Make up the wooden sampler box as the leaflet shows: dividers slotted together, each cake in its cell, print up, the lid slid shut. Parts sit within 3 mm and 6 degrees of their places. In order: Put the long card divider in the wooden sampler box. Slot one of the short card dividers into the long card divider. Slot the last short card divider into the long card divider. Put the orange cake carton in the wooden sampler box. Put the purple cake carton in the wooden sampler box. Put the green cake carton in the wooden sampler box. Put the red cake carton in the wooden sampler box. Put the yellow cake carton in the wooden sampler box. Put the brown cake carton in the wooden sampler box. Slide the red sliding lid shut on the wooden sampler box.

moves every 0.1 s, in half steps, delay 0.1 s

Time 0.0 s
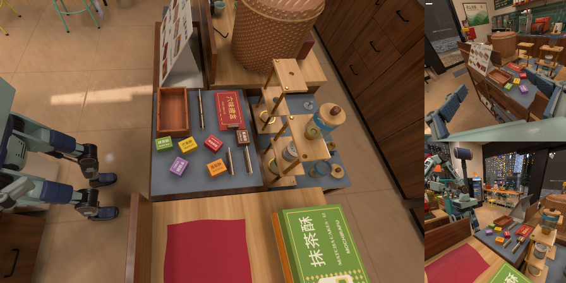C563 R416580282552528581585487449138e333510280

hold
B503498499
B510492496
B520485492
B529478488
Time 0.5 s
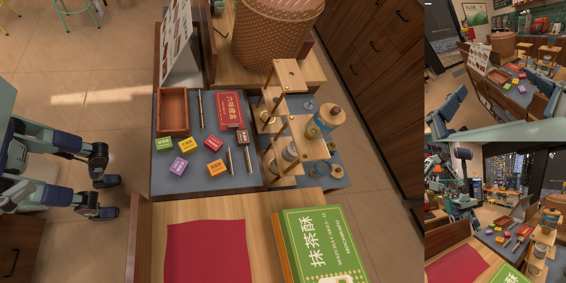C563 R420580278553527580584487448138e338510278

B535473486
B540469484
B542467483
B543467483
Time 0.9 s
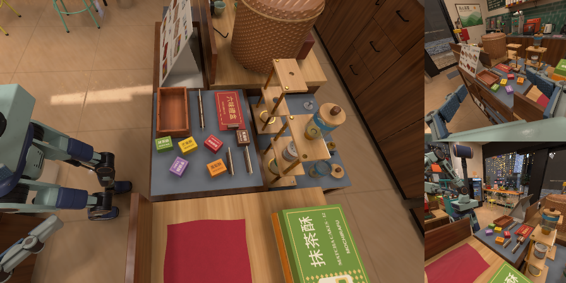C563 R437580264557528577582487444138e355510267

B540470484
B535473485
B528478488
B520485492
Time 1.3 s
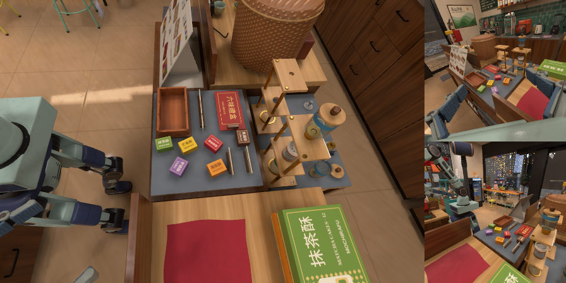C563 R453581250560528575580488441138e370510257

B511492496
hold
hold
hold
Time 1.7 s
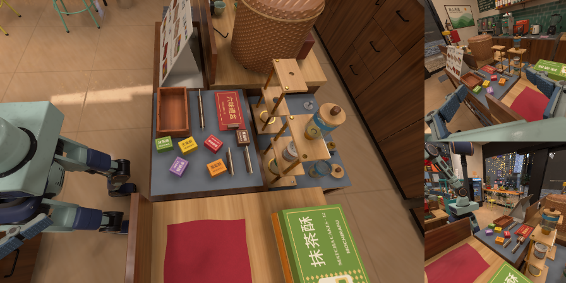C563 R455580248561527575579487440138e373510255

hold
hold
hold
hold
R503504503501498502500
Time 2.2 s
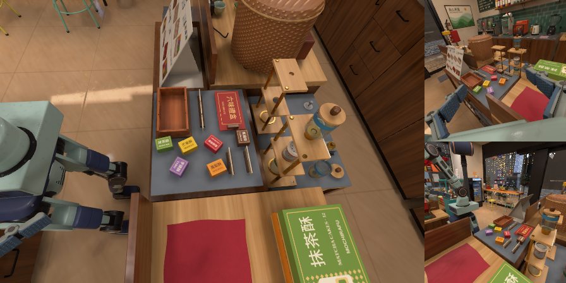C563 R455580248561528574579487440138e373510255

R512512513499494504500
R524526528499490509500
R535538544498484513500
R543550558495480518500e535518478
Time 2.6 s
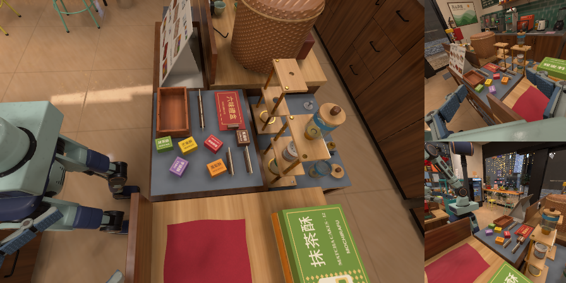C563 R460586254553532579584492447138e377512253

R552560572494476521500e543522476
R557568587490474520500e556526478
R560574598485472519500e569528485
R562574611483470518500e577530491
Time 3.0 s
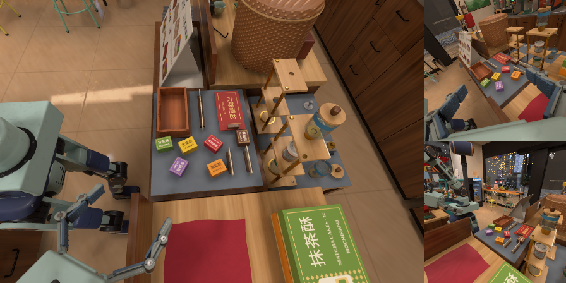C563 R472601272530544585594503465138e389518248

R562576623482470516500e585534496
R561574634481472512500e590536505
R557570641479474507500e591536516
R552564647479476500500e589536524
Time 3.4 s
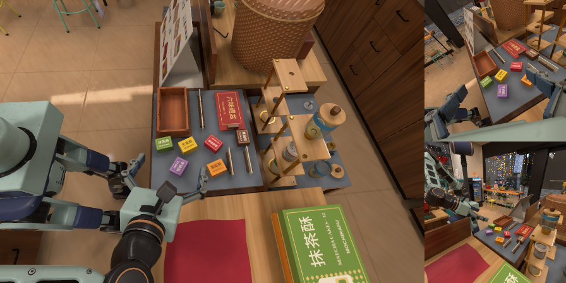C563 R486617301505557582599510487138e410527248

R545556651482478497500e585538532
R539546651486482494500e579538538
R530538650489484493500e572534542
R521530640491488490500e562532543
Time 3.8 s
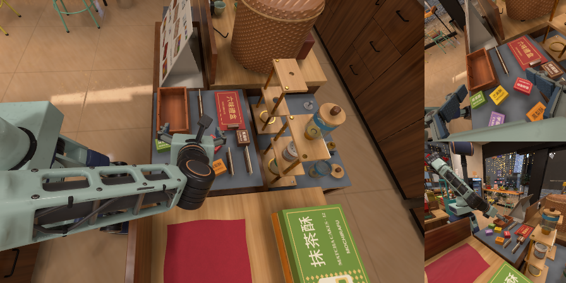C563 R495628335493565576600507503138e429537256

R514522626495490491500e551528541
R509514608498492492500e541524537
R504510587500494492500e530518530
R500506559e519512519
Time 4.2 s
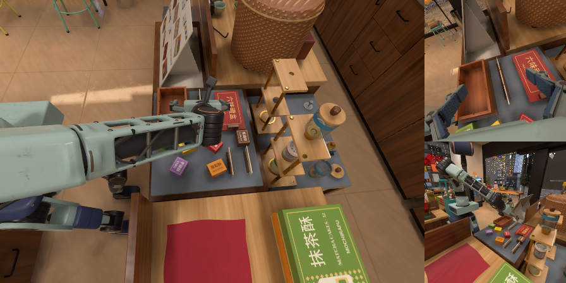C563 R497632360491567573599502510138e439543265

R499500532501500497500
hold
hold
hold
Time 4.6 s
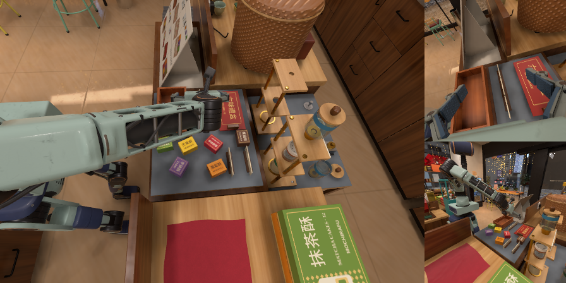C563 R497632364492567574599501510138e440544266

hold
R501508502500500500482
R503516503500500500461
R503520503
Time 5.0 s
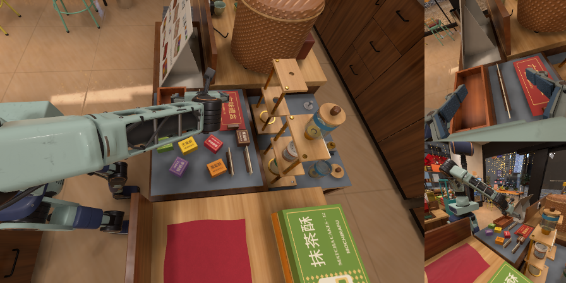C563 R497634364492567574599501510131e441545266

R503520503499500498460
R504520505501500497460
R504520505502498499460
R504522505500500500465
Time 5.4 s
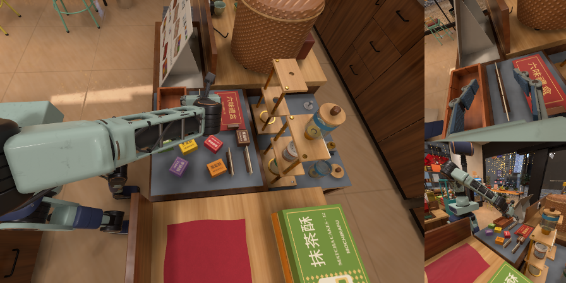C563 R498638365492567574599500511076e443548266

R504522505500500500460
R501522504500500500473
R503526503500500500471
R501534504
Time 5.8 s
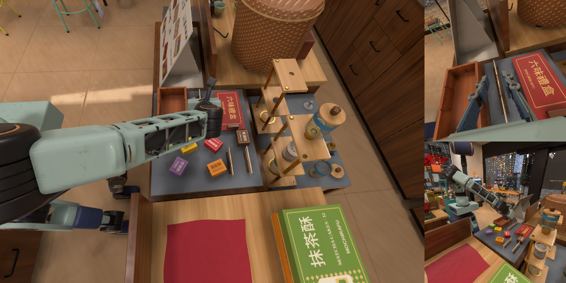C563 R498644366492567574599500511027e445552267

R501540502
R500538500
R501528497
R499514498
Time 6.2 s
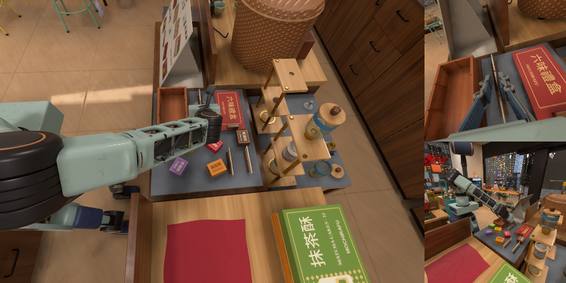C563 R499652366492567574599500511018e448557268

R500504500500500500482
R500502500
hold
R500502500
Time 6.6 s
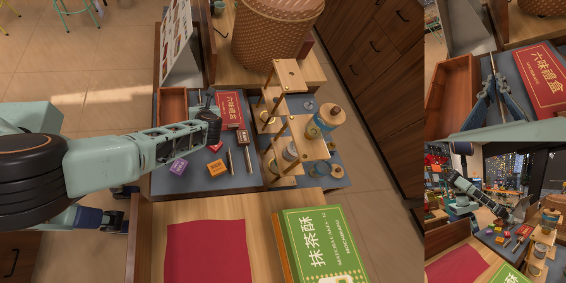C563 R499652366492567574599500511002e448557267

hold
hold
R498492501
R498482501e494492494
R500462500500500500500
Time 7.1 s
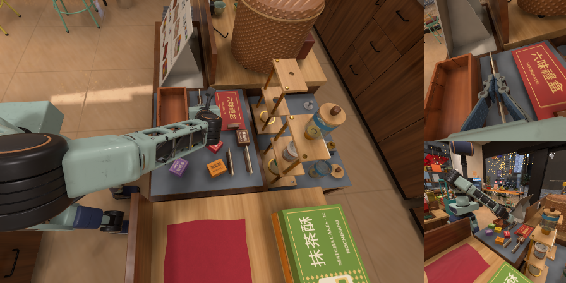C563 R499651366492567574599500511002e447556267

R497448499
R491442499
R478446496
R449464491
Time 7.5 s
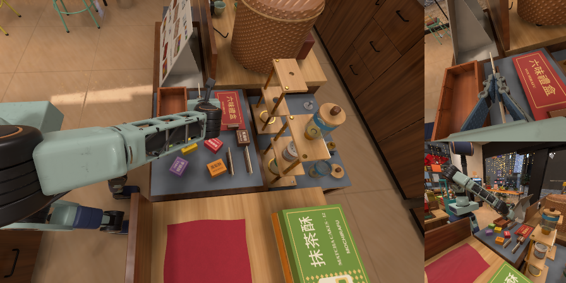C563 R497640366492567574599499511002e443547266

R422484487501500497500
R410494486e455472456
R410498486
R429506489
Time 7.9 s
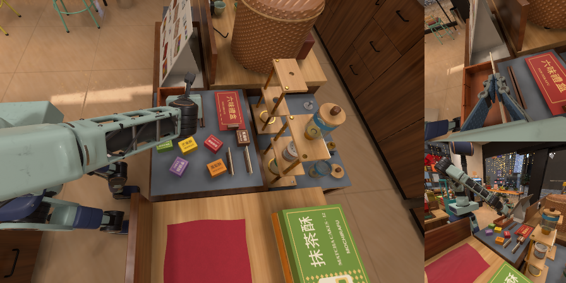C563 R480637363494567574599498510002e433540258

R453512492
R480508496
R496502499500498500500
hold
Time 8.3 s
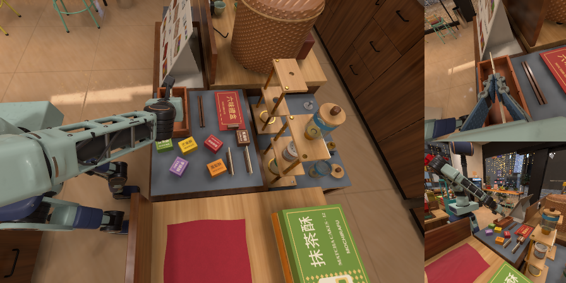C563 R471638362493566574599498511002e431539256

hold
R503508501499500503500
R503514501499500504500
R503512501
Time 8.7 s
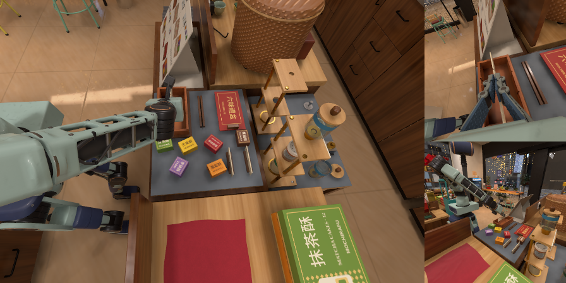C563 R472639362492567574599499511002e432540257

R500508500
R497504499
R496504499
R498508501
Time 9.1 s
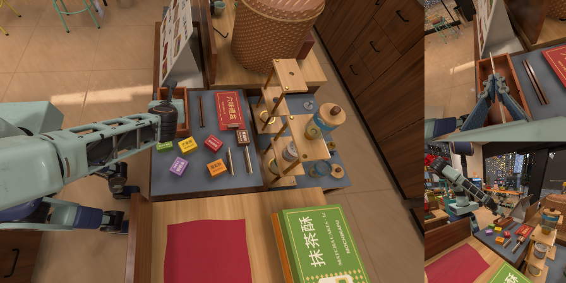C563 R472641362492567574599500511002e433541256

R501514504
R501512504
R501508502
R503504501
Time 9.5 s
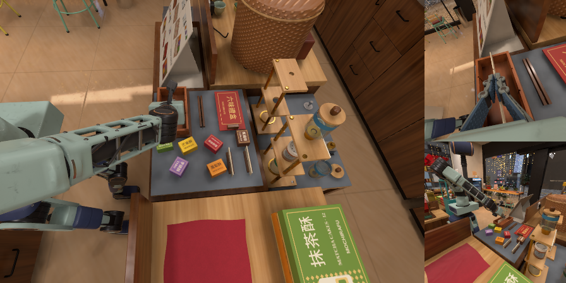C563 R472643362492567574599500511002e434543257

R504504501
R502508499
R499510498500502500500
R497506499
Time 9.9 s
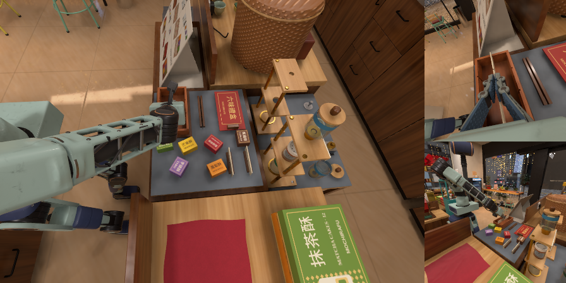C563 R472645362492567574599500511002e435544257

R497502499500500500500
hold
R500500500
R500502500
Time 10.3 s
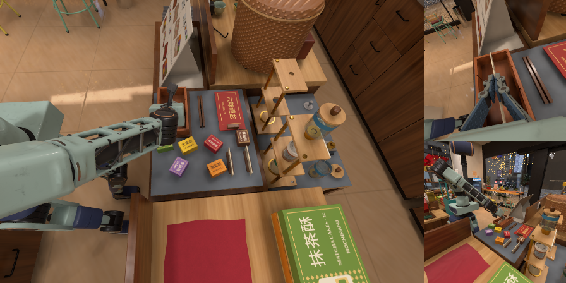C563 R472645362492567574599500511002e435544256

R501510502
R501520502
R502524499
R502522499
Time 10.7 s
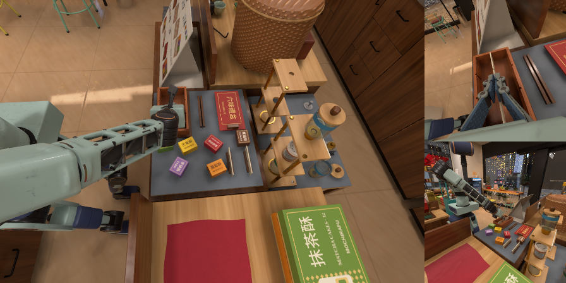C563 R472649362492567574599500511002e436547256

R500516500
R500510500
hold
hold
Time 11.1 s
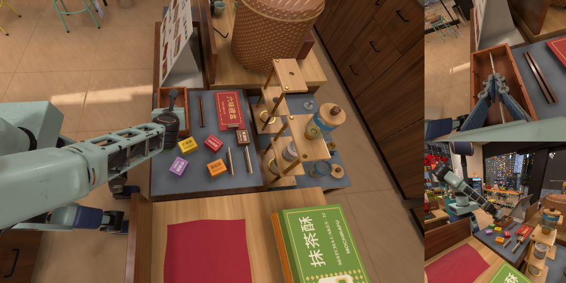C563 R472651362492567574599500511002e437548256

R500502500500500500512
hold
hold
R500500500
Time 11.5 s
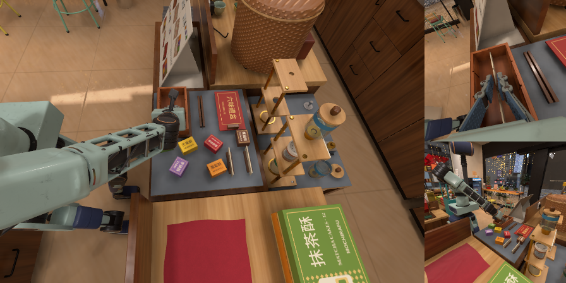C563 R472652362492567574599500511018e437548256

hold
hold
R500488500
R502472499
R503454497e480470498
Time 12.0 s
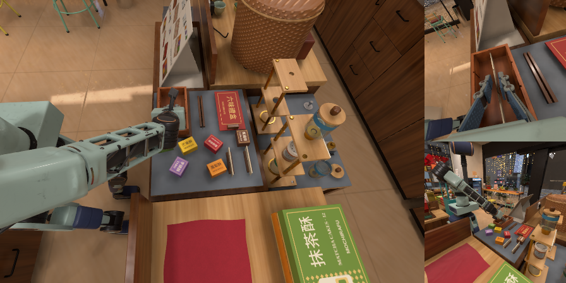C563 R472649362492567574599500511018e436546257

R510446491e476466497
R535464470498500501500e485480498
R564490449496500501500e499502496
R578502436496500499500e509518495
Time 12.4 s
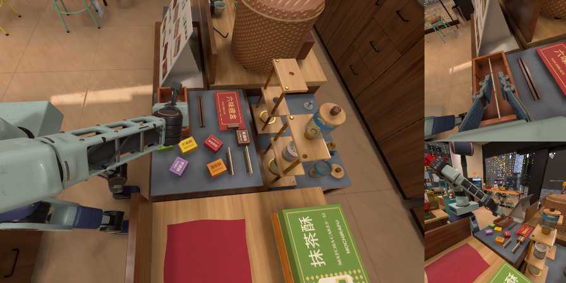C563 R480641356492568573599500511018e433542256

R580506433
R577508432496500499500
R579508431496500499500
R582506433496500499500
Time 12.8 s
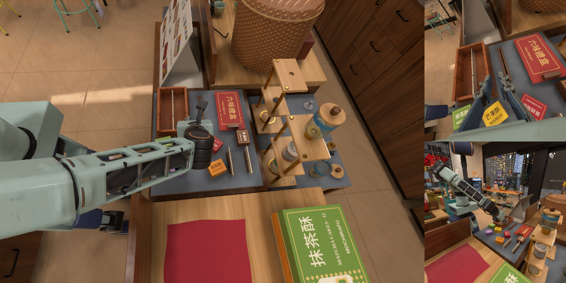C563 R497642340492570571599500511018e436547256

R582508433495500497500
R580508433493500498500
R578506436
R574506441496500499500e529550514
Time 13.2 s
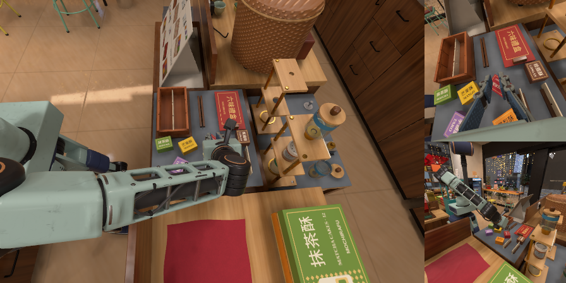C563 R515643325492572569599500511018e443556259

R565508446
R545504463497502499500
R527502479497502497500
R514500491
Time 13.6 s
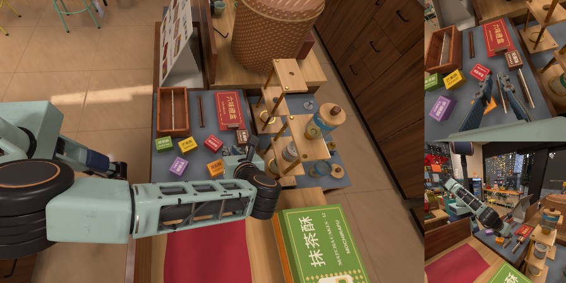C563 R525644316493574567599500511018e447564261

hold
R500500500500500500500
hold
hold
R500520500
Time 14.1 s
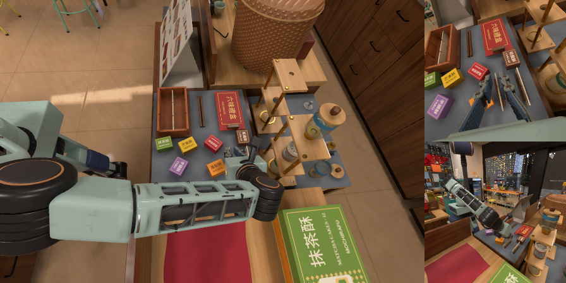C563 R525644316493574567599500511018e448564262

R498538501
R498538501
R498524501498500501500
R500512500
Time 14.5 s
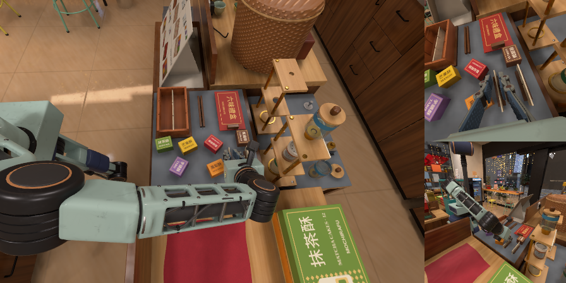C563 R525651316493574567599500511018e449568262

R500506500500500500482
hold
R502502499
hold
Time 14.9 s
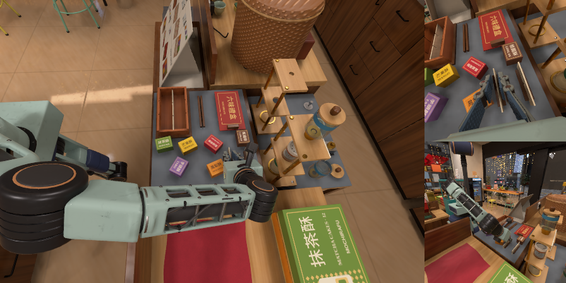C563 R525652316493574567599500511007e449569262

hold
hold
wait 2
R500490500
R500476500
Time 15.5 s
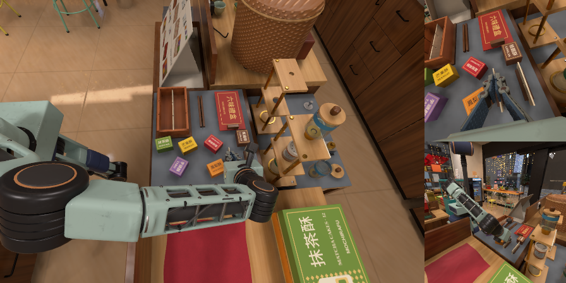C563 R525652316493574567599500511002e449568262

R500454500
R497436503500502500500
R486438515502512499500
R474452529504524499500e454432466
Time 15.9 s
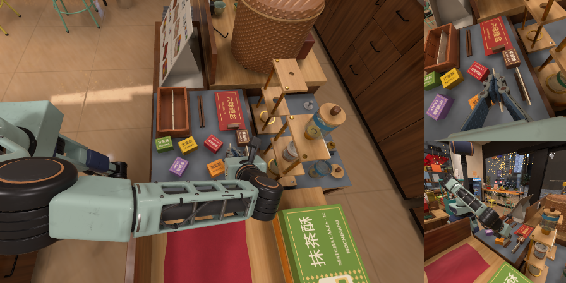C563 R525641317495574567600499509002e445558261

R459470544506536500500
R450486555508544500500
R443492564508548498500
R442494562508550498500
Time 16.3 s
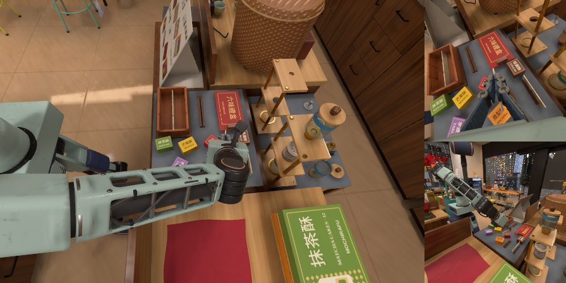C563 R516636327515571569598499480002e431541254

R442496562506550498500
R442498562504550501500
R442498562503550503500
R441498560501550504500
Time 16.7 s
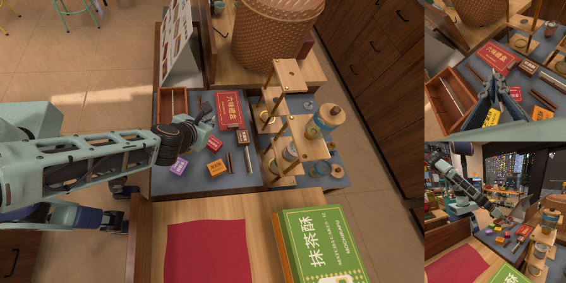C563 R503635342541568560583500444002e423530256

R441500560499550504500
R443502560497550505500e521460586
R446504561496550508500e525458614
R445504559494550508500
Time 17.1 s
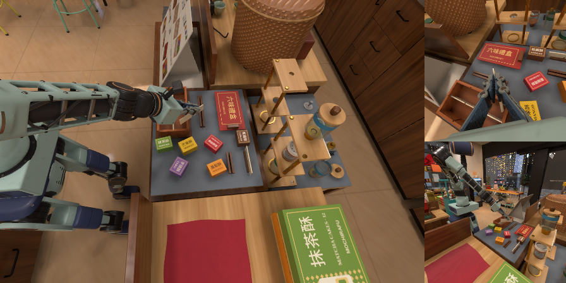C563 R490635355558571541556503417002e426522273

R445504559494550508500
R446502557494548508500
R454508548494540508500
R465514536496528508500
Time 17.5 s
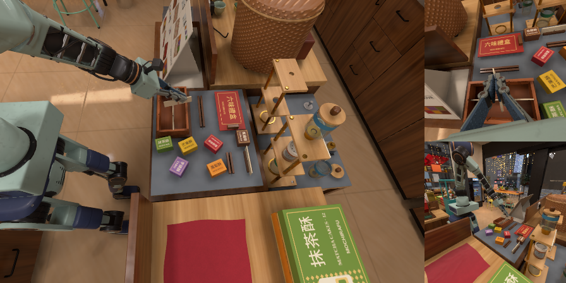C563 R478636368564576516522502402002e431520299

R483512518499516504500
hold
hold
hold
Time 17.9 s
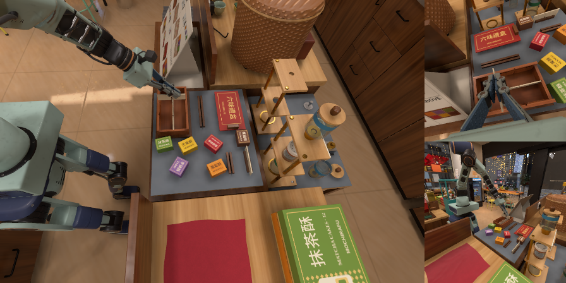C563 R474638372563577508511501401002e433522304

R500504506500502500500
R497508511
R499508509500502500500
R501506502
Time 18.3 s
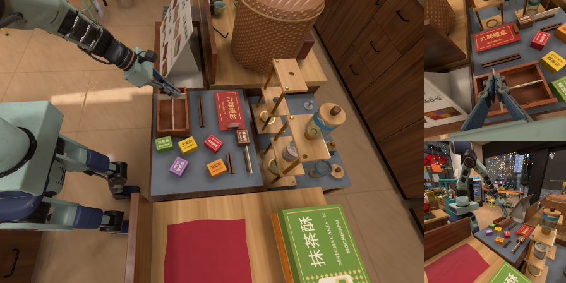C563 R474639373563577507510501401002e435524306

R500506500
R500506500
R499506496
R500504494
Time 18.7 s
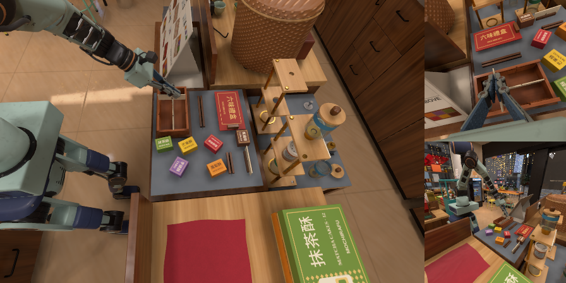C563 R474640373563577507510501401002e436524306

R503506495
R506506500
R503504503
R502504506499500498500
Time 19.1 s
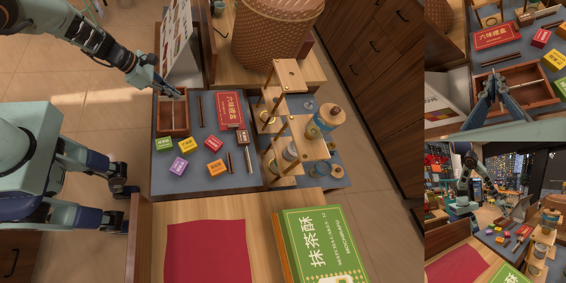C563 R474641372563578507510501401002e436525306

R501508502500500494500
R497510499501500491500
R499510498500500494500
hold
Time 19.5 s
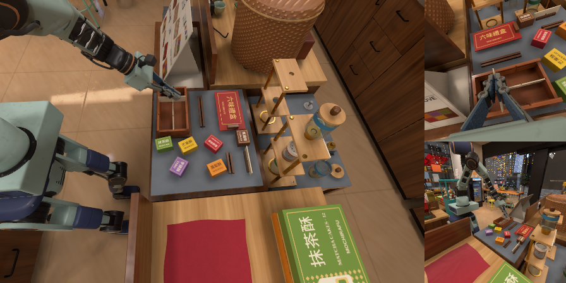C563 R474643373566575507510501401002e438527308

hold
R500512500501500497500
R500522500501500496500
R500524500
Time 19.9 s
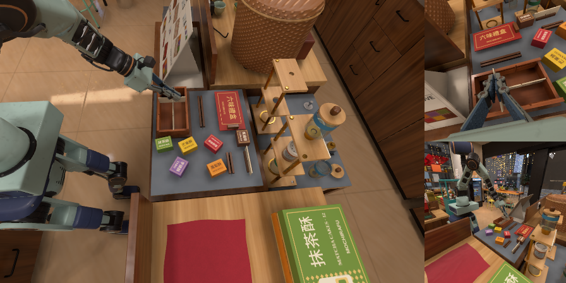C563 R474645372567574508510501401002e440529310

R500518500
R500518500
R500518500
R500518500
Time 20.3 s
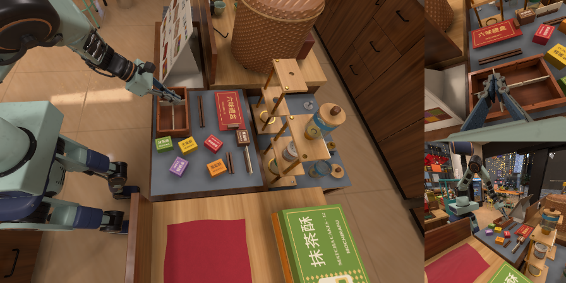C563 R474649372568573507510501401002e442533312

R500514500
R500508500
hold
hold
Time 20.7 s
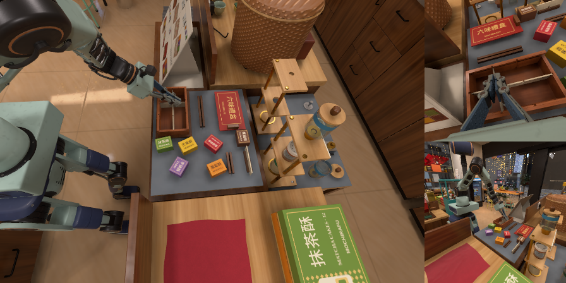C563 R474651372567574507510501400002e443534312

hold
R500502500500500500512
hold
hold
hold
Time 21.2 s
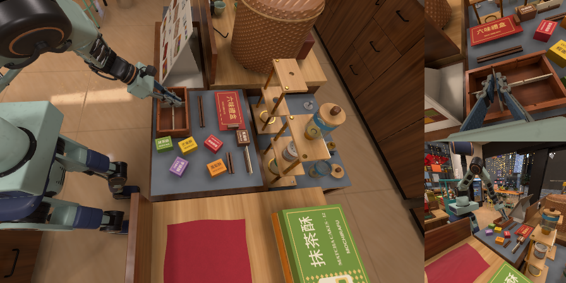C563 R474652372567574507510501400017e443534312

hold
hold
hold
hold
R500488500
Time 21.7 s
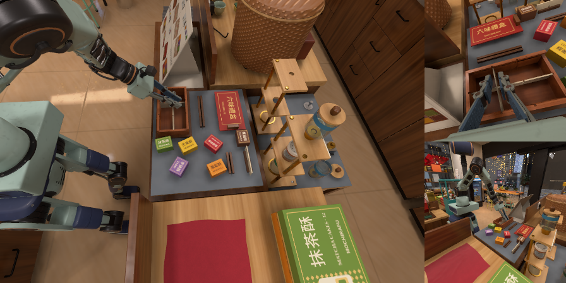C563 R474652372567574507510501400018e443534312

R500474500
R501454497500502500500e475468481
R510446491500506500500e469462476
R535462470500522500500
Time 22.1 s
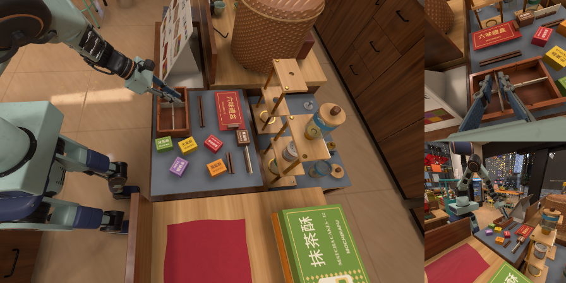C563 R474643372568574506508501400018e438527308

R562488449500538500500
R575502437500548500500
R577504432500550500500
R577504432500550500500
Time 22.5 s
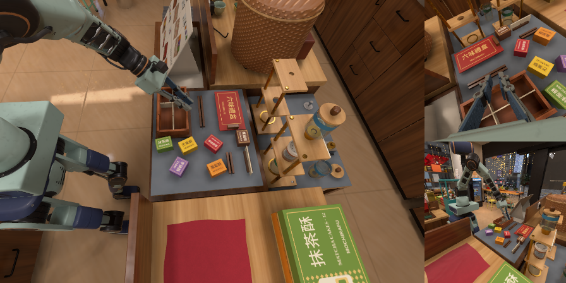C563 R489642359565574484475501403018e440529307

R577504432500550500500e527532494
R575506432500550500500e530538495
R575506432500550500500e527540500
R576504434500550500500e528544504
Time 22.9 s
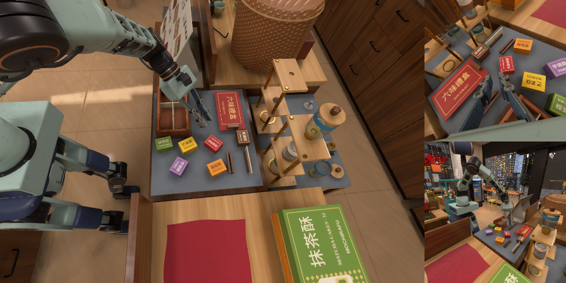C563 R507643343553575461440501420018e446537306

R576504434499550498500e529548506
R575504432499550498500e530554509
R576504434500550500500e531564513
R576504436500548500500
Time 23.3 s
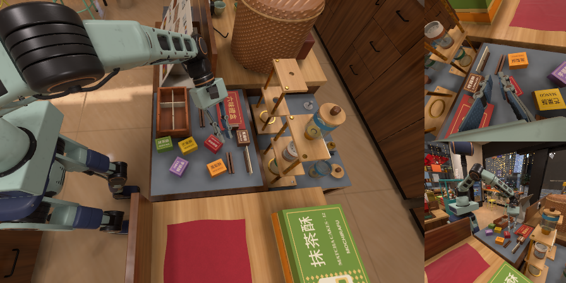C563 R524644329533575443414500449018e453549308

R576504436499548498500
R567502446499542498500
R557502453499534498500
R544502465499526496500
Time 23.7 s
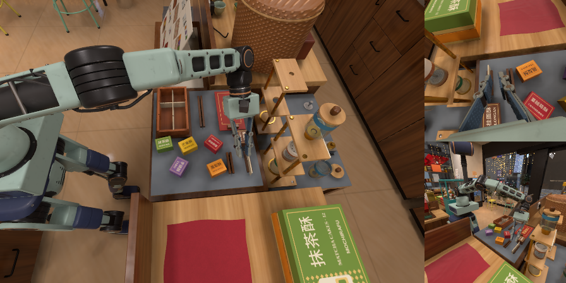C563 R538645316512576436402499480018e458568315

R532502475497518497500
R517500488497508499500
R507498496499502498500
hold
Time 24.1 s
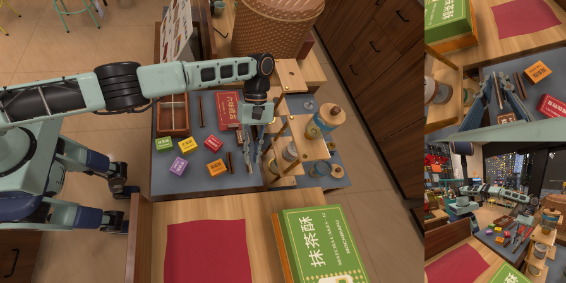C563 R542645312506576435401499490018e458579322

hold
hold
hold
R504520499499500498500
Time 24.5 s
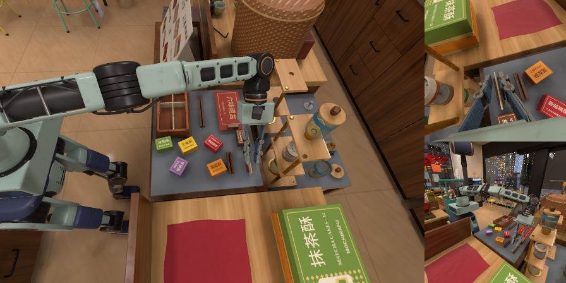C563 R542645312507575435401500489018e458578322

R506540498
R504538499
R502524499
R500512500
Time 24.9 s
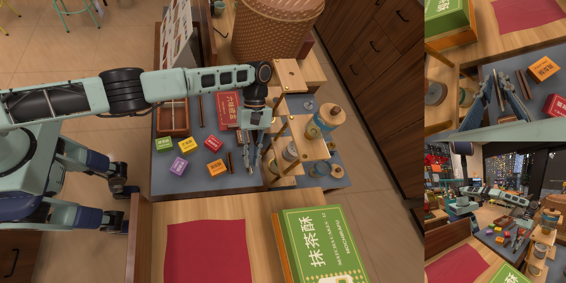C563 R543652312507575434401500490018e459583323

R501506502499498498482
hold
R500502500500500500500
hold
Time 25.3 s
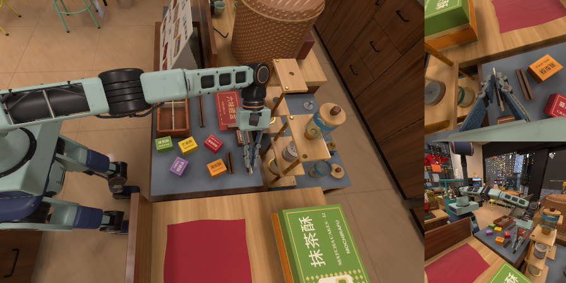C563 R543653312508575434401501489003e459583322

hold
hold
hold
R502494499
R502486499
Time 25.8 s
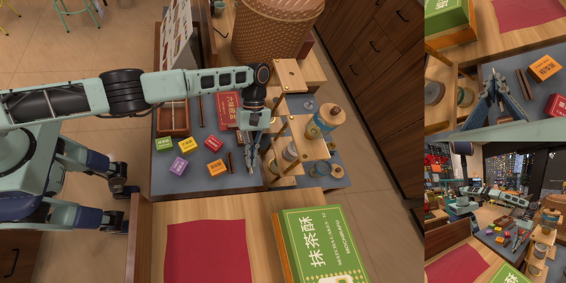C563 R543653312508575434401501489002e459583323

R500472500
R500460500
R500450500
R500444500
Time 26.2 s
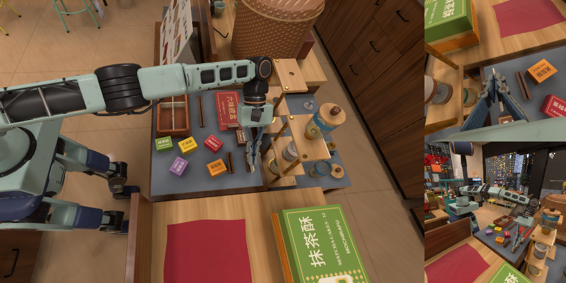C563 R543645312508575434401501489002e458578321

R500454500
R499472498
R499488498
hold
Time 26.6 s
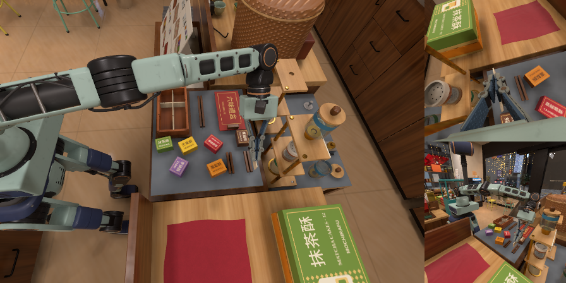C563 R543638312508575434401501489002e458574321

hold
hold
B495501500
B483502500
B468503500
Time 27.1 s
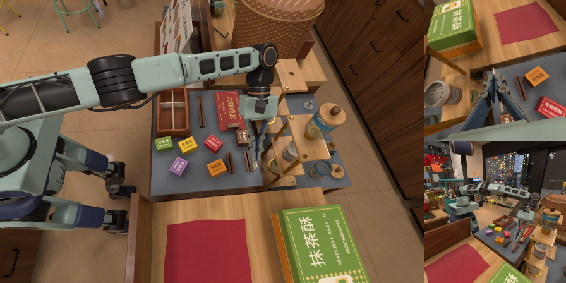C563 R542638312508575434401501489002e455574321

B456504500
R498498501 B451505501
B455504501
B466503500
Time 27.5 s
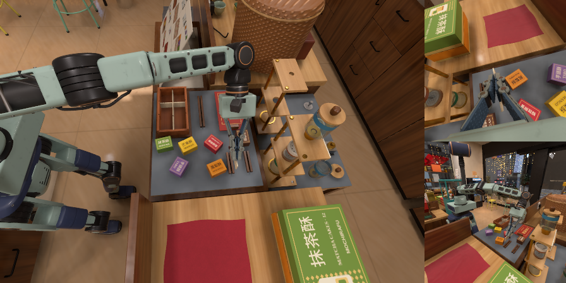C563 R522637312508575434401501489002e435574321

B483502500
hold
hold
hold
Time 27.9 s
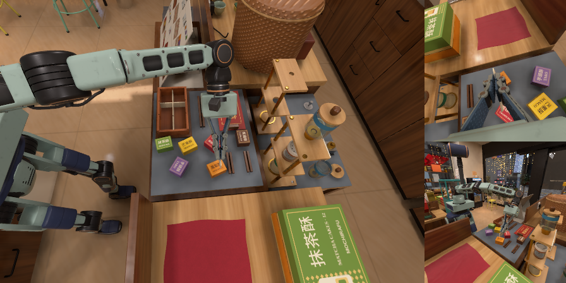C563 R515638312508575434401501489002e431574321

hold
hold
hold
R492500509500490500500
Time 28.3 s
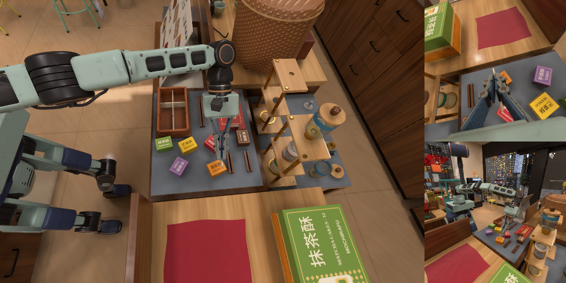C563 R516638312508575434401501489002e431574321

R481500521500478500500
R470498530502468499500
R464498538503460501500
R459500542503454503500
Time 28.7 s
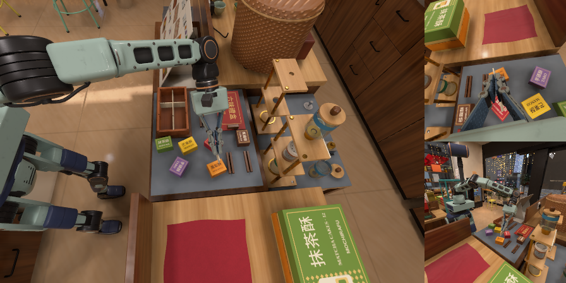C563 R510637319525574438406502465002e428556311

R456502547501452504500
R453500550501450504500
R453500550501450504500
R454500548503450503500
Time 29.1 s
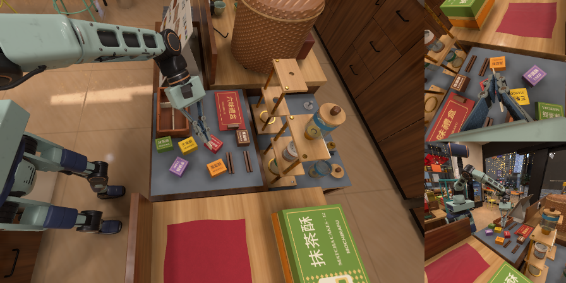C563 R500637330545575452426501433002e421541303

R455502550503450503500e471456467
R455500550501450504500e474462470
R455500550501450502500e471464475
R455500550503450501500e471466475
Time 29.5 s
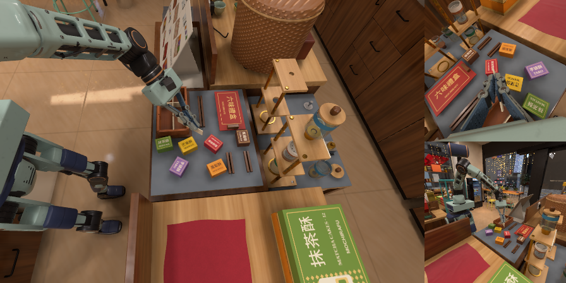C563 R490637341560576473457501409002e415532297

R455500550503448501500e473470473
R455500550501448502500e475474474
R453500550501450502500
R461506542501458502500
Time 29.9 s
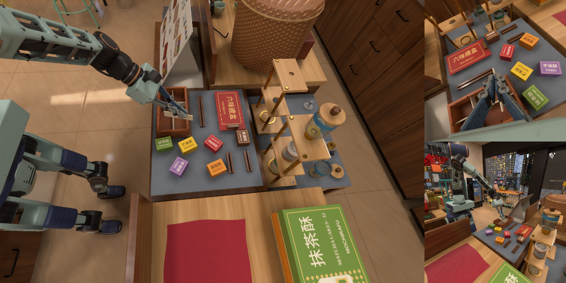C563 R480637352565576498495502400002e409526292

R472512532503468501500
R485512519503482501500
hold
hold
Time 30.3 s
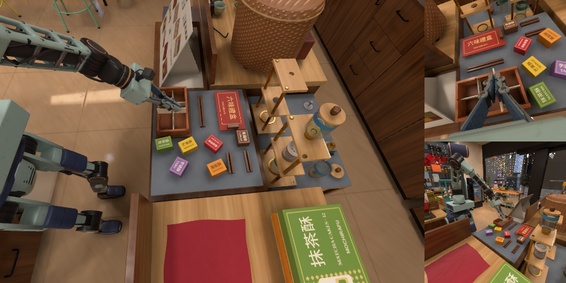C563 R475639357564576509511503401002e408526290

hold
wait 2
R502500499
hold
R502500499
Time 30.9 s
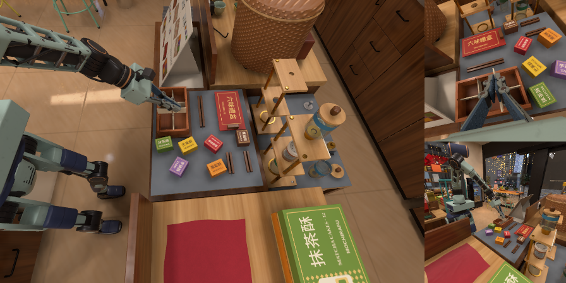C563 R476639356564576509511503401002e408526290

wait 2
R497502503498500501500
R495506506
R497506505498500501500
hold
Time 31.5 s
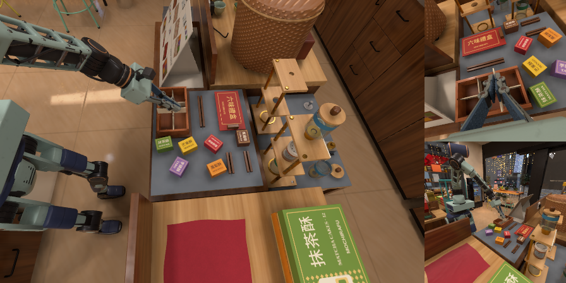C563 R475639357564576508511502401002e409526291

R500504500
R500506500
R501504497
R501502496
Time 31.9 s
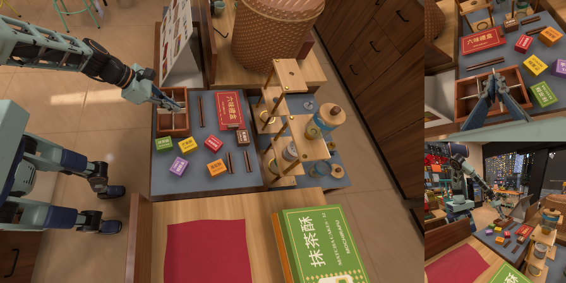C563 R476640357564577508511501401002e410527291

R501504497
R504506499
R504506501
R501504504
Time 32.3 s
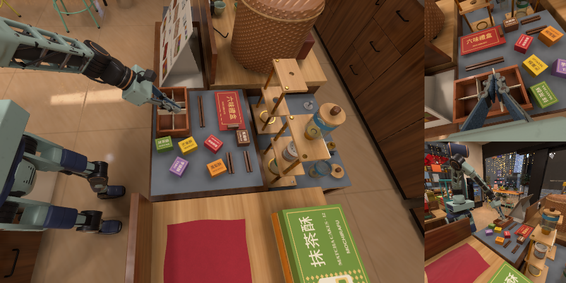C563 R476641357564577508511501401002e410527291

R499508503501500496500
R496512501501498491500
hold
hold
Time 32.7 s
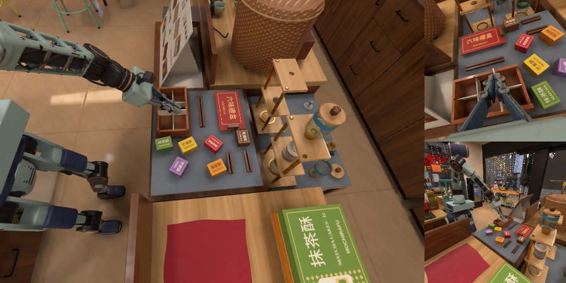C563 R475643357567574509511501401002e412529291

hold
hold
hold
R498500501
hold
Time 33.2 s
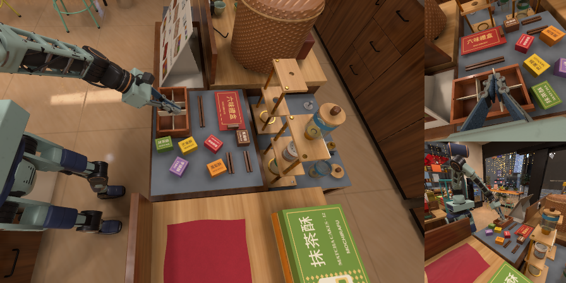C563 R475643357567574509511501401002e412529291

R498500501
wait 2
R499512503502502499500
R499522503501502497500
R500524500
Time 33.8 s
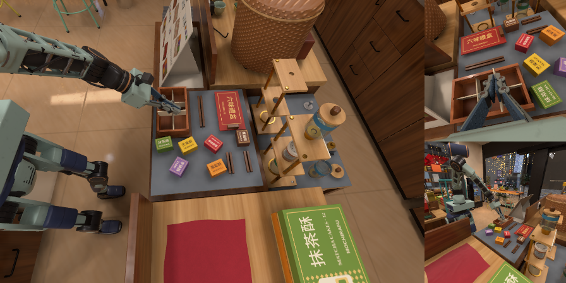C563 R475645357567574508510502401002e414531292

R500518500
R500518500
R500520500
R500518500
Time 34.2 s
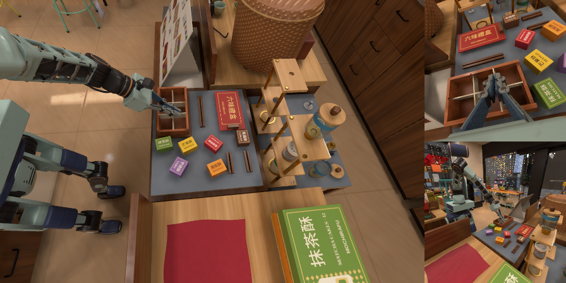C563 R475649357567573508510502401002e416535292

R500514500
hold
hold
R500502500500500500512
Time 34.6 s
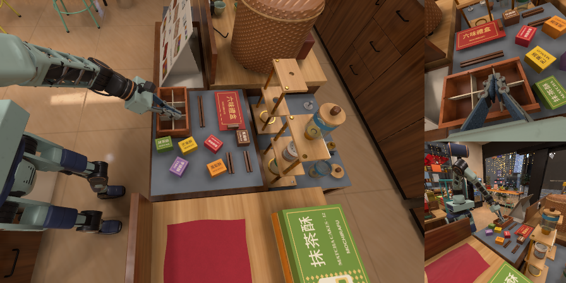C563 R475651357567573508510502401002e417536292

hold
hold
hold
hold
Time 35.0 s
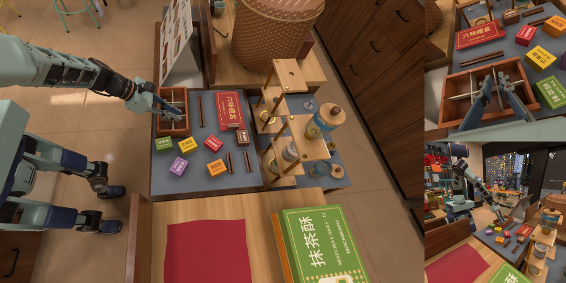C563 R475652357567573508510502401018e417536292

hold
R500488500
R500472500
R503454497500502500500
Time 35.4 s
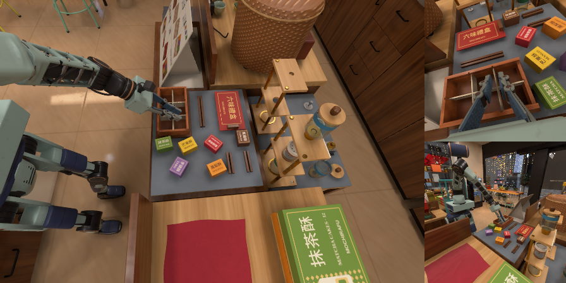C563 R475649357568573508510502401018e416534292

R507448489500508500509
R525462467499524498500
R544486446497538497517e507508510
R553502435496546495500
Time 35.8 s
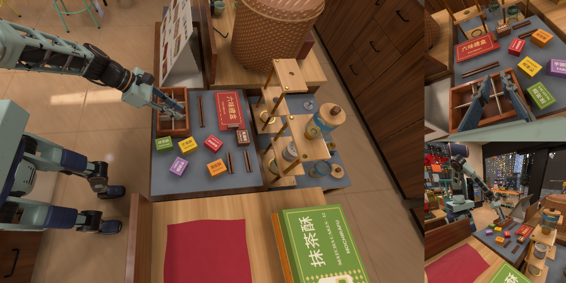C563 R480641350569572496494501400035e412529293

R554506433496550495509
R552504431496550495500
R552504431496550495512
R554504431496550495500
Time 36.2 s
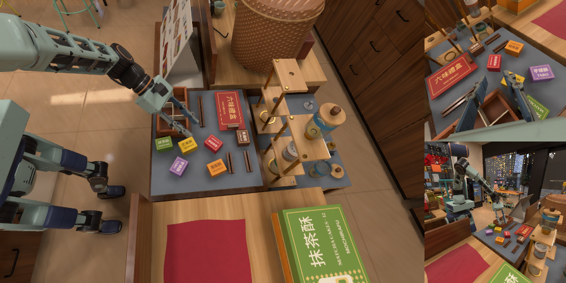C563 R492642335564570469457500410049e418536297

R553506433496550495512
R553506435496548493500e531552518
R553504433496548493511
R549504436496548495500
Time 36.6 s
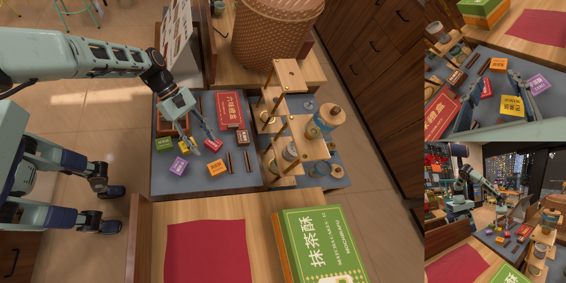C563 R504643320550567445426500432067e424547301

R547504441496544495505
R535504458498532494500
R521502473499518496500
R508498487499508498500
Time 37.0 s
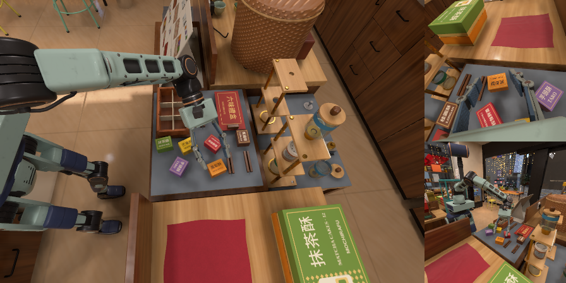C563 R512644310536565433412501453072e429557306

hold
hold
R502506499499500498500
R502516499499502498500
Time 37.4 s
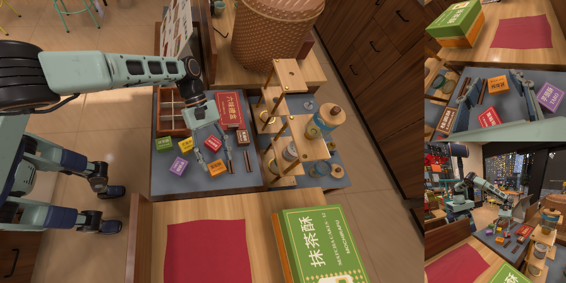C563 R512644309535565432411501455072e429558306

R503524501
R501526502497502499500
R500522500
R500518500500500500500
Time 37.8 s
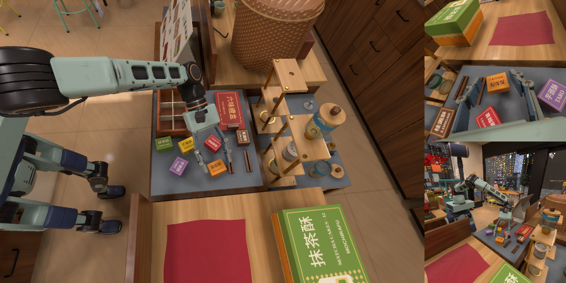C563 R512650309535564431410501456072e430562308

R500510500
R500504500502500499476
hold
R500500500500500500500
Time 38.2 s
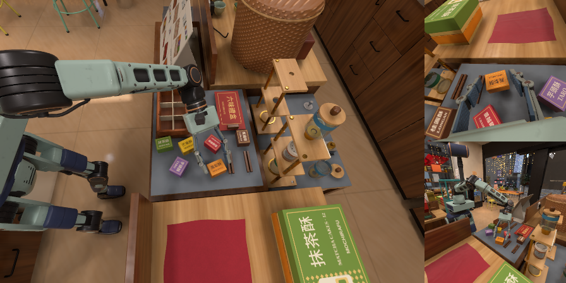C563 R512651309535564432410502456064e430563308

hold
hold
hold
hold
R500488500500500500490
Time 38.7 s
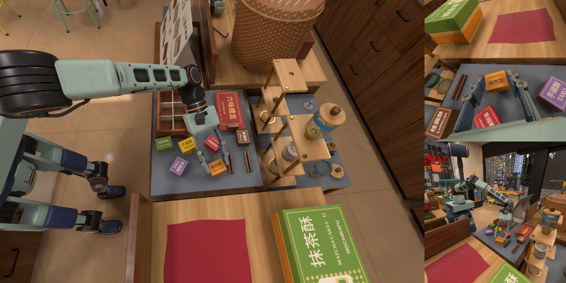C563 R512651309535564431410502456055e430563308

R500472500
R500448500
R497432503500498500500
R488438523500488500500
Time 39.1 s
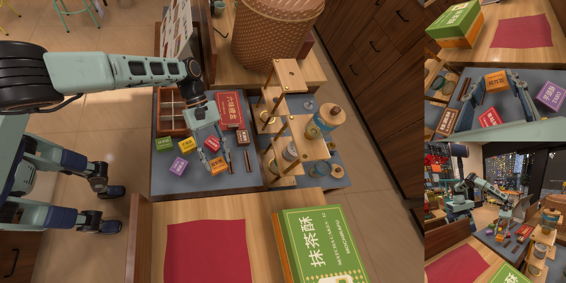C563 R512641310536564432411502455055e428556306

R474456546500478500500
R461478569498466501500e479450492
R451494586498456501500
R447502592500454500500
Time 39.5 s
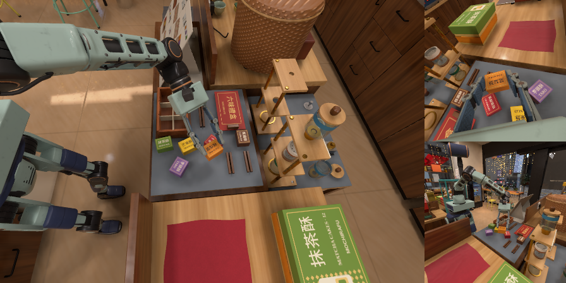C563 R504635324552563442425502434055e423544305

R446504596501454502500
R448502596499454503500
R448502594499454503500e483474505
R448502594501454502500e484478503
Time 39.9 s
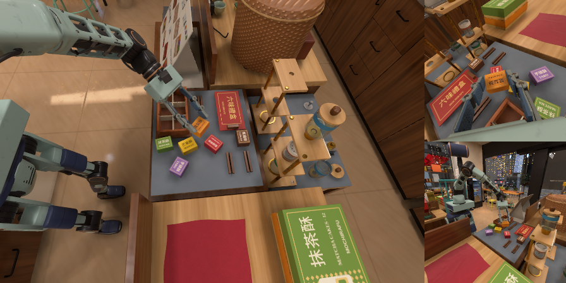C563 R492635345569563464453501412055e418536307

R448504596501452502500e485480505
R446502596501452502500e487482506
R448502594500454500500
R451502586500456500500
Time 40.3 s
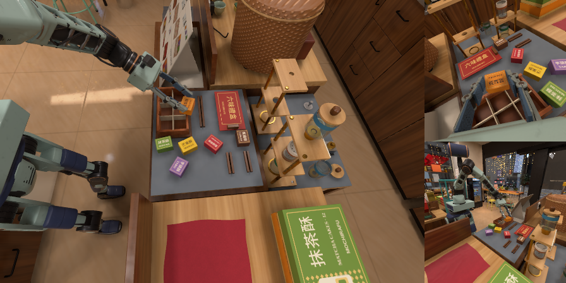C563 R481636367577563491488501401055e415533309

R457502576501462502500
R469502556501472502500
R481500533500482500500
R490500516
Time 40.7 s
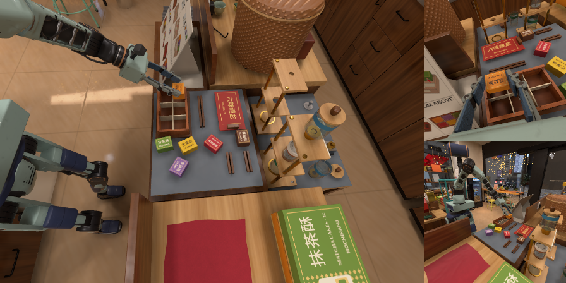C563 R473636379577563508510500400055e414531310

hold
hold
hold
hold
R502512499502500499500
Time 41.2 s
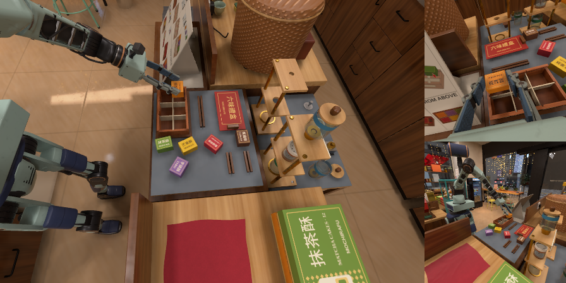C563 R473636380577563508510500401055e414531310

R503526501
R503534501
R500534500
R497524499
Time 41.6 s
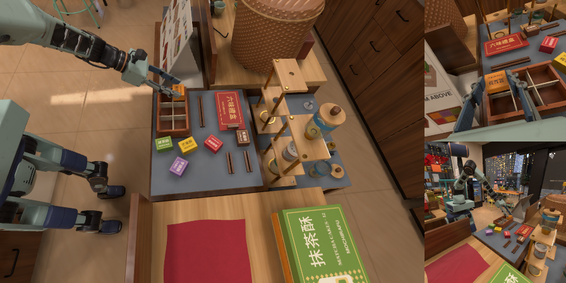C563 R473643380577563509510501401055e418536312

R499512498
R500504500501500502500
R500502500501500502510
R500500500
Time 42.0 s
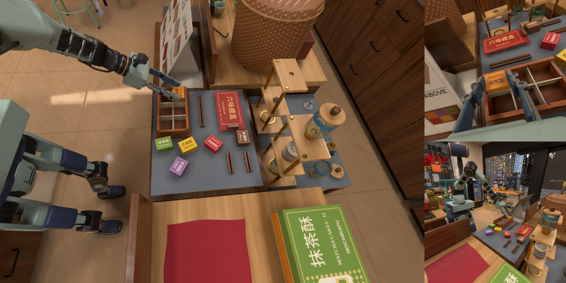C563 R473644380577564509510502401058e418537312

hold
hold
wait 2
R502488485500502500500
R504476465500508500500
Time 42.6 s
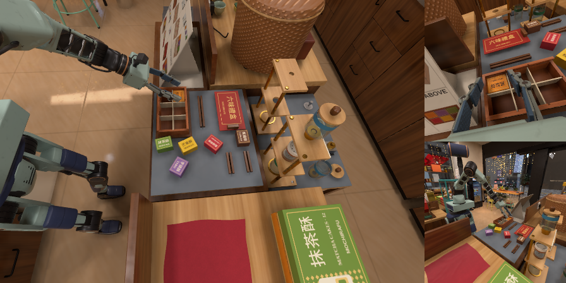C563 R473644380576564509510502401065e418536311

R507482435501514502500e486480462
R509498409501520504500e490484453
R512506398501522504500e490484455
R510506398499524504500e489486459
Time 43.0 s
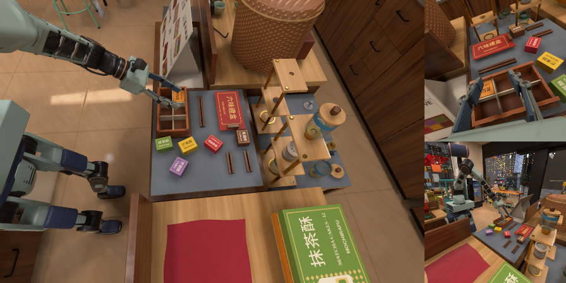C563 R475641364576565500498502400065e415532302

R510504398499524504500e488488460
R512504396499524504500e485486459
R512504398499524504500e486488460
R510506398499524504500
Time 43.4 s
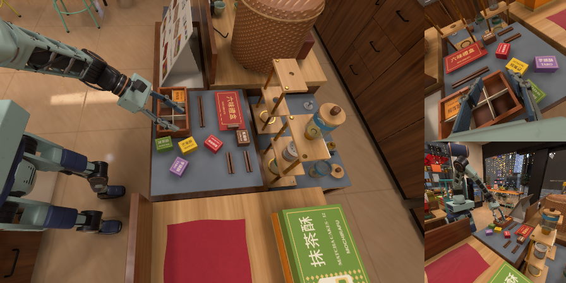C563 R477643341573568487481502402065e412529292

R510506398499522504500
R510506398499522504500
R509504407499522503500
R509502420501520502503
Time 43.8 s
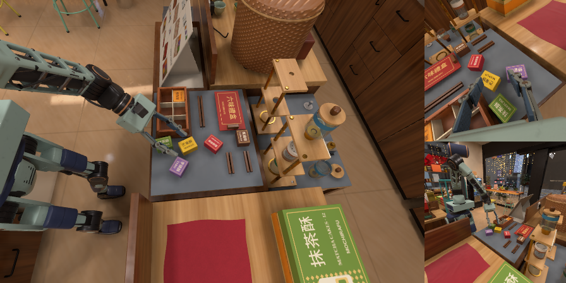C563 R480644318567570475464501407065e408527285

R506502444501514502500
R504502465499508503500
R502500487e501504491
hold
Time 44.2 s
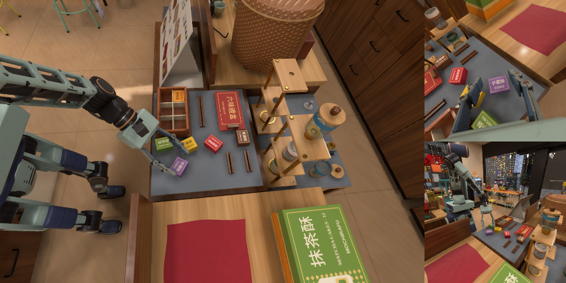C563 R481644308564571469456501410068e407527282

hold
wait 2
R499500498
hold
hold
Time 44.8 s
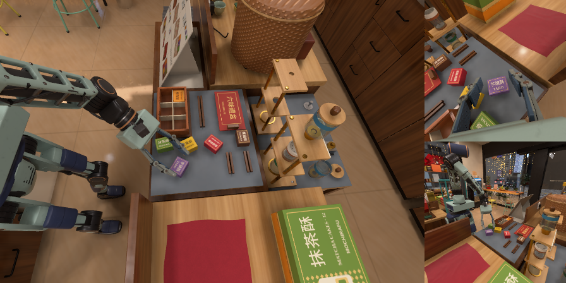C563 R481644308564571469456500410068e407527281

hold
R501508502
R501514502502500499500
R503520501
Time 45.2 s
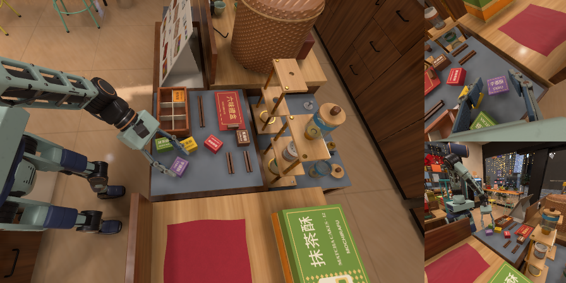C563 R481646308564571470456501410068e408528281

R500524500
R501522502
R501516502
R498510501
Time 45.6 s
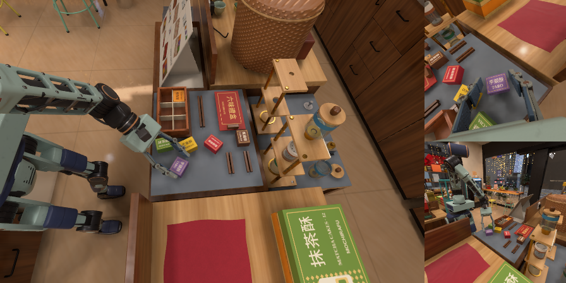C563 R481650308564571470456501410068e411532281

R500506500500500500480
R500502500
R500502500
hold
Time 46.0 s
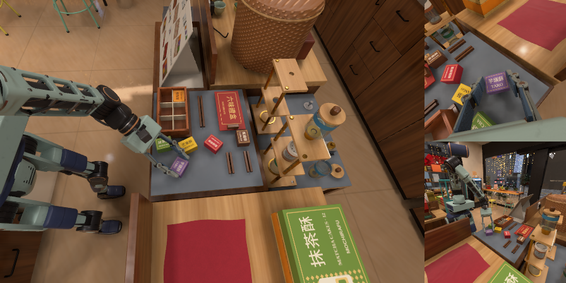C563 R481651308564571470456501410055e412532281

hold
R500488500
R500472500
R500446500500500500490
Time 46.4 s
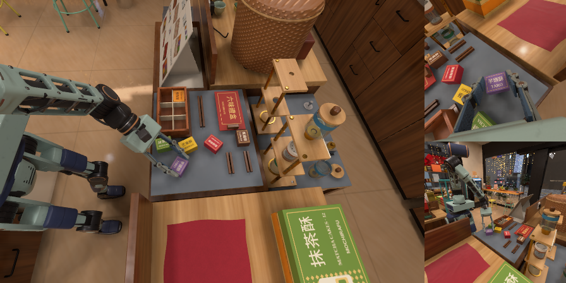C563 R481648308564571470456501410055e410530281

R499432504
R498438526500492500500
R496458554500484500500
R495480583500478500500e498492520
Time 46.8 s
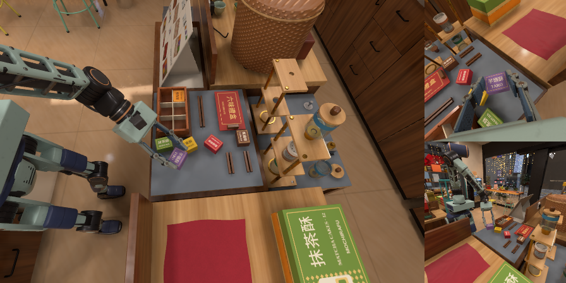C563 R480636314566571474462501408055e401520284

R494496602500472500500e515508522
R494504609499468498500e521512527
R493504611500468500500e519512528
R490504610500468500500
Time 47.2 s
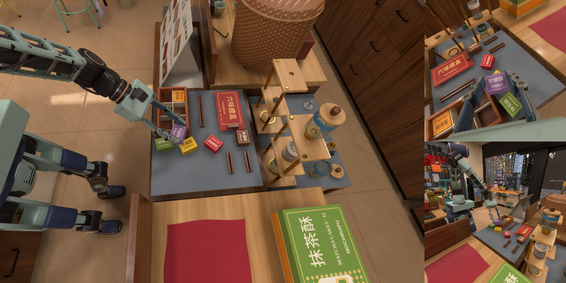C563 R479635337570571489483501401055e405522290

R492504607500468500500
R492502601500470500500
R492502588500474500500
R494500563502482499500
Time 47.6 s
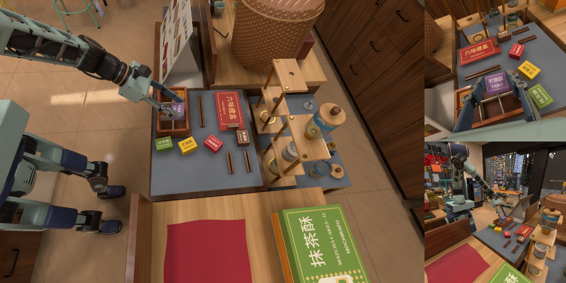C563 R477636359571571503505500400055e409525297

R497500539502488499500
R498500520
hold
hold
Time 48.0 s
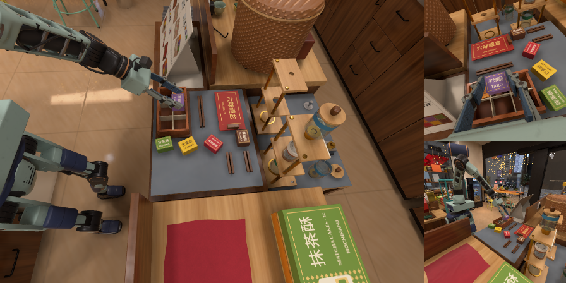C563 R476636365571570508510501401055e410526299

hold
hold
R502512499
R502524499503500501500
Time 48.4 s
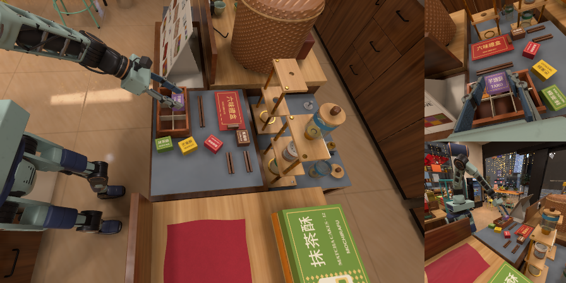C563 R477637365571570508510501401055e411527299

R503534501
R500536500e526532496
R500532500
R499524498
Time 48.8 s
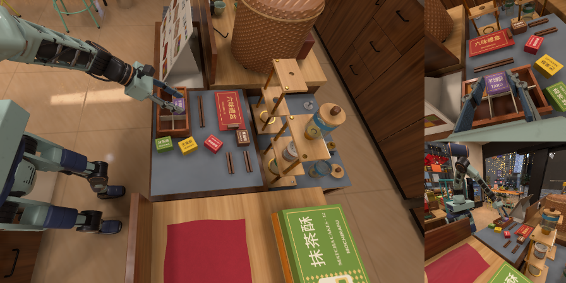C563 R477645365570571508510502401055e415533298

R498516501
R500508500
hold
R500500500500500500510
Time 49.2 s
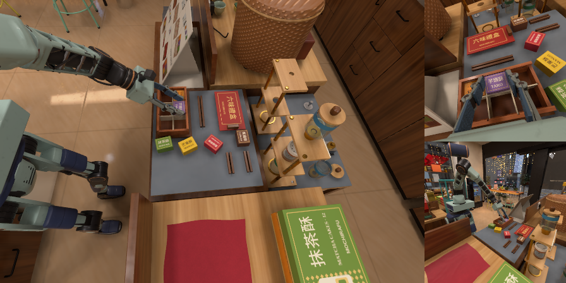C563 R477647365570571509510502401055e417535298

hold
hold
hold
hold
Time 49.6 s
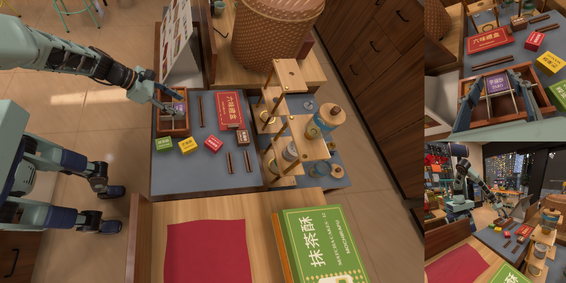C563 R477647365570571508510502401065e417535298

hold
R500482500
R499466496500502500500
R495468485500516500500
R493484471500532500500
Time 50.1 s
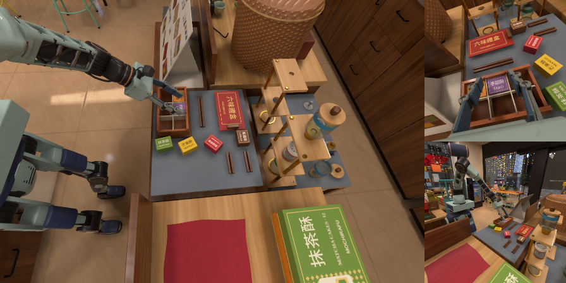C563 R476642363571571505505502400065e414530299

R491496463500542500500
R488502460501546502503
R487504458499548503500
R489504457499548503500
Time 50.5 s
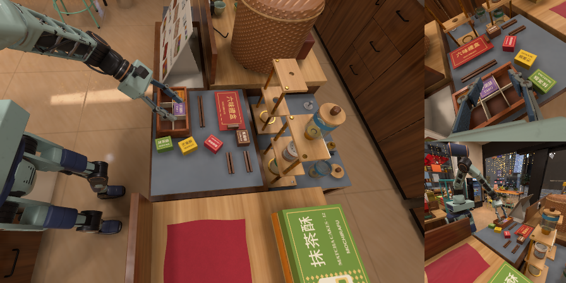C563 R474641355567572482472502404068e414531304

R489504457500548500500
R487504458500548500500
R487504458501548502500e515524514
R488504460501548502503e516524510
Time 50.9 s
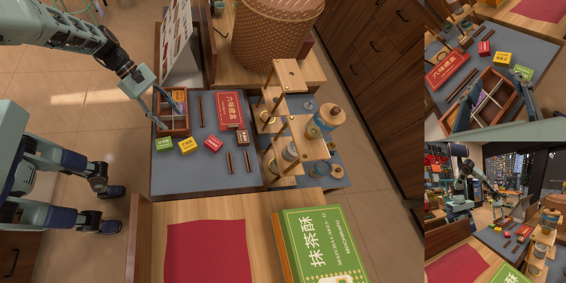C563 R471642345556573459439502421068e417535308

R487506458499548503500e516522510
R488504460498546501500e513522508
R488504460500546500500
R488504460501546502500
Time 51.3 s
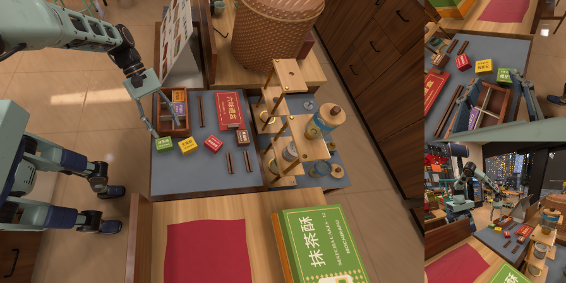C563 R468643336537573443415502448071e420540310

R487504466501540502500
R490504474500530500500
R495502485498516501500
R498500494498506501500
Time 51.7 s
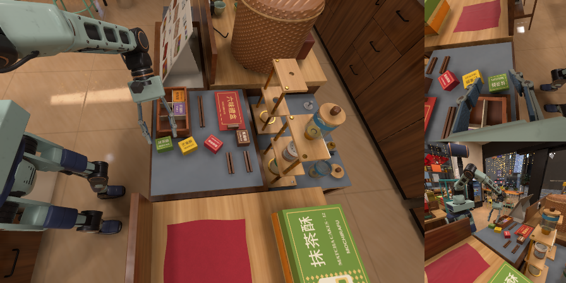C563 R466644330522574436405501469071e421542310

hold
hold
R501506502
R501514504502502499500
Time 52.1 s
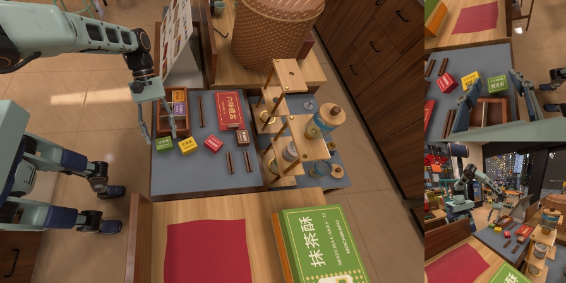C563 R466645330521573436405501469071e422543310

R501522504
R501526502500502500500
R501522502
R500516500
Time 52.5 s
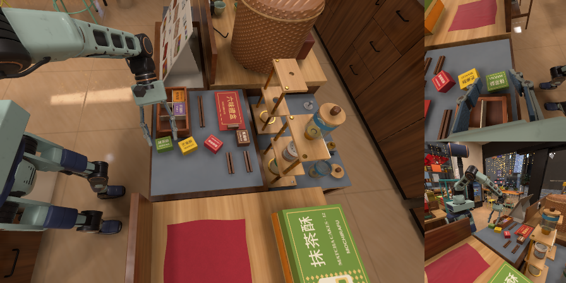C563 R466650331520574435404501471071e423546312

R499508498
R500504500502500499477
hold
R500502500500500500500
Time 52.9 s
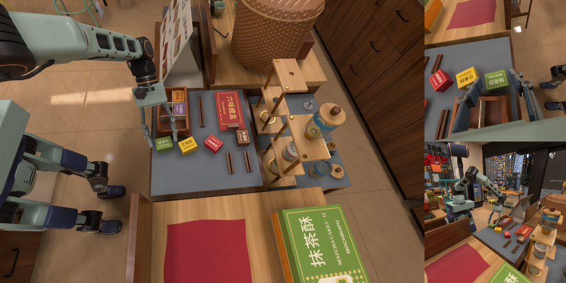C563 R466651331520574436404501471061e424547312

hold
hold
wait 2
R500490500500500500490
R500474500e495488491
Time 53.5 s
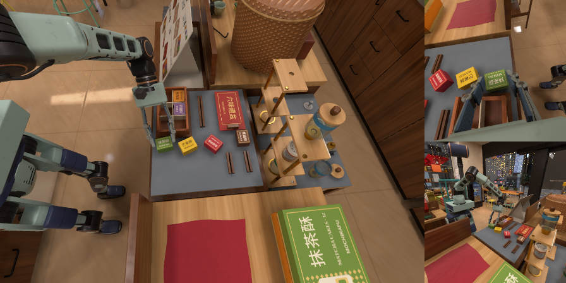C563 R466650331520574436404501471055e423546312

R500448500e488474487
R502432499500498500500e479460488
R504438505498490501500e478460490
R505456509498478501500
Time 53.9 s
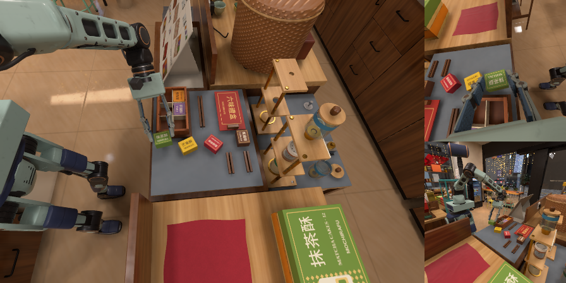C563 R467638332523574437405501467055e419539309

R510478513498466501500
R513492521500456500500
R513500523500452500500
R513502521500452500500
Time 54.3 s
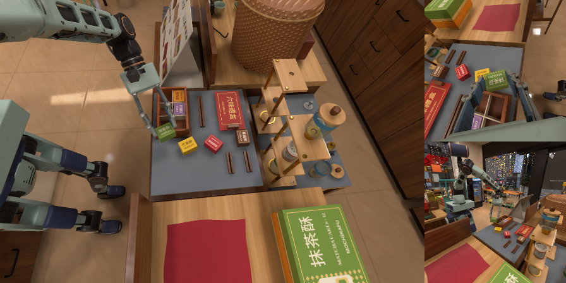C563 R469635336542573446420501440055e415532306

R513502521500452500500e485480471
R513502523501450502500
R513502523501450502500
R513502523500452500500
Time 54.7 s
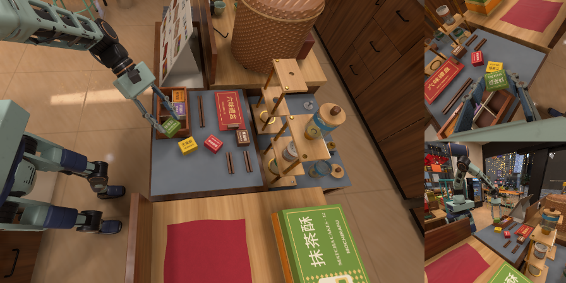C563 R472635340558573465448501414055e412528300

R513502523500452500500
R513502523500450500500
R513502523502450499500e484488455
R511502522503452501500e485494452
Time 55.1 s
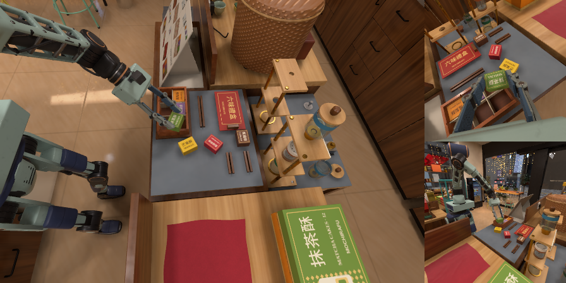C563 R475636346568573489484501401055e408525292

R510502520501456502500
R510500518500462500500
R505500511500478500500
hold
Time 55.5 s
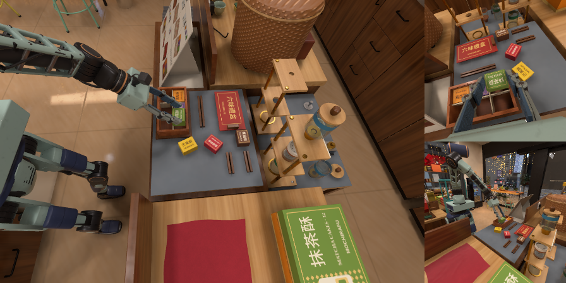C563 R477636349568573507510500401055e405524286

hold
hold
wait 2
R498510501502500499500
R498522501503500497500
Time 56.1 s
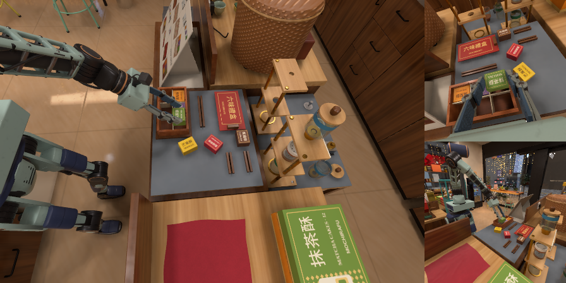C563 R477636349568573508511501401055e406524285

R500532500
R501536502
R499532503
R498524501
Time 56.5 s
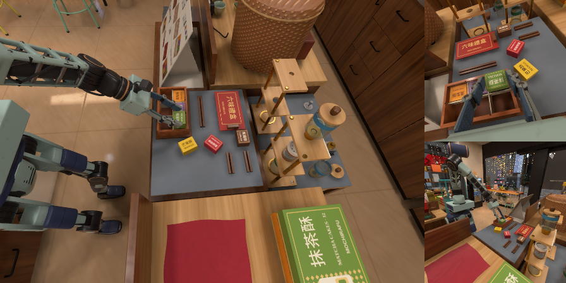C563 R477643349568572508510502401055e411531285

R500514500
R500508500
R499504498
R499502498500500500510
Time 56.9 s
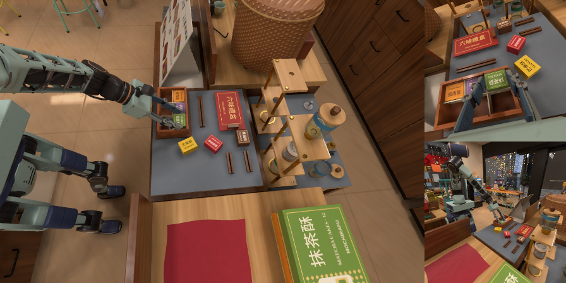C563 R477646350569572508510502401055e413532285

hold
hold
hold
hold
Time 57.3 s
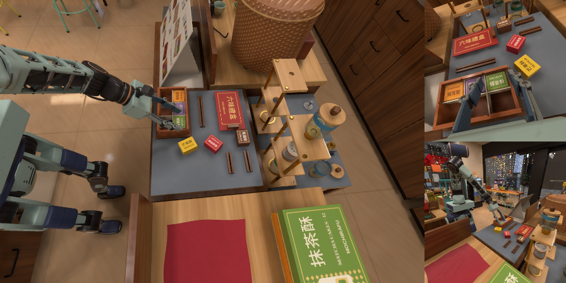C563 R477646349569572508510502401065e413532285

hold
R502480499500498500500
R509464495499494503500
R528474483497480505500
R554492471496464508503
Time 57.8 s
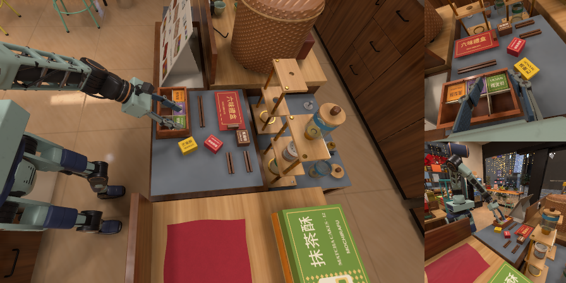C563 R478642349567573511515501401065e408528283

R567504458496456508500
R568506456496452508504
R561508460496456508500
R557504468497462505500
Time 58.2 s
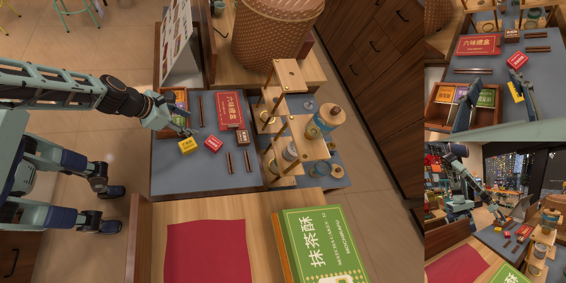C563 R492642340557577529546499411070e406525282

R558498471497464505500e517496581
R561498466497460505500e532522557
R557506461495460506500e542542529
R544506472495472506500e535542506
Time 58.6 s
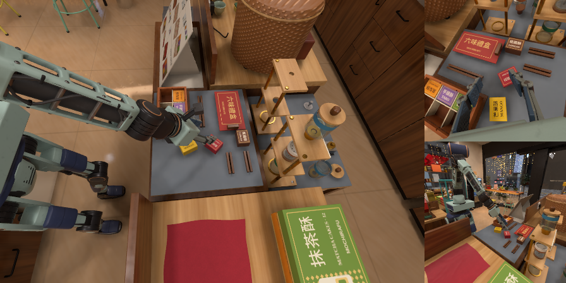C563 R505643332543580542570500429070e412529295

R524504482497484503500e523528499
R510502491
R502500499500498500500
hold
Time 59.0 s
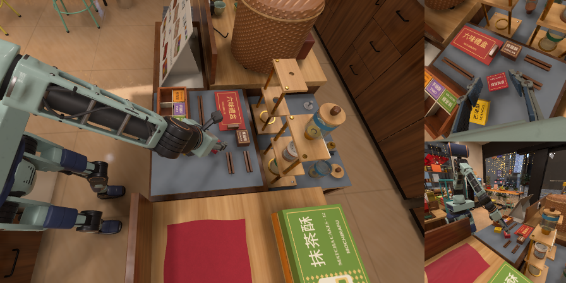C563 R510643329536582545578500438070e415533295

R500500500
R500502500
R500508500
R500516500
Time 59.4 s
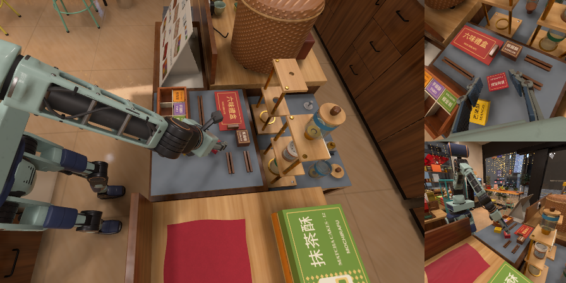C563 R510644329536582545578500438070e415533295

R500522500
R500522500
R500520500
R500514500
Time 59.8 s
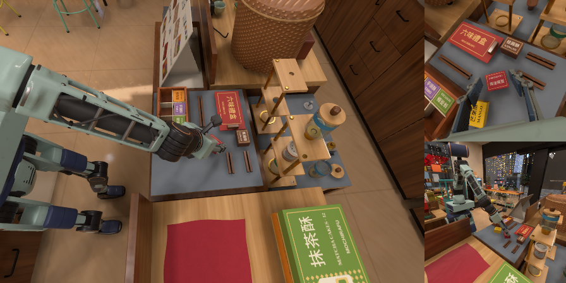C563 R510649329535582545578501438070e417536294

R500508500
R500502500500500500478
R500502500
hold
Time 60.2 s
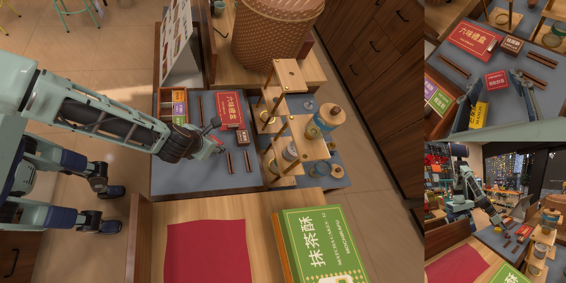C563 R510650329536582545578501438070e418536294

hold
hold
hold
hold
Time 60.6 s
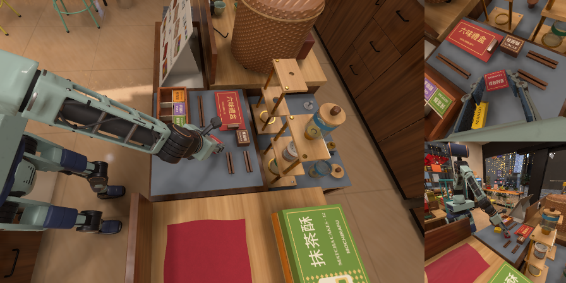C563 R510650329535582545578501438055e418536294

hold
hold
R500488500500500500490
R500470500
R500444500
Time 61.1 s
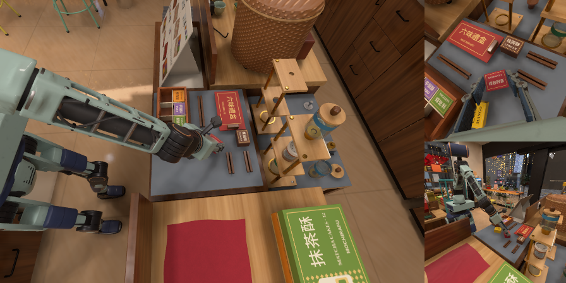C563 R510647329536582545578500438055e416535294

R497430505500502500500
R481436521501510497500
R461456542505518494500
R442476562508526491500
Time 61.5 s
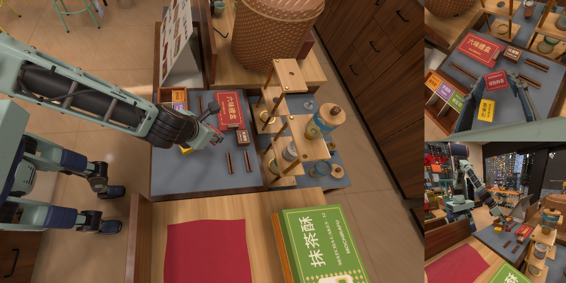C563 R506634334541580544573500432055e408524298

R432492571508532491500
R436502564505530494500
R443504551502524499500
R450504547502520499500e502514439
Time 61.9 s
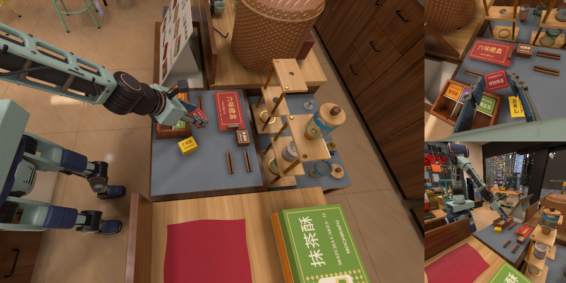C563 R492633348554576536556499417055e400518292

R443502560502524499500e511518461
R435500573503532501500e511508507
R427504581501534504500e510498553
R424508580498534507500e511498576
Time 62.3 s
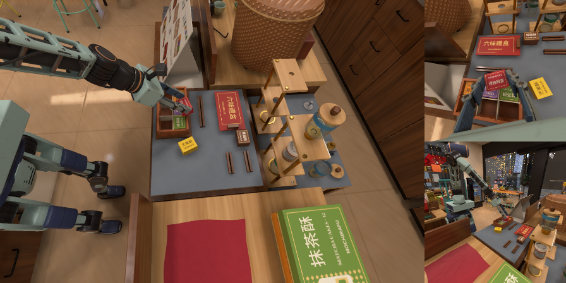C563 R478634363559577524536501407055e403520292

R428510571497534509500
R432510565497532511500
R452506548497522509500
R470504532498514507500
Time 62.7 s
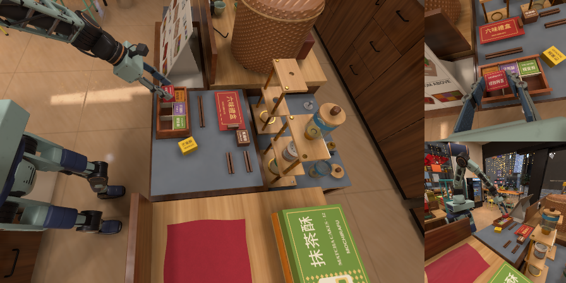C563 R464636377558581508514501401055e405521307

R486502515
hold
R500500500500500500500
hold
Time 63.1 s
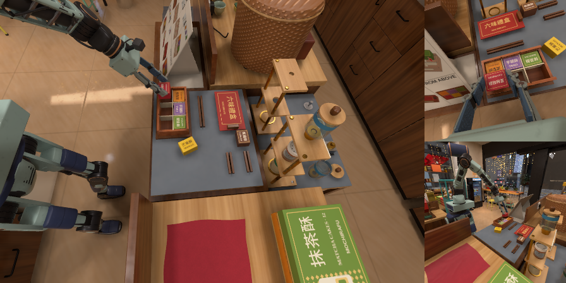C563 R462636379557582507511501401055e405522310

hold
R500508500
R501518502
R501528504
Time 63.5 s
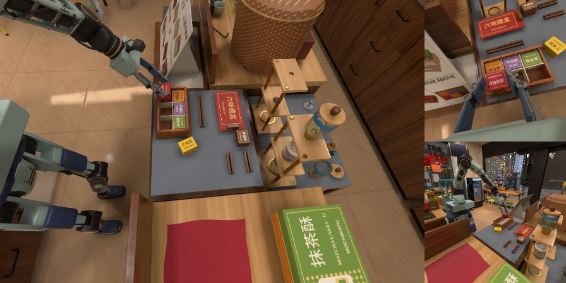C563 R462638379556582507511501401055e406523310

R501532504
R501526502
R499514498
hold
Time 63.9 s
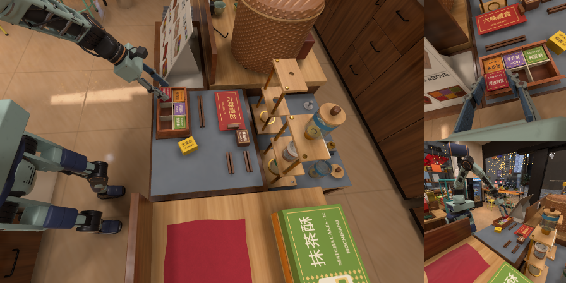C563 R462644379557582507511500401055e409526312

R498500501500500500510
hold
hold
R500500500
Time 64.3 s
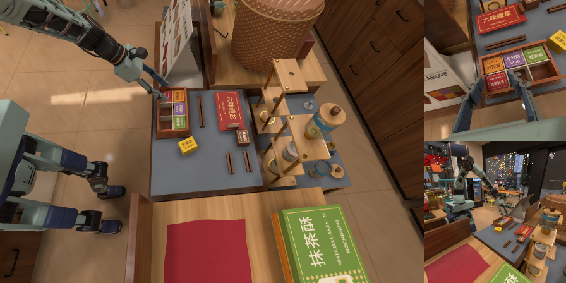C563 R462644379557582507511500401065e409526312

hold
hold
R505488490499508498500
R512476477499516498500
R520482458499528496500
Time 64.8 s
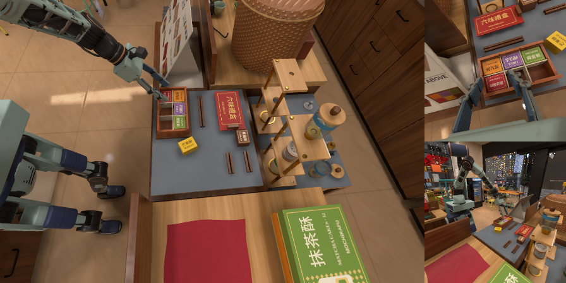C563 R463641377558582503505500400065e408525312

R530498440496540493503
R534506435495544491500e514518510
R535506432495546491500
R534504429496546493500
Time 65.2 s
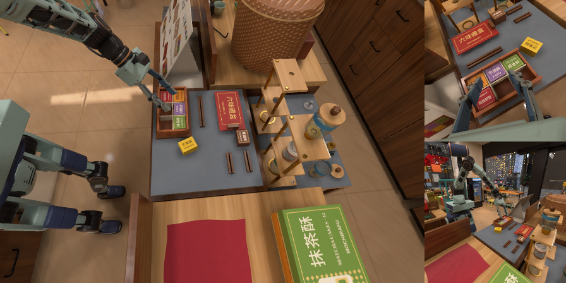C563 R470641363559578482473498404068e410527314

R534504433496546493500
R532504434495546491500
R532506434495546491503
R534504433496546493500
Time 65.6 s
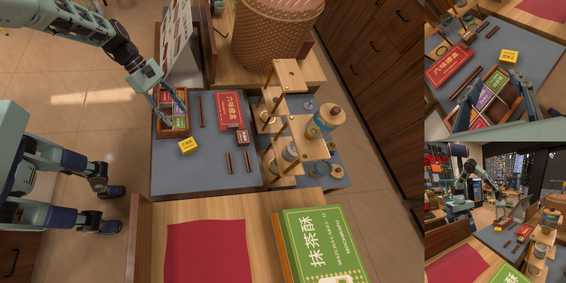C563 R478643348553574459441498419069e414532316

R532504434496544493500
R530506436496542493500
R530504440496540493500e525536501
R522502456498530492500e520530498
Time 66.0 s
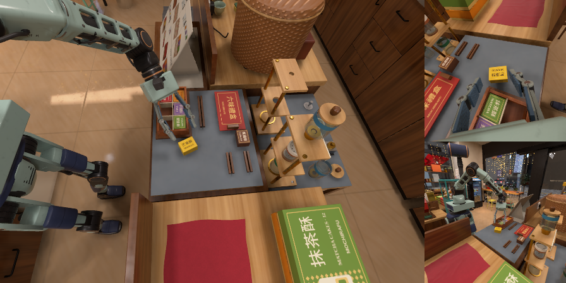C563 R485644334540571442418499443071e419540317

R512502471498520494500
R505502488
hold
R500500500
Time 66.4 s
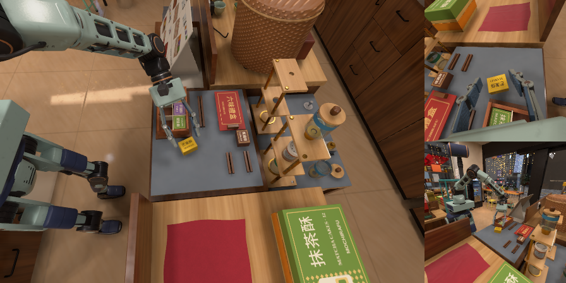C563 R486644330536570438413501451071e420542317

hold
hold
R502506499
R502514499
R503520501
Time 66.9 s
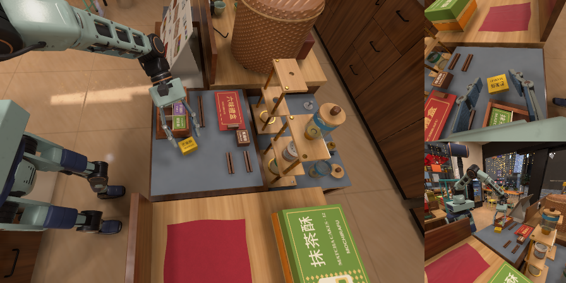C563 R486645330536570438413501451071e421543317

R501524502
R500522500
R502516499
R500510500501500502500
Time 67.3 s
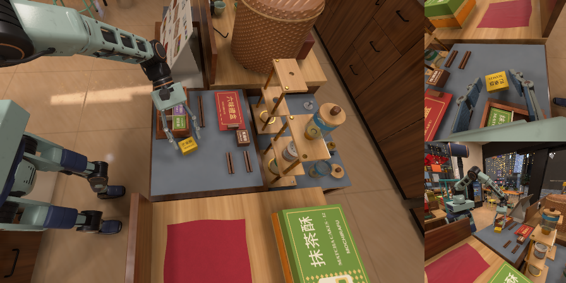C563 R487650330536569438413501451071e422546318

R500506500501500502477
hold
R500502500
hold
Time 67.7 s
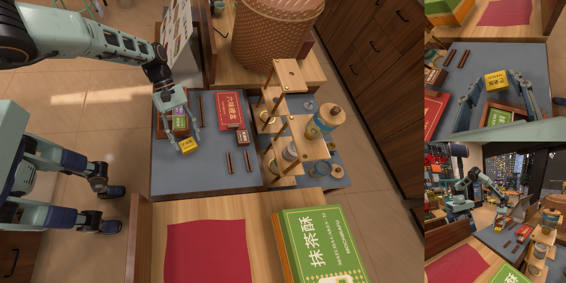C563 R487651330536570438413500451056e423546318

hold
hold
hold
R501488502500500500490
R501472502
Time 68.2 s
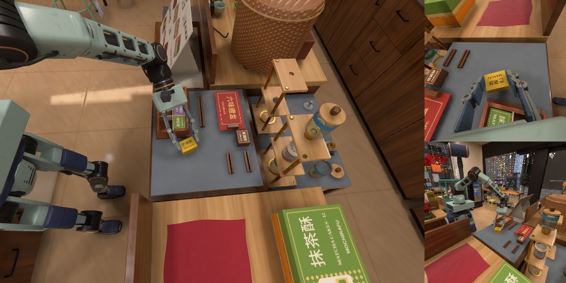C563 R487650330536570438413500451055e422546318

R500448500
R498432501500498500500
R490438509500488500500
R484456522498476501500
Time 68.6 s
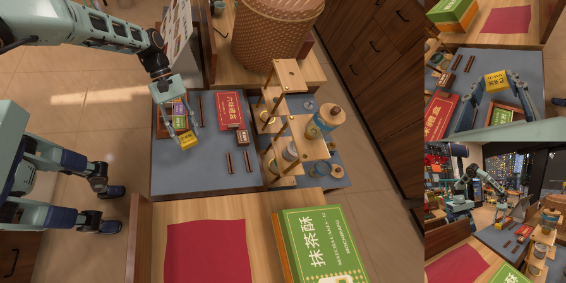C563 R486638331538570440415501447055e417537316

R475478535498464501500
R468494546500456500500
R465500549500452500500e473464487
R465502549500452500500
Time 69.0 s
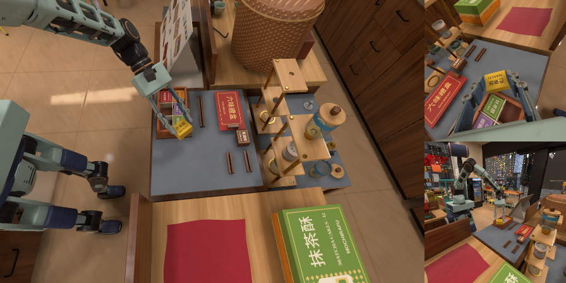C563 R479635341556569455437501423055e411528314

R467504548501452502500
R465504549501450502500
R463502549501450502500
R463502549501450502500
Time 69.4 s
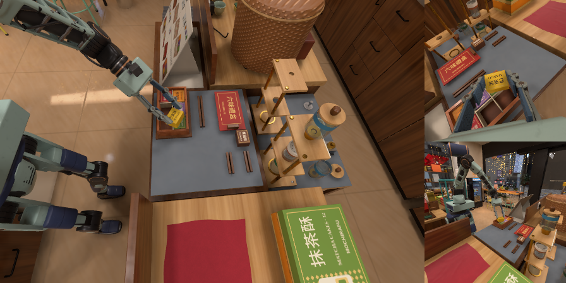C563 R471635351569569479470500405055e404521311

R465502551500452500500
R467502548502454499500
R470502539501462502500
R479502526501472502500
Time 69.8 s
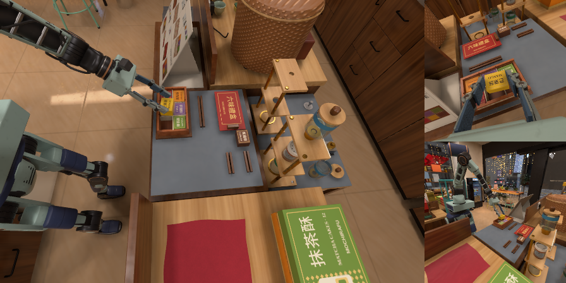C563 R464636361572569503504500400055e400517309

R490502514500486500500
R497500505500496500500
hold
hold
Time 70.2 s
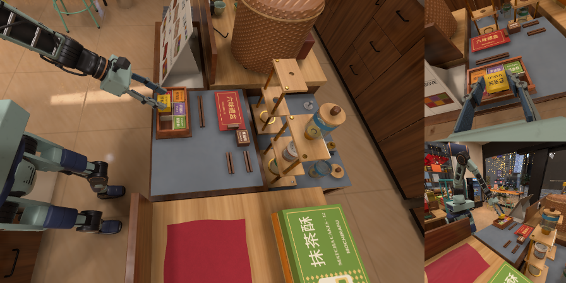C563 R463636363572569508510501401055e400516308

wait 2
R500512500502500499500
R501524502
R501534502501498497500
R498538501
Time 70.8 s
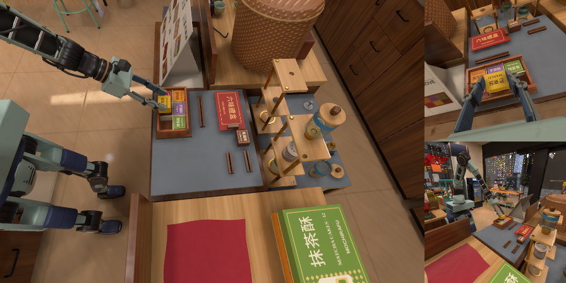C563 R463639364572569509511501401055e404520308

R498536501502500499500
R500528500
R502516499
R499508498
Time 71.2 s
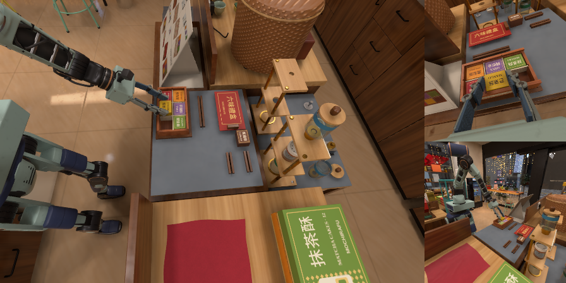C563 R463647364572569509511502401055e409525309

hold
R500500500500500500510
hold
R500500500
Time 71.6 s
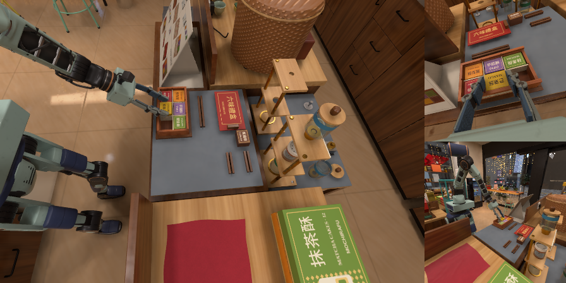C563 R463647363572569509511502401057e409526309

hold
hold
hold
R500482500
R508464498e475474487
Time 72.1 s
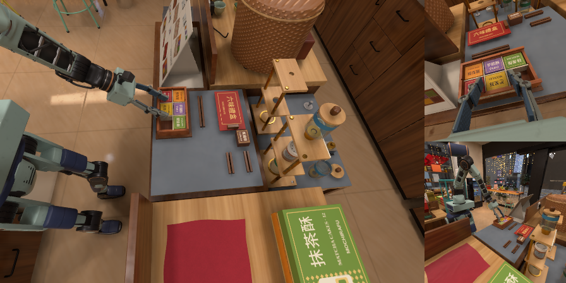C563 R463647363572569509511502401065e408524309

R536468487e483482478
R568484477499500498500e498498473
R589498470
R594502466
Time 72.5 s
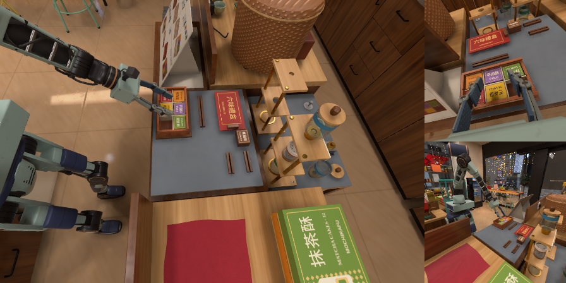C563 R473641360573568509511502401065e407523303

R596502466499500498500
R598504465
R598506465501500496500
R598504465
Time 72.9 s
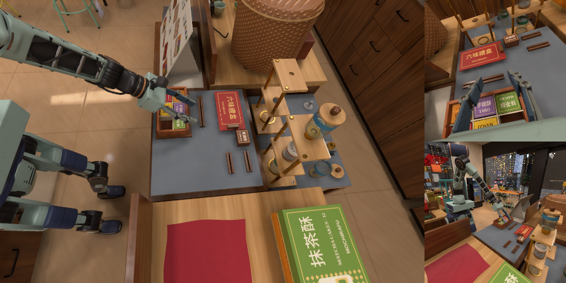C563 R495642352573567508510501401065e412529299

R598504465
R599504467499498498500
R596504466499498496500
R598504465501500496500
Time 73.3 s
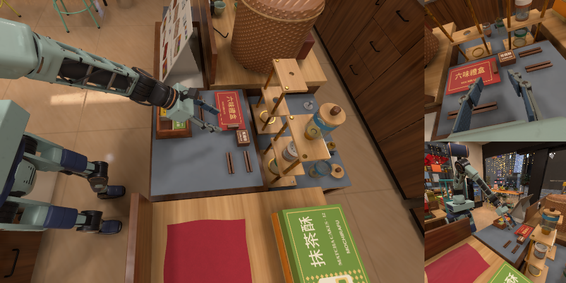C563 R517643345575566509511501401065e418536298

R589504468
R578504474
R555502483499500496500
R532500490
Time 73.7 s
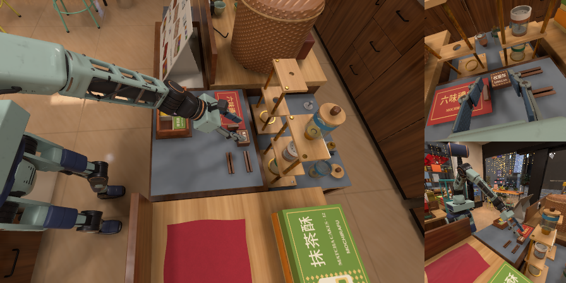C563 R535644338576565509511501401065e422543300

R514500498
R504500501
hold
hold
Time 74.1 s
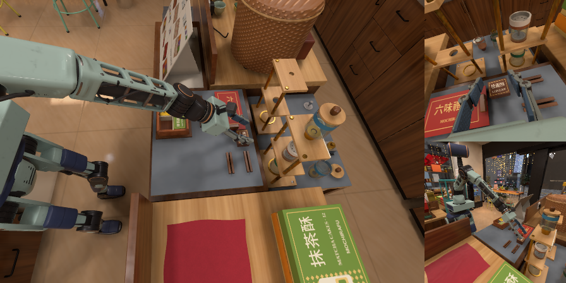C563 R538644337576564509511500401065e423544300

R500508500
R500514500502498499500
R501520502
R500524500
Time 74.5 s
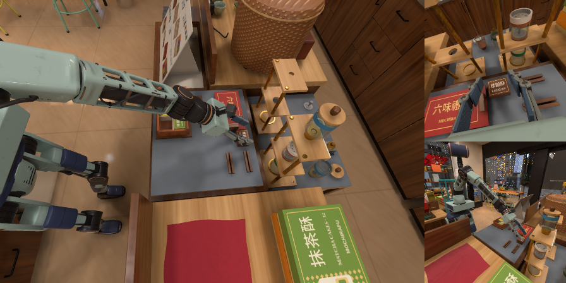C563 R538646337576564510512501401065e424547298

R500522500
R500516500
R501510502
R500506500500500500483
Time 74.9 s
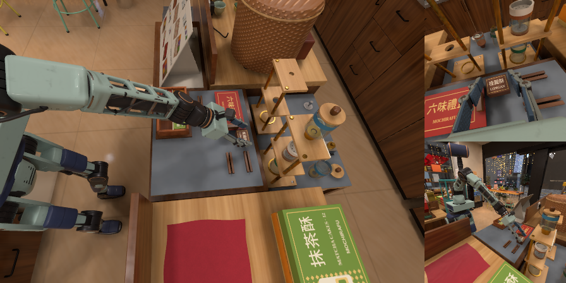C563 R538650337576564510512501401065e425550297

R500502500
hold
hold
hold
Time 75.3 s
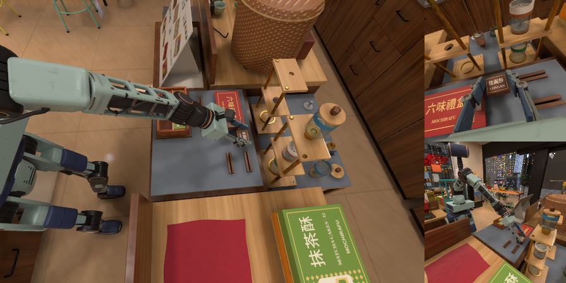C563 R538651337576564510512501401055e425550297

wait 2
R500490500500500500490
R500476500
R500452500
R496436501
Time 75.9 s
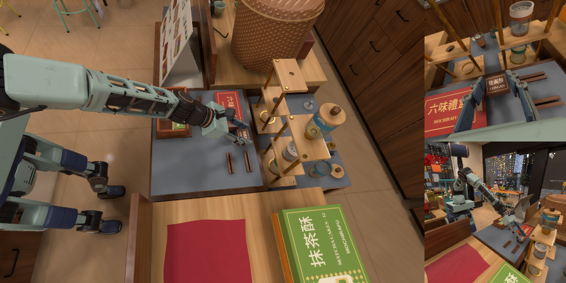C563 R538647337576564510512501401055e424546298

R482438502
R461452504
R433474508
R412492513
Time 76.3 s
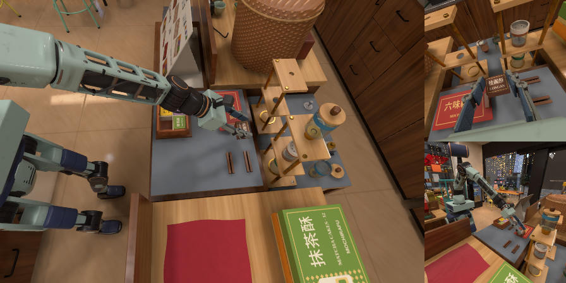C563 R532635338577564510512501401055e417535298

R402502516
R400506516
R400506516
R398504517
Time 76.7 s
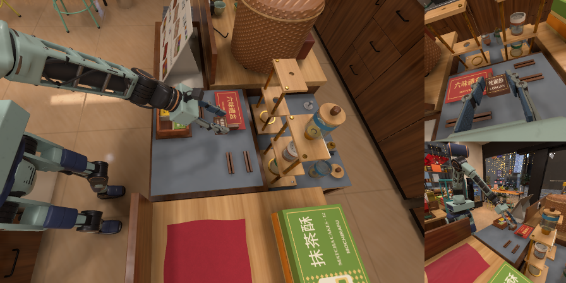C563 R510635341577564510512501401055e410527293

R400504514501502502500
R400504514
R400506516
R402504516
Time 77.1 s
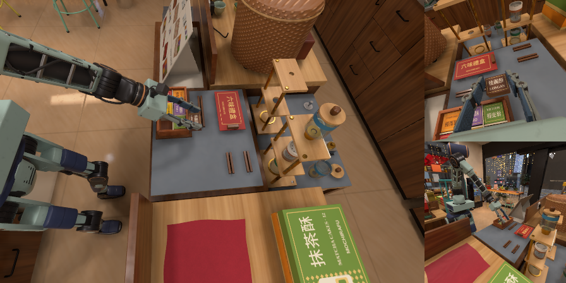C563 R488636345576564509511501401055e404521293

R409504516
R422504512
R446504508
R468502506
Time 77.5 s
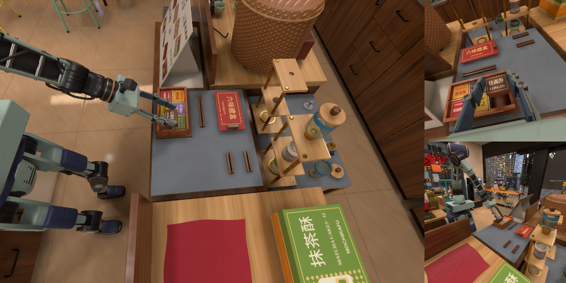C563 R469636347576564509511501401055e401518296

R487500504
R496500501
hold
hold
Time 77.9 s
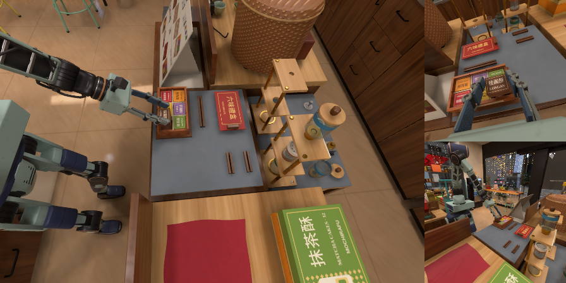C563 R466637348576564509511501401055e401518296

R500510500498500501500
R501522502
R503532501
R501534502499500498500
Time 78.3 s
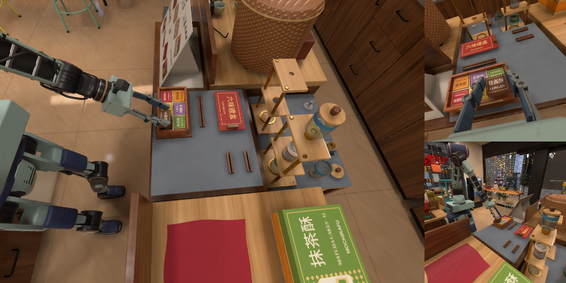C563 R467641348576565508511500401055e405521297

R498530501
R500524500
R500516500
R500510500
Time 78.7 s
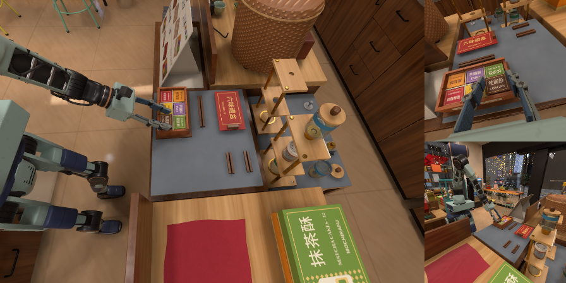C563 R467646348576564508511500401055e410527297

hold
R499500498500500500510
hold
R500500500
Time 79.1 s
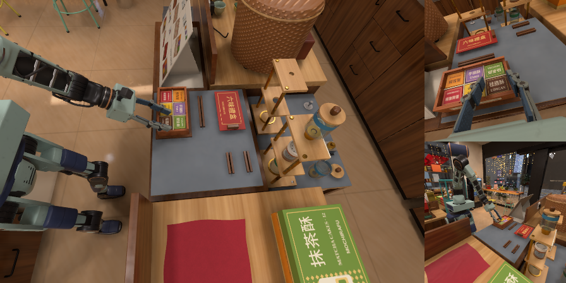C563 R467647348576564508511500401065e410527297

hold
hold
hold
R502480499
R511464501501500502495
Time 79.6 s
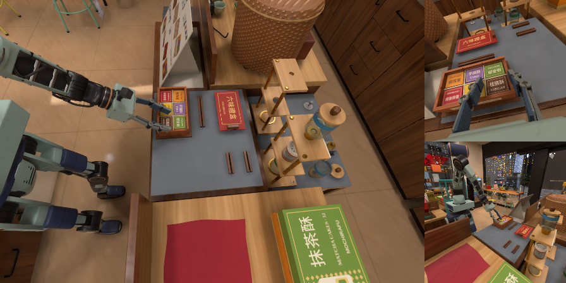C563 R467645348576564508511500401065e409526297

R542472500
R580490500499500503491
R601504500499500504500
R604506499501500504493
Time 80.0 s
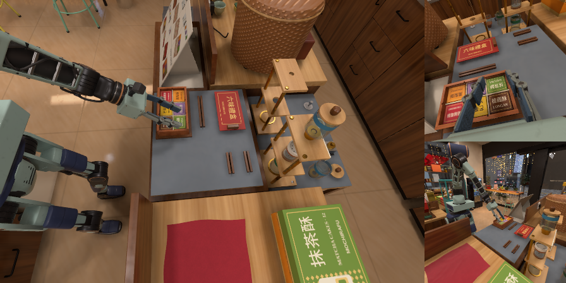C563 R482642348575566508511500401054e408525296

R602506500501500502500
R606506498501500502494
R607506500501498504500
R602506500501498504495
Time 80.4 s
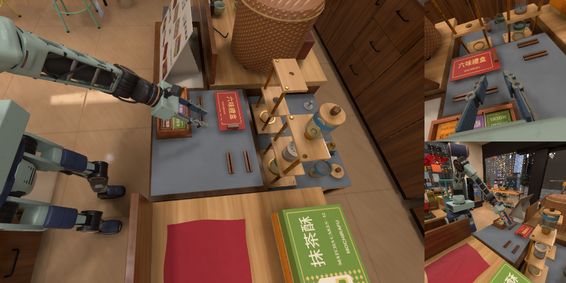C563 R505643348573568508511501401042e414532297

R596506499499500503500
R584506499
R561504500500500500500
R535502499
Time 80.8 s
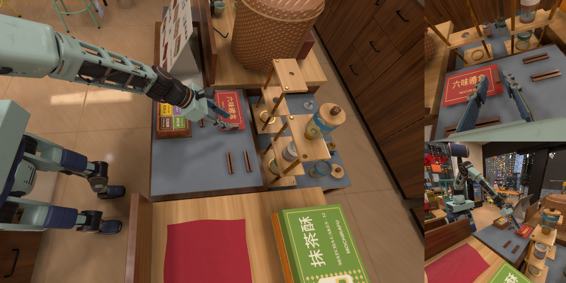C563 R523645348572569508511501401038e419539303

R516498499
R504500501500500500497
hold
hold
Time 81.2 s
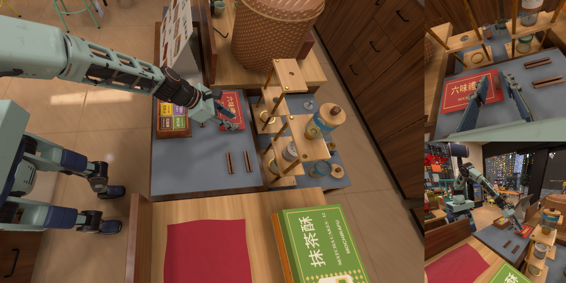C563 R526644348572569508511501401035e420540304

hold
hold
R500508500
R500516500500500500497
R501522502
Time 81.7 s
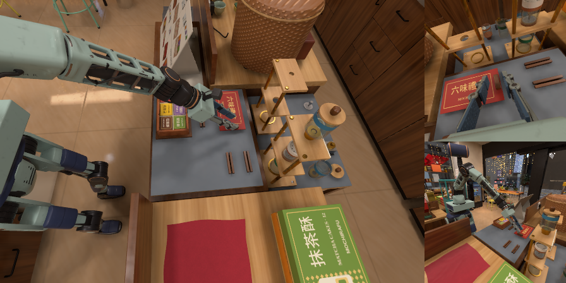C563 R526646348572569508511501401035e421541303

R501524502
R500522500
R500518500
R500510500
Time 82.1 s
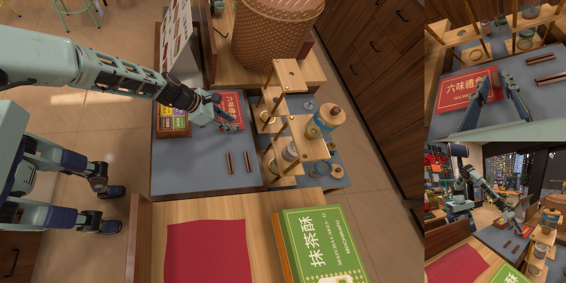C563 R526650348572569508511501401032e423544303

R500506500501500502468
hold
R500502500
hold
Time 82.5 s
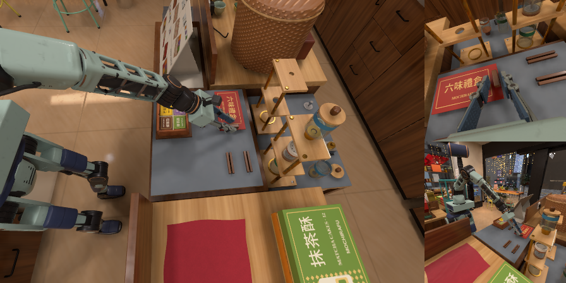C563 R526652348571570509511501401021e423545303

hold
hold
hold
R500490500
R500476500
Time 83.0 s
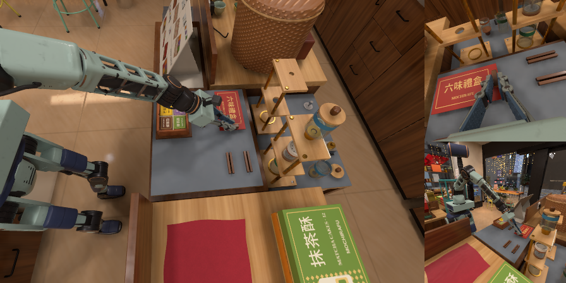C563 R526652348571570509511501401013e423544303

R499454498
R494442495
R479450479
R462470457500502500500
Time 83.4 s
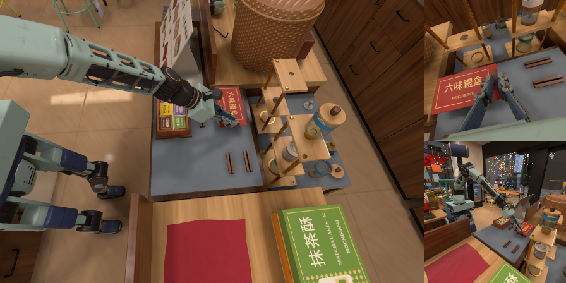C563 R525641347571569509511501401013e418536303

R446486439
R434496428500504500500
R431502425
R431504425500504500500
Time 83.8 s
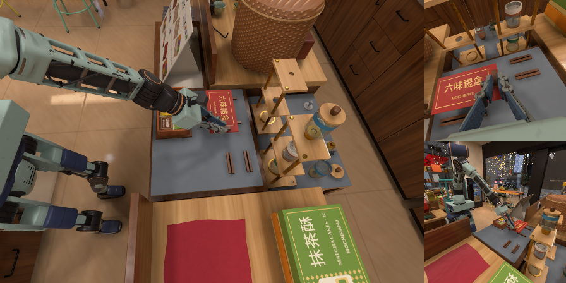C563 R512639334572569507509501400013e410528291

R431502425
R431500427501502502500
R429502426501504502500
R431502425
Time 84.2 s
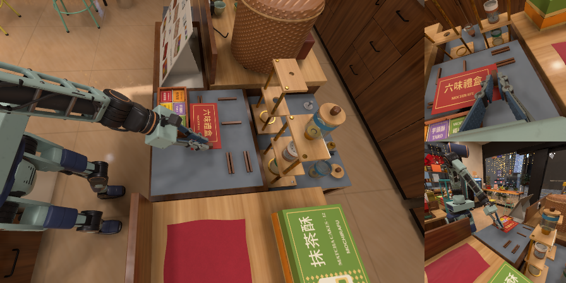C563 R496639317572569505507501400013e401522278

R431502425500504500500
R431502425
R438504436
R449508449
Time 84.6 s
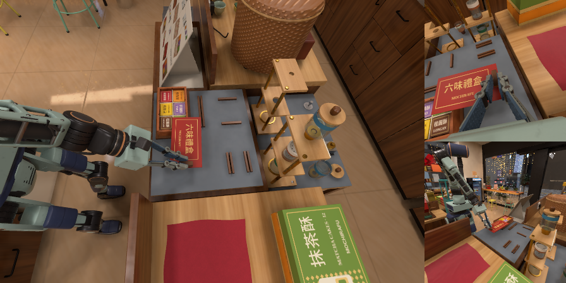C563 R481639301572569504505501400013e390519266

R464510465500502500500
R476508478
R491504490
R497502499
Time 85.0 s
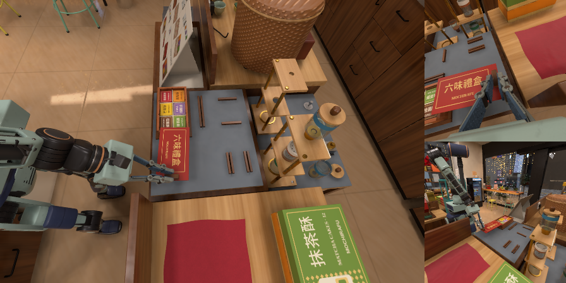C563 R474641294572569503504501400013e386519261

hold
hold
R499510498501500502500
R499520498
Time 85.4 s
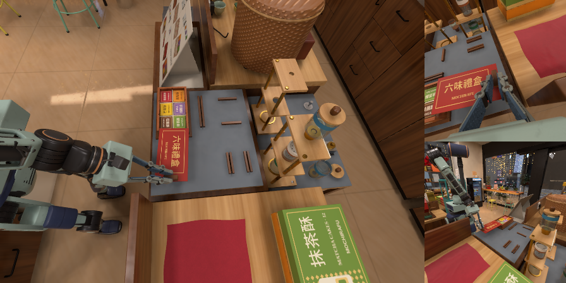C563 R474641294572569503504500400013e387520261

R500520500
R501516502
R498508501500498500500
R496502501500496500500
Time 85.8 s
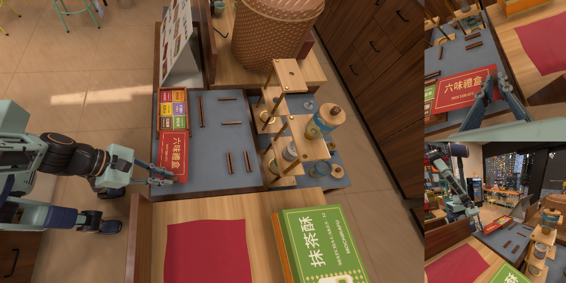C563 R474645294572570503504501400013e389523259

R504498505500490500500
R514498510500488500500
R511500509
R503500510500498500500
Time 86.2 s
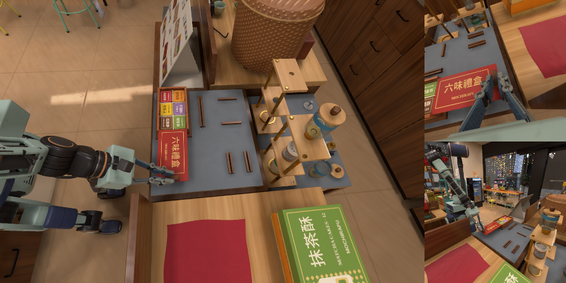C563 R475645295571570508510501401013e389523258

hold
hold
R501500502
hold
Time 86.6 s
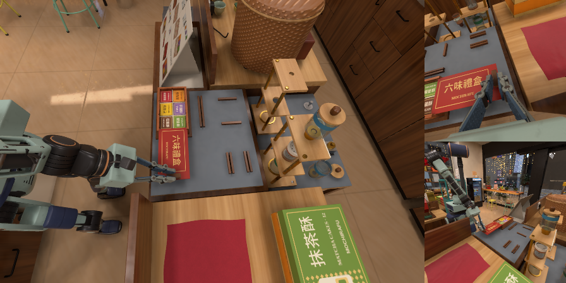C563 R475645296571570508511501401013e389523258

hold
R499500511
R497500524
R493500546
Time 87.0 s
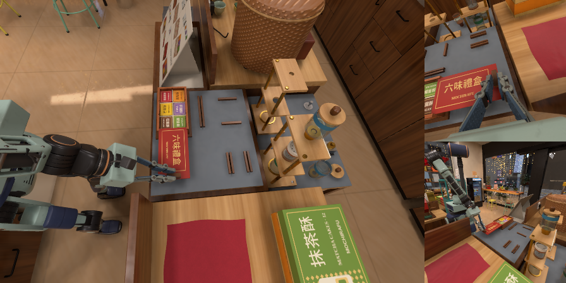C563 R475645298571570508511501401013e390523259

R492500563
R493500573
R493500578
R490500576
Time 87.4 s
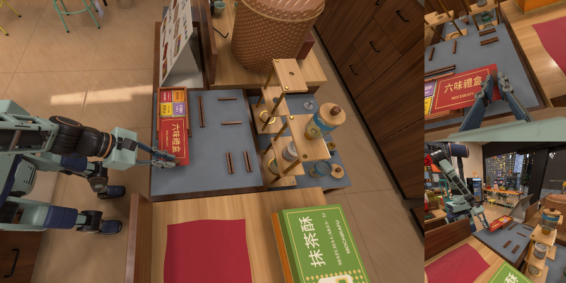C563 R474645312571570508510501401013e397523269

R491500578
R491500578
R493500578
R493500571499498498500
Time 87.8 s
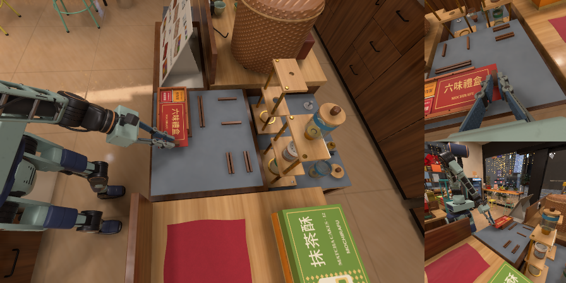C563 R472645329571570508510501401013e404524280

R494500561
R494500542
R497500524
R499500511
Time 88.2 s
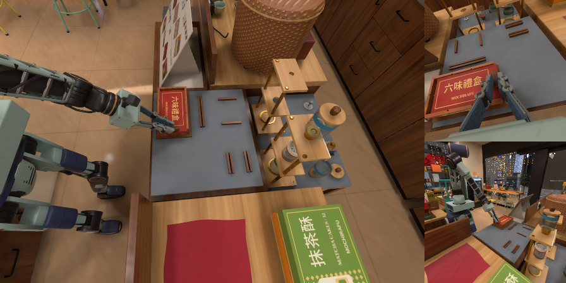C563 R470645341572569508511500401013e407525286

hold
hold
R499500503500500500523
hold
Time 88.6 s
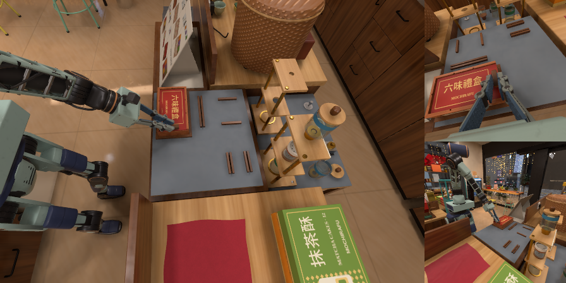C563 R470645342572569508510500401013e407525287

R501500502
hold
hold
hold
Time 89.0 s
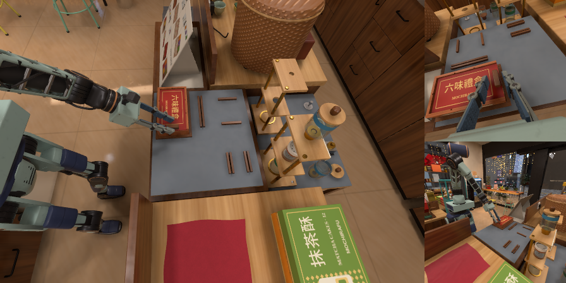C563 R470645342572569508511500401036e407526287

R500494500
R500482500
R489464497500500500506
R465446494
R450436495500500500510
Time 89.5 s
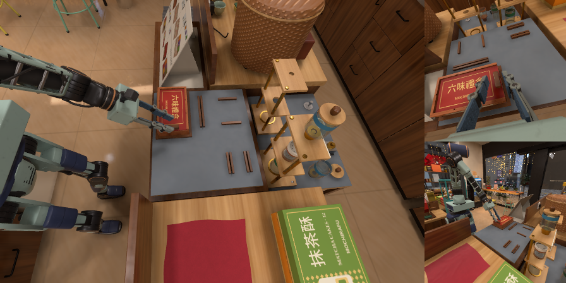C563 R468640342572569508511500401042e399518288

R448438495
R458452494
R474468496
R487484498
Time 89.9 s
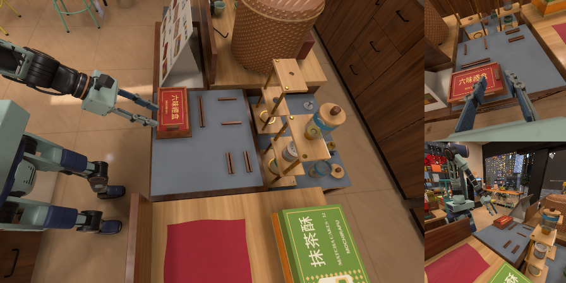C563 R458627340572569508511500401048e382506292

R496494499
hold
hold
hold
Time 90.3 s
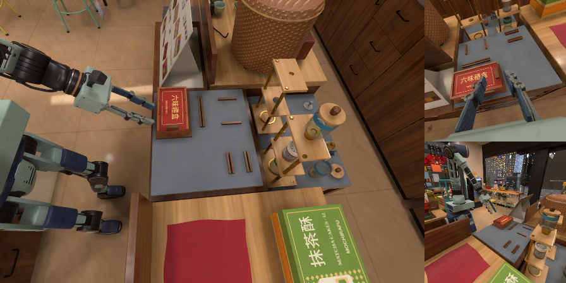C563 R457626340572569508511500401048e380505292

hold
hold
hold
hold
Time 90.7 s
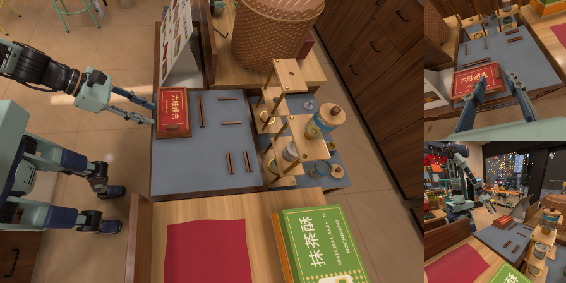C563 R457626340572569508511500401048e380505292

hold
hold
hold
hold
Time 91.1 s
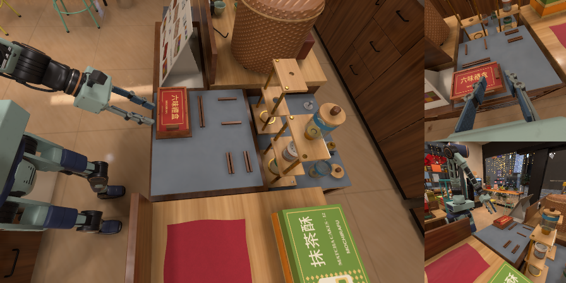C563 R457626340572569508511500401048e380505292

done
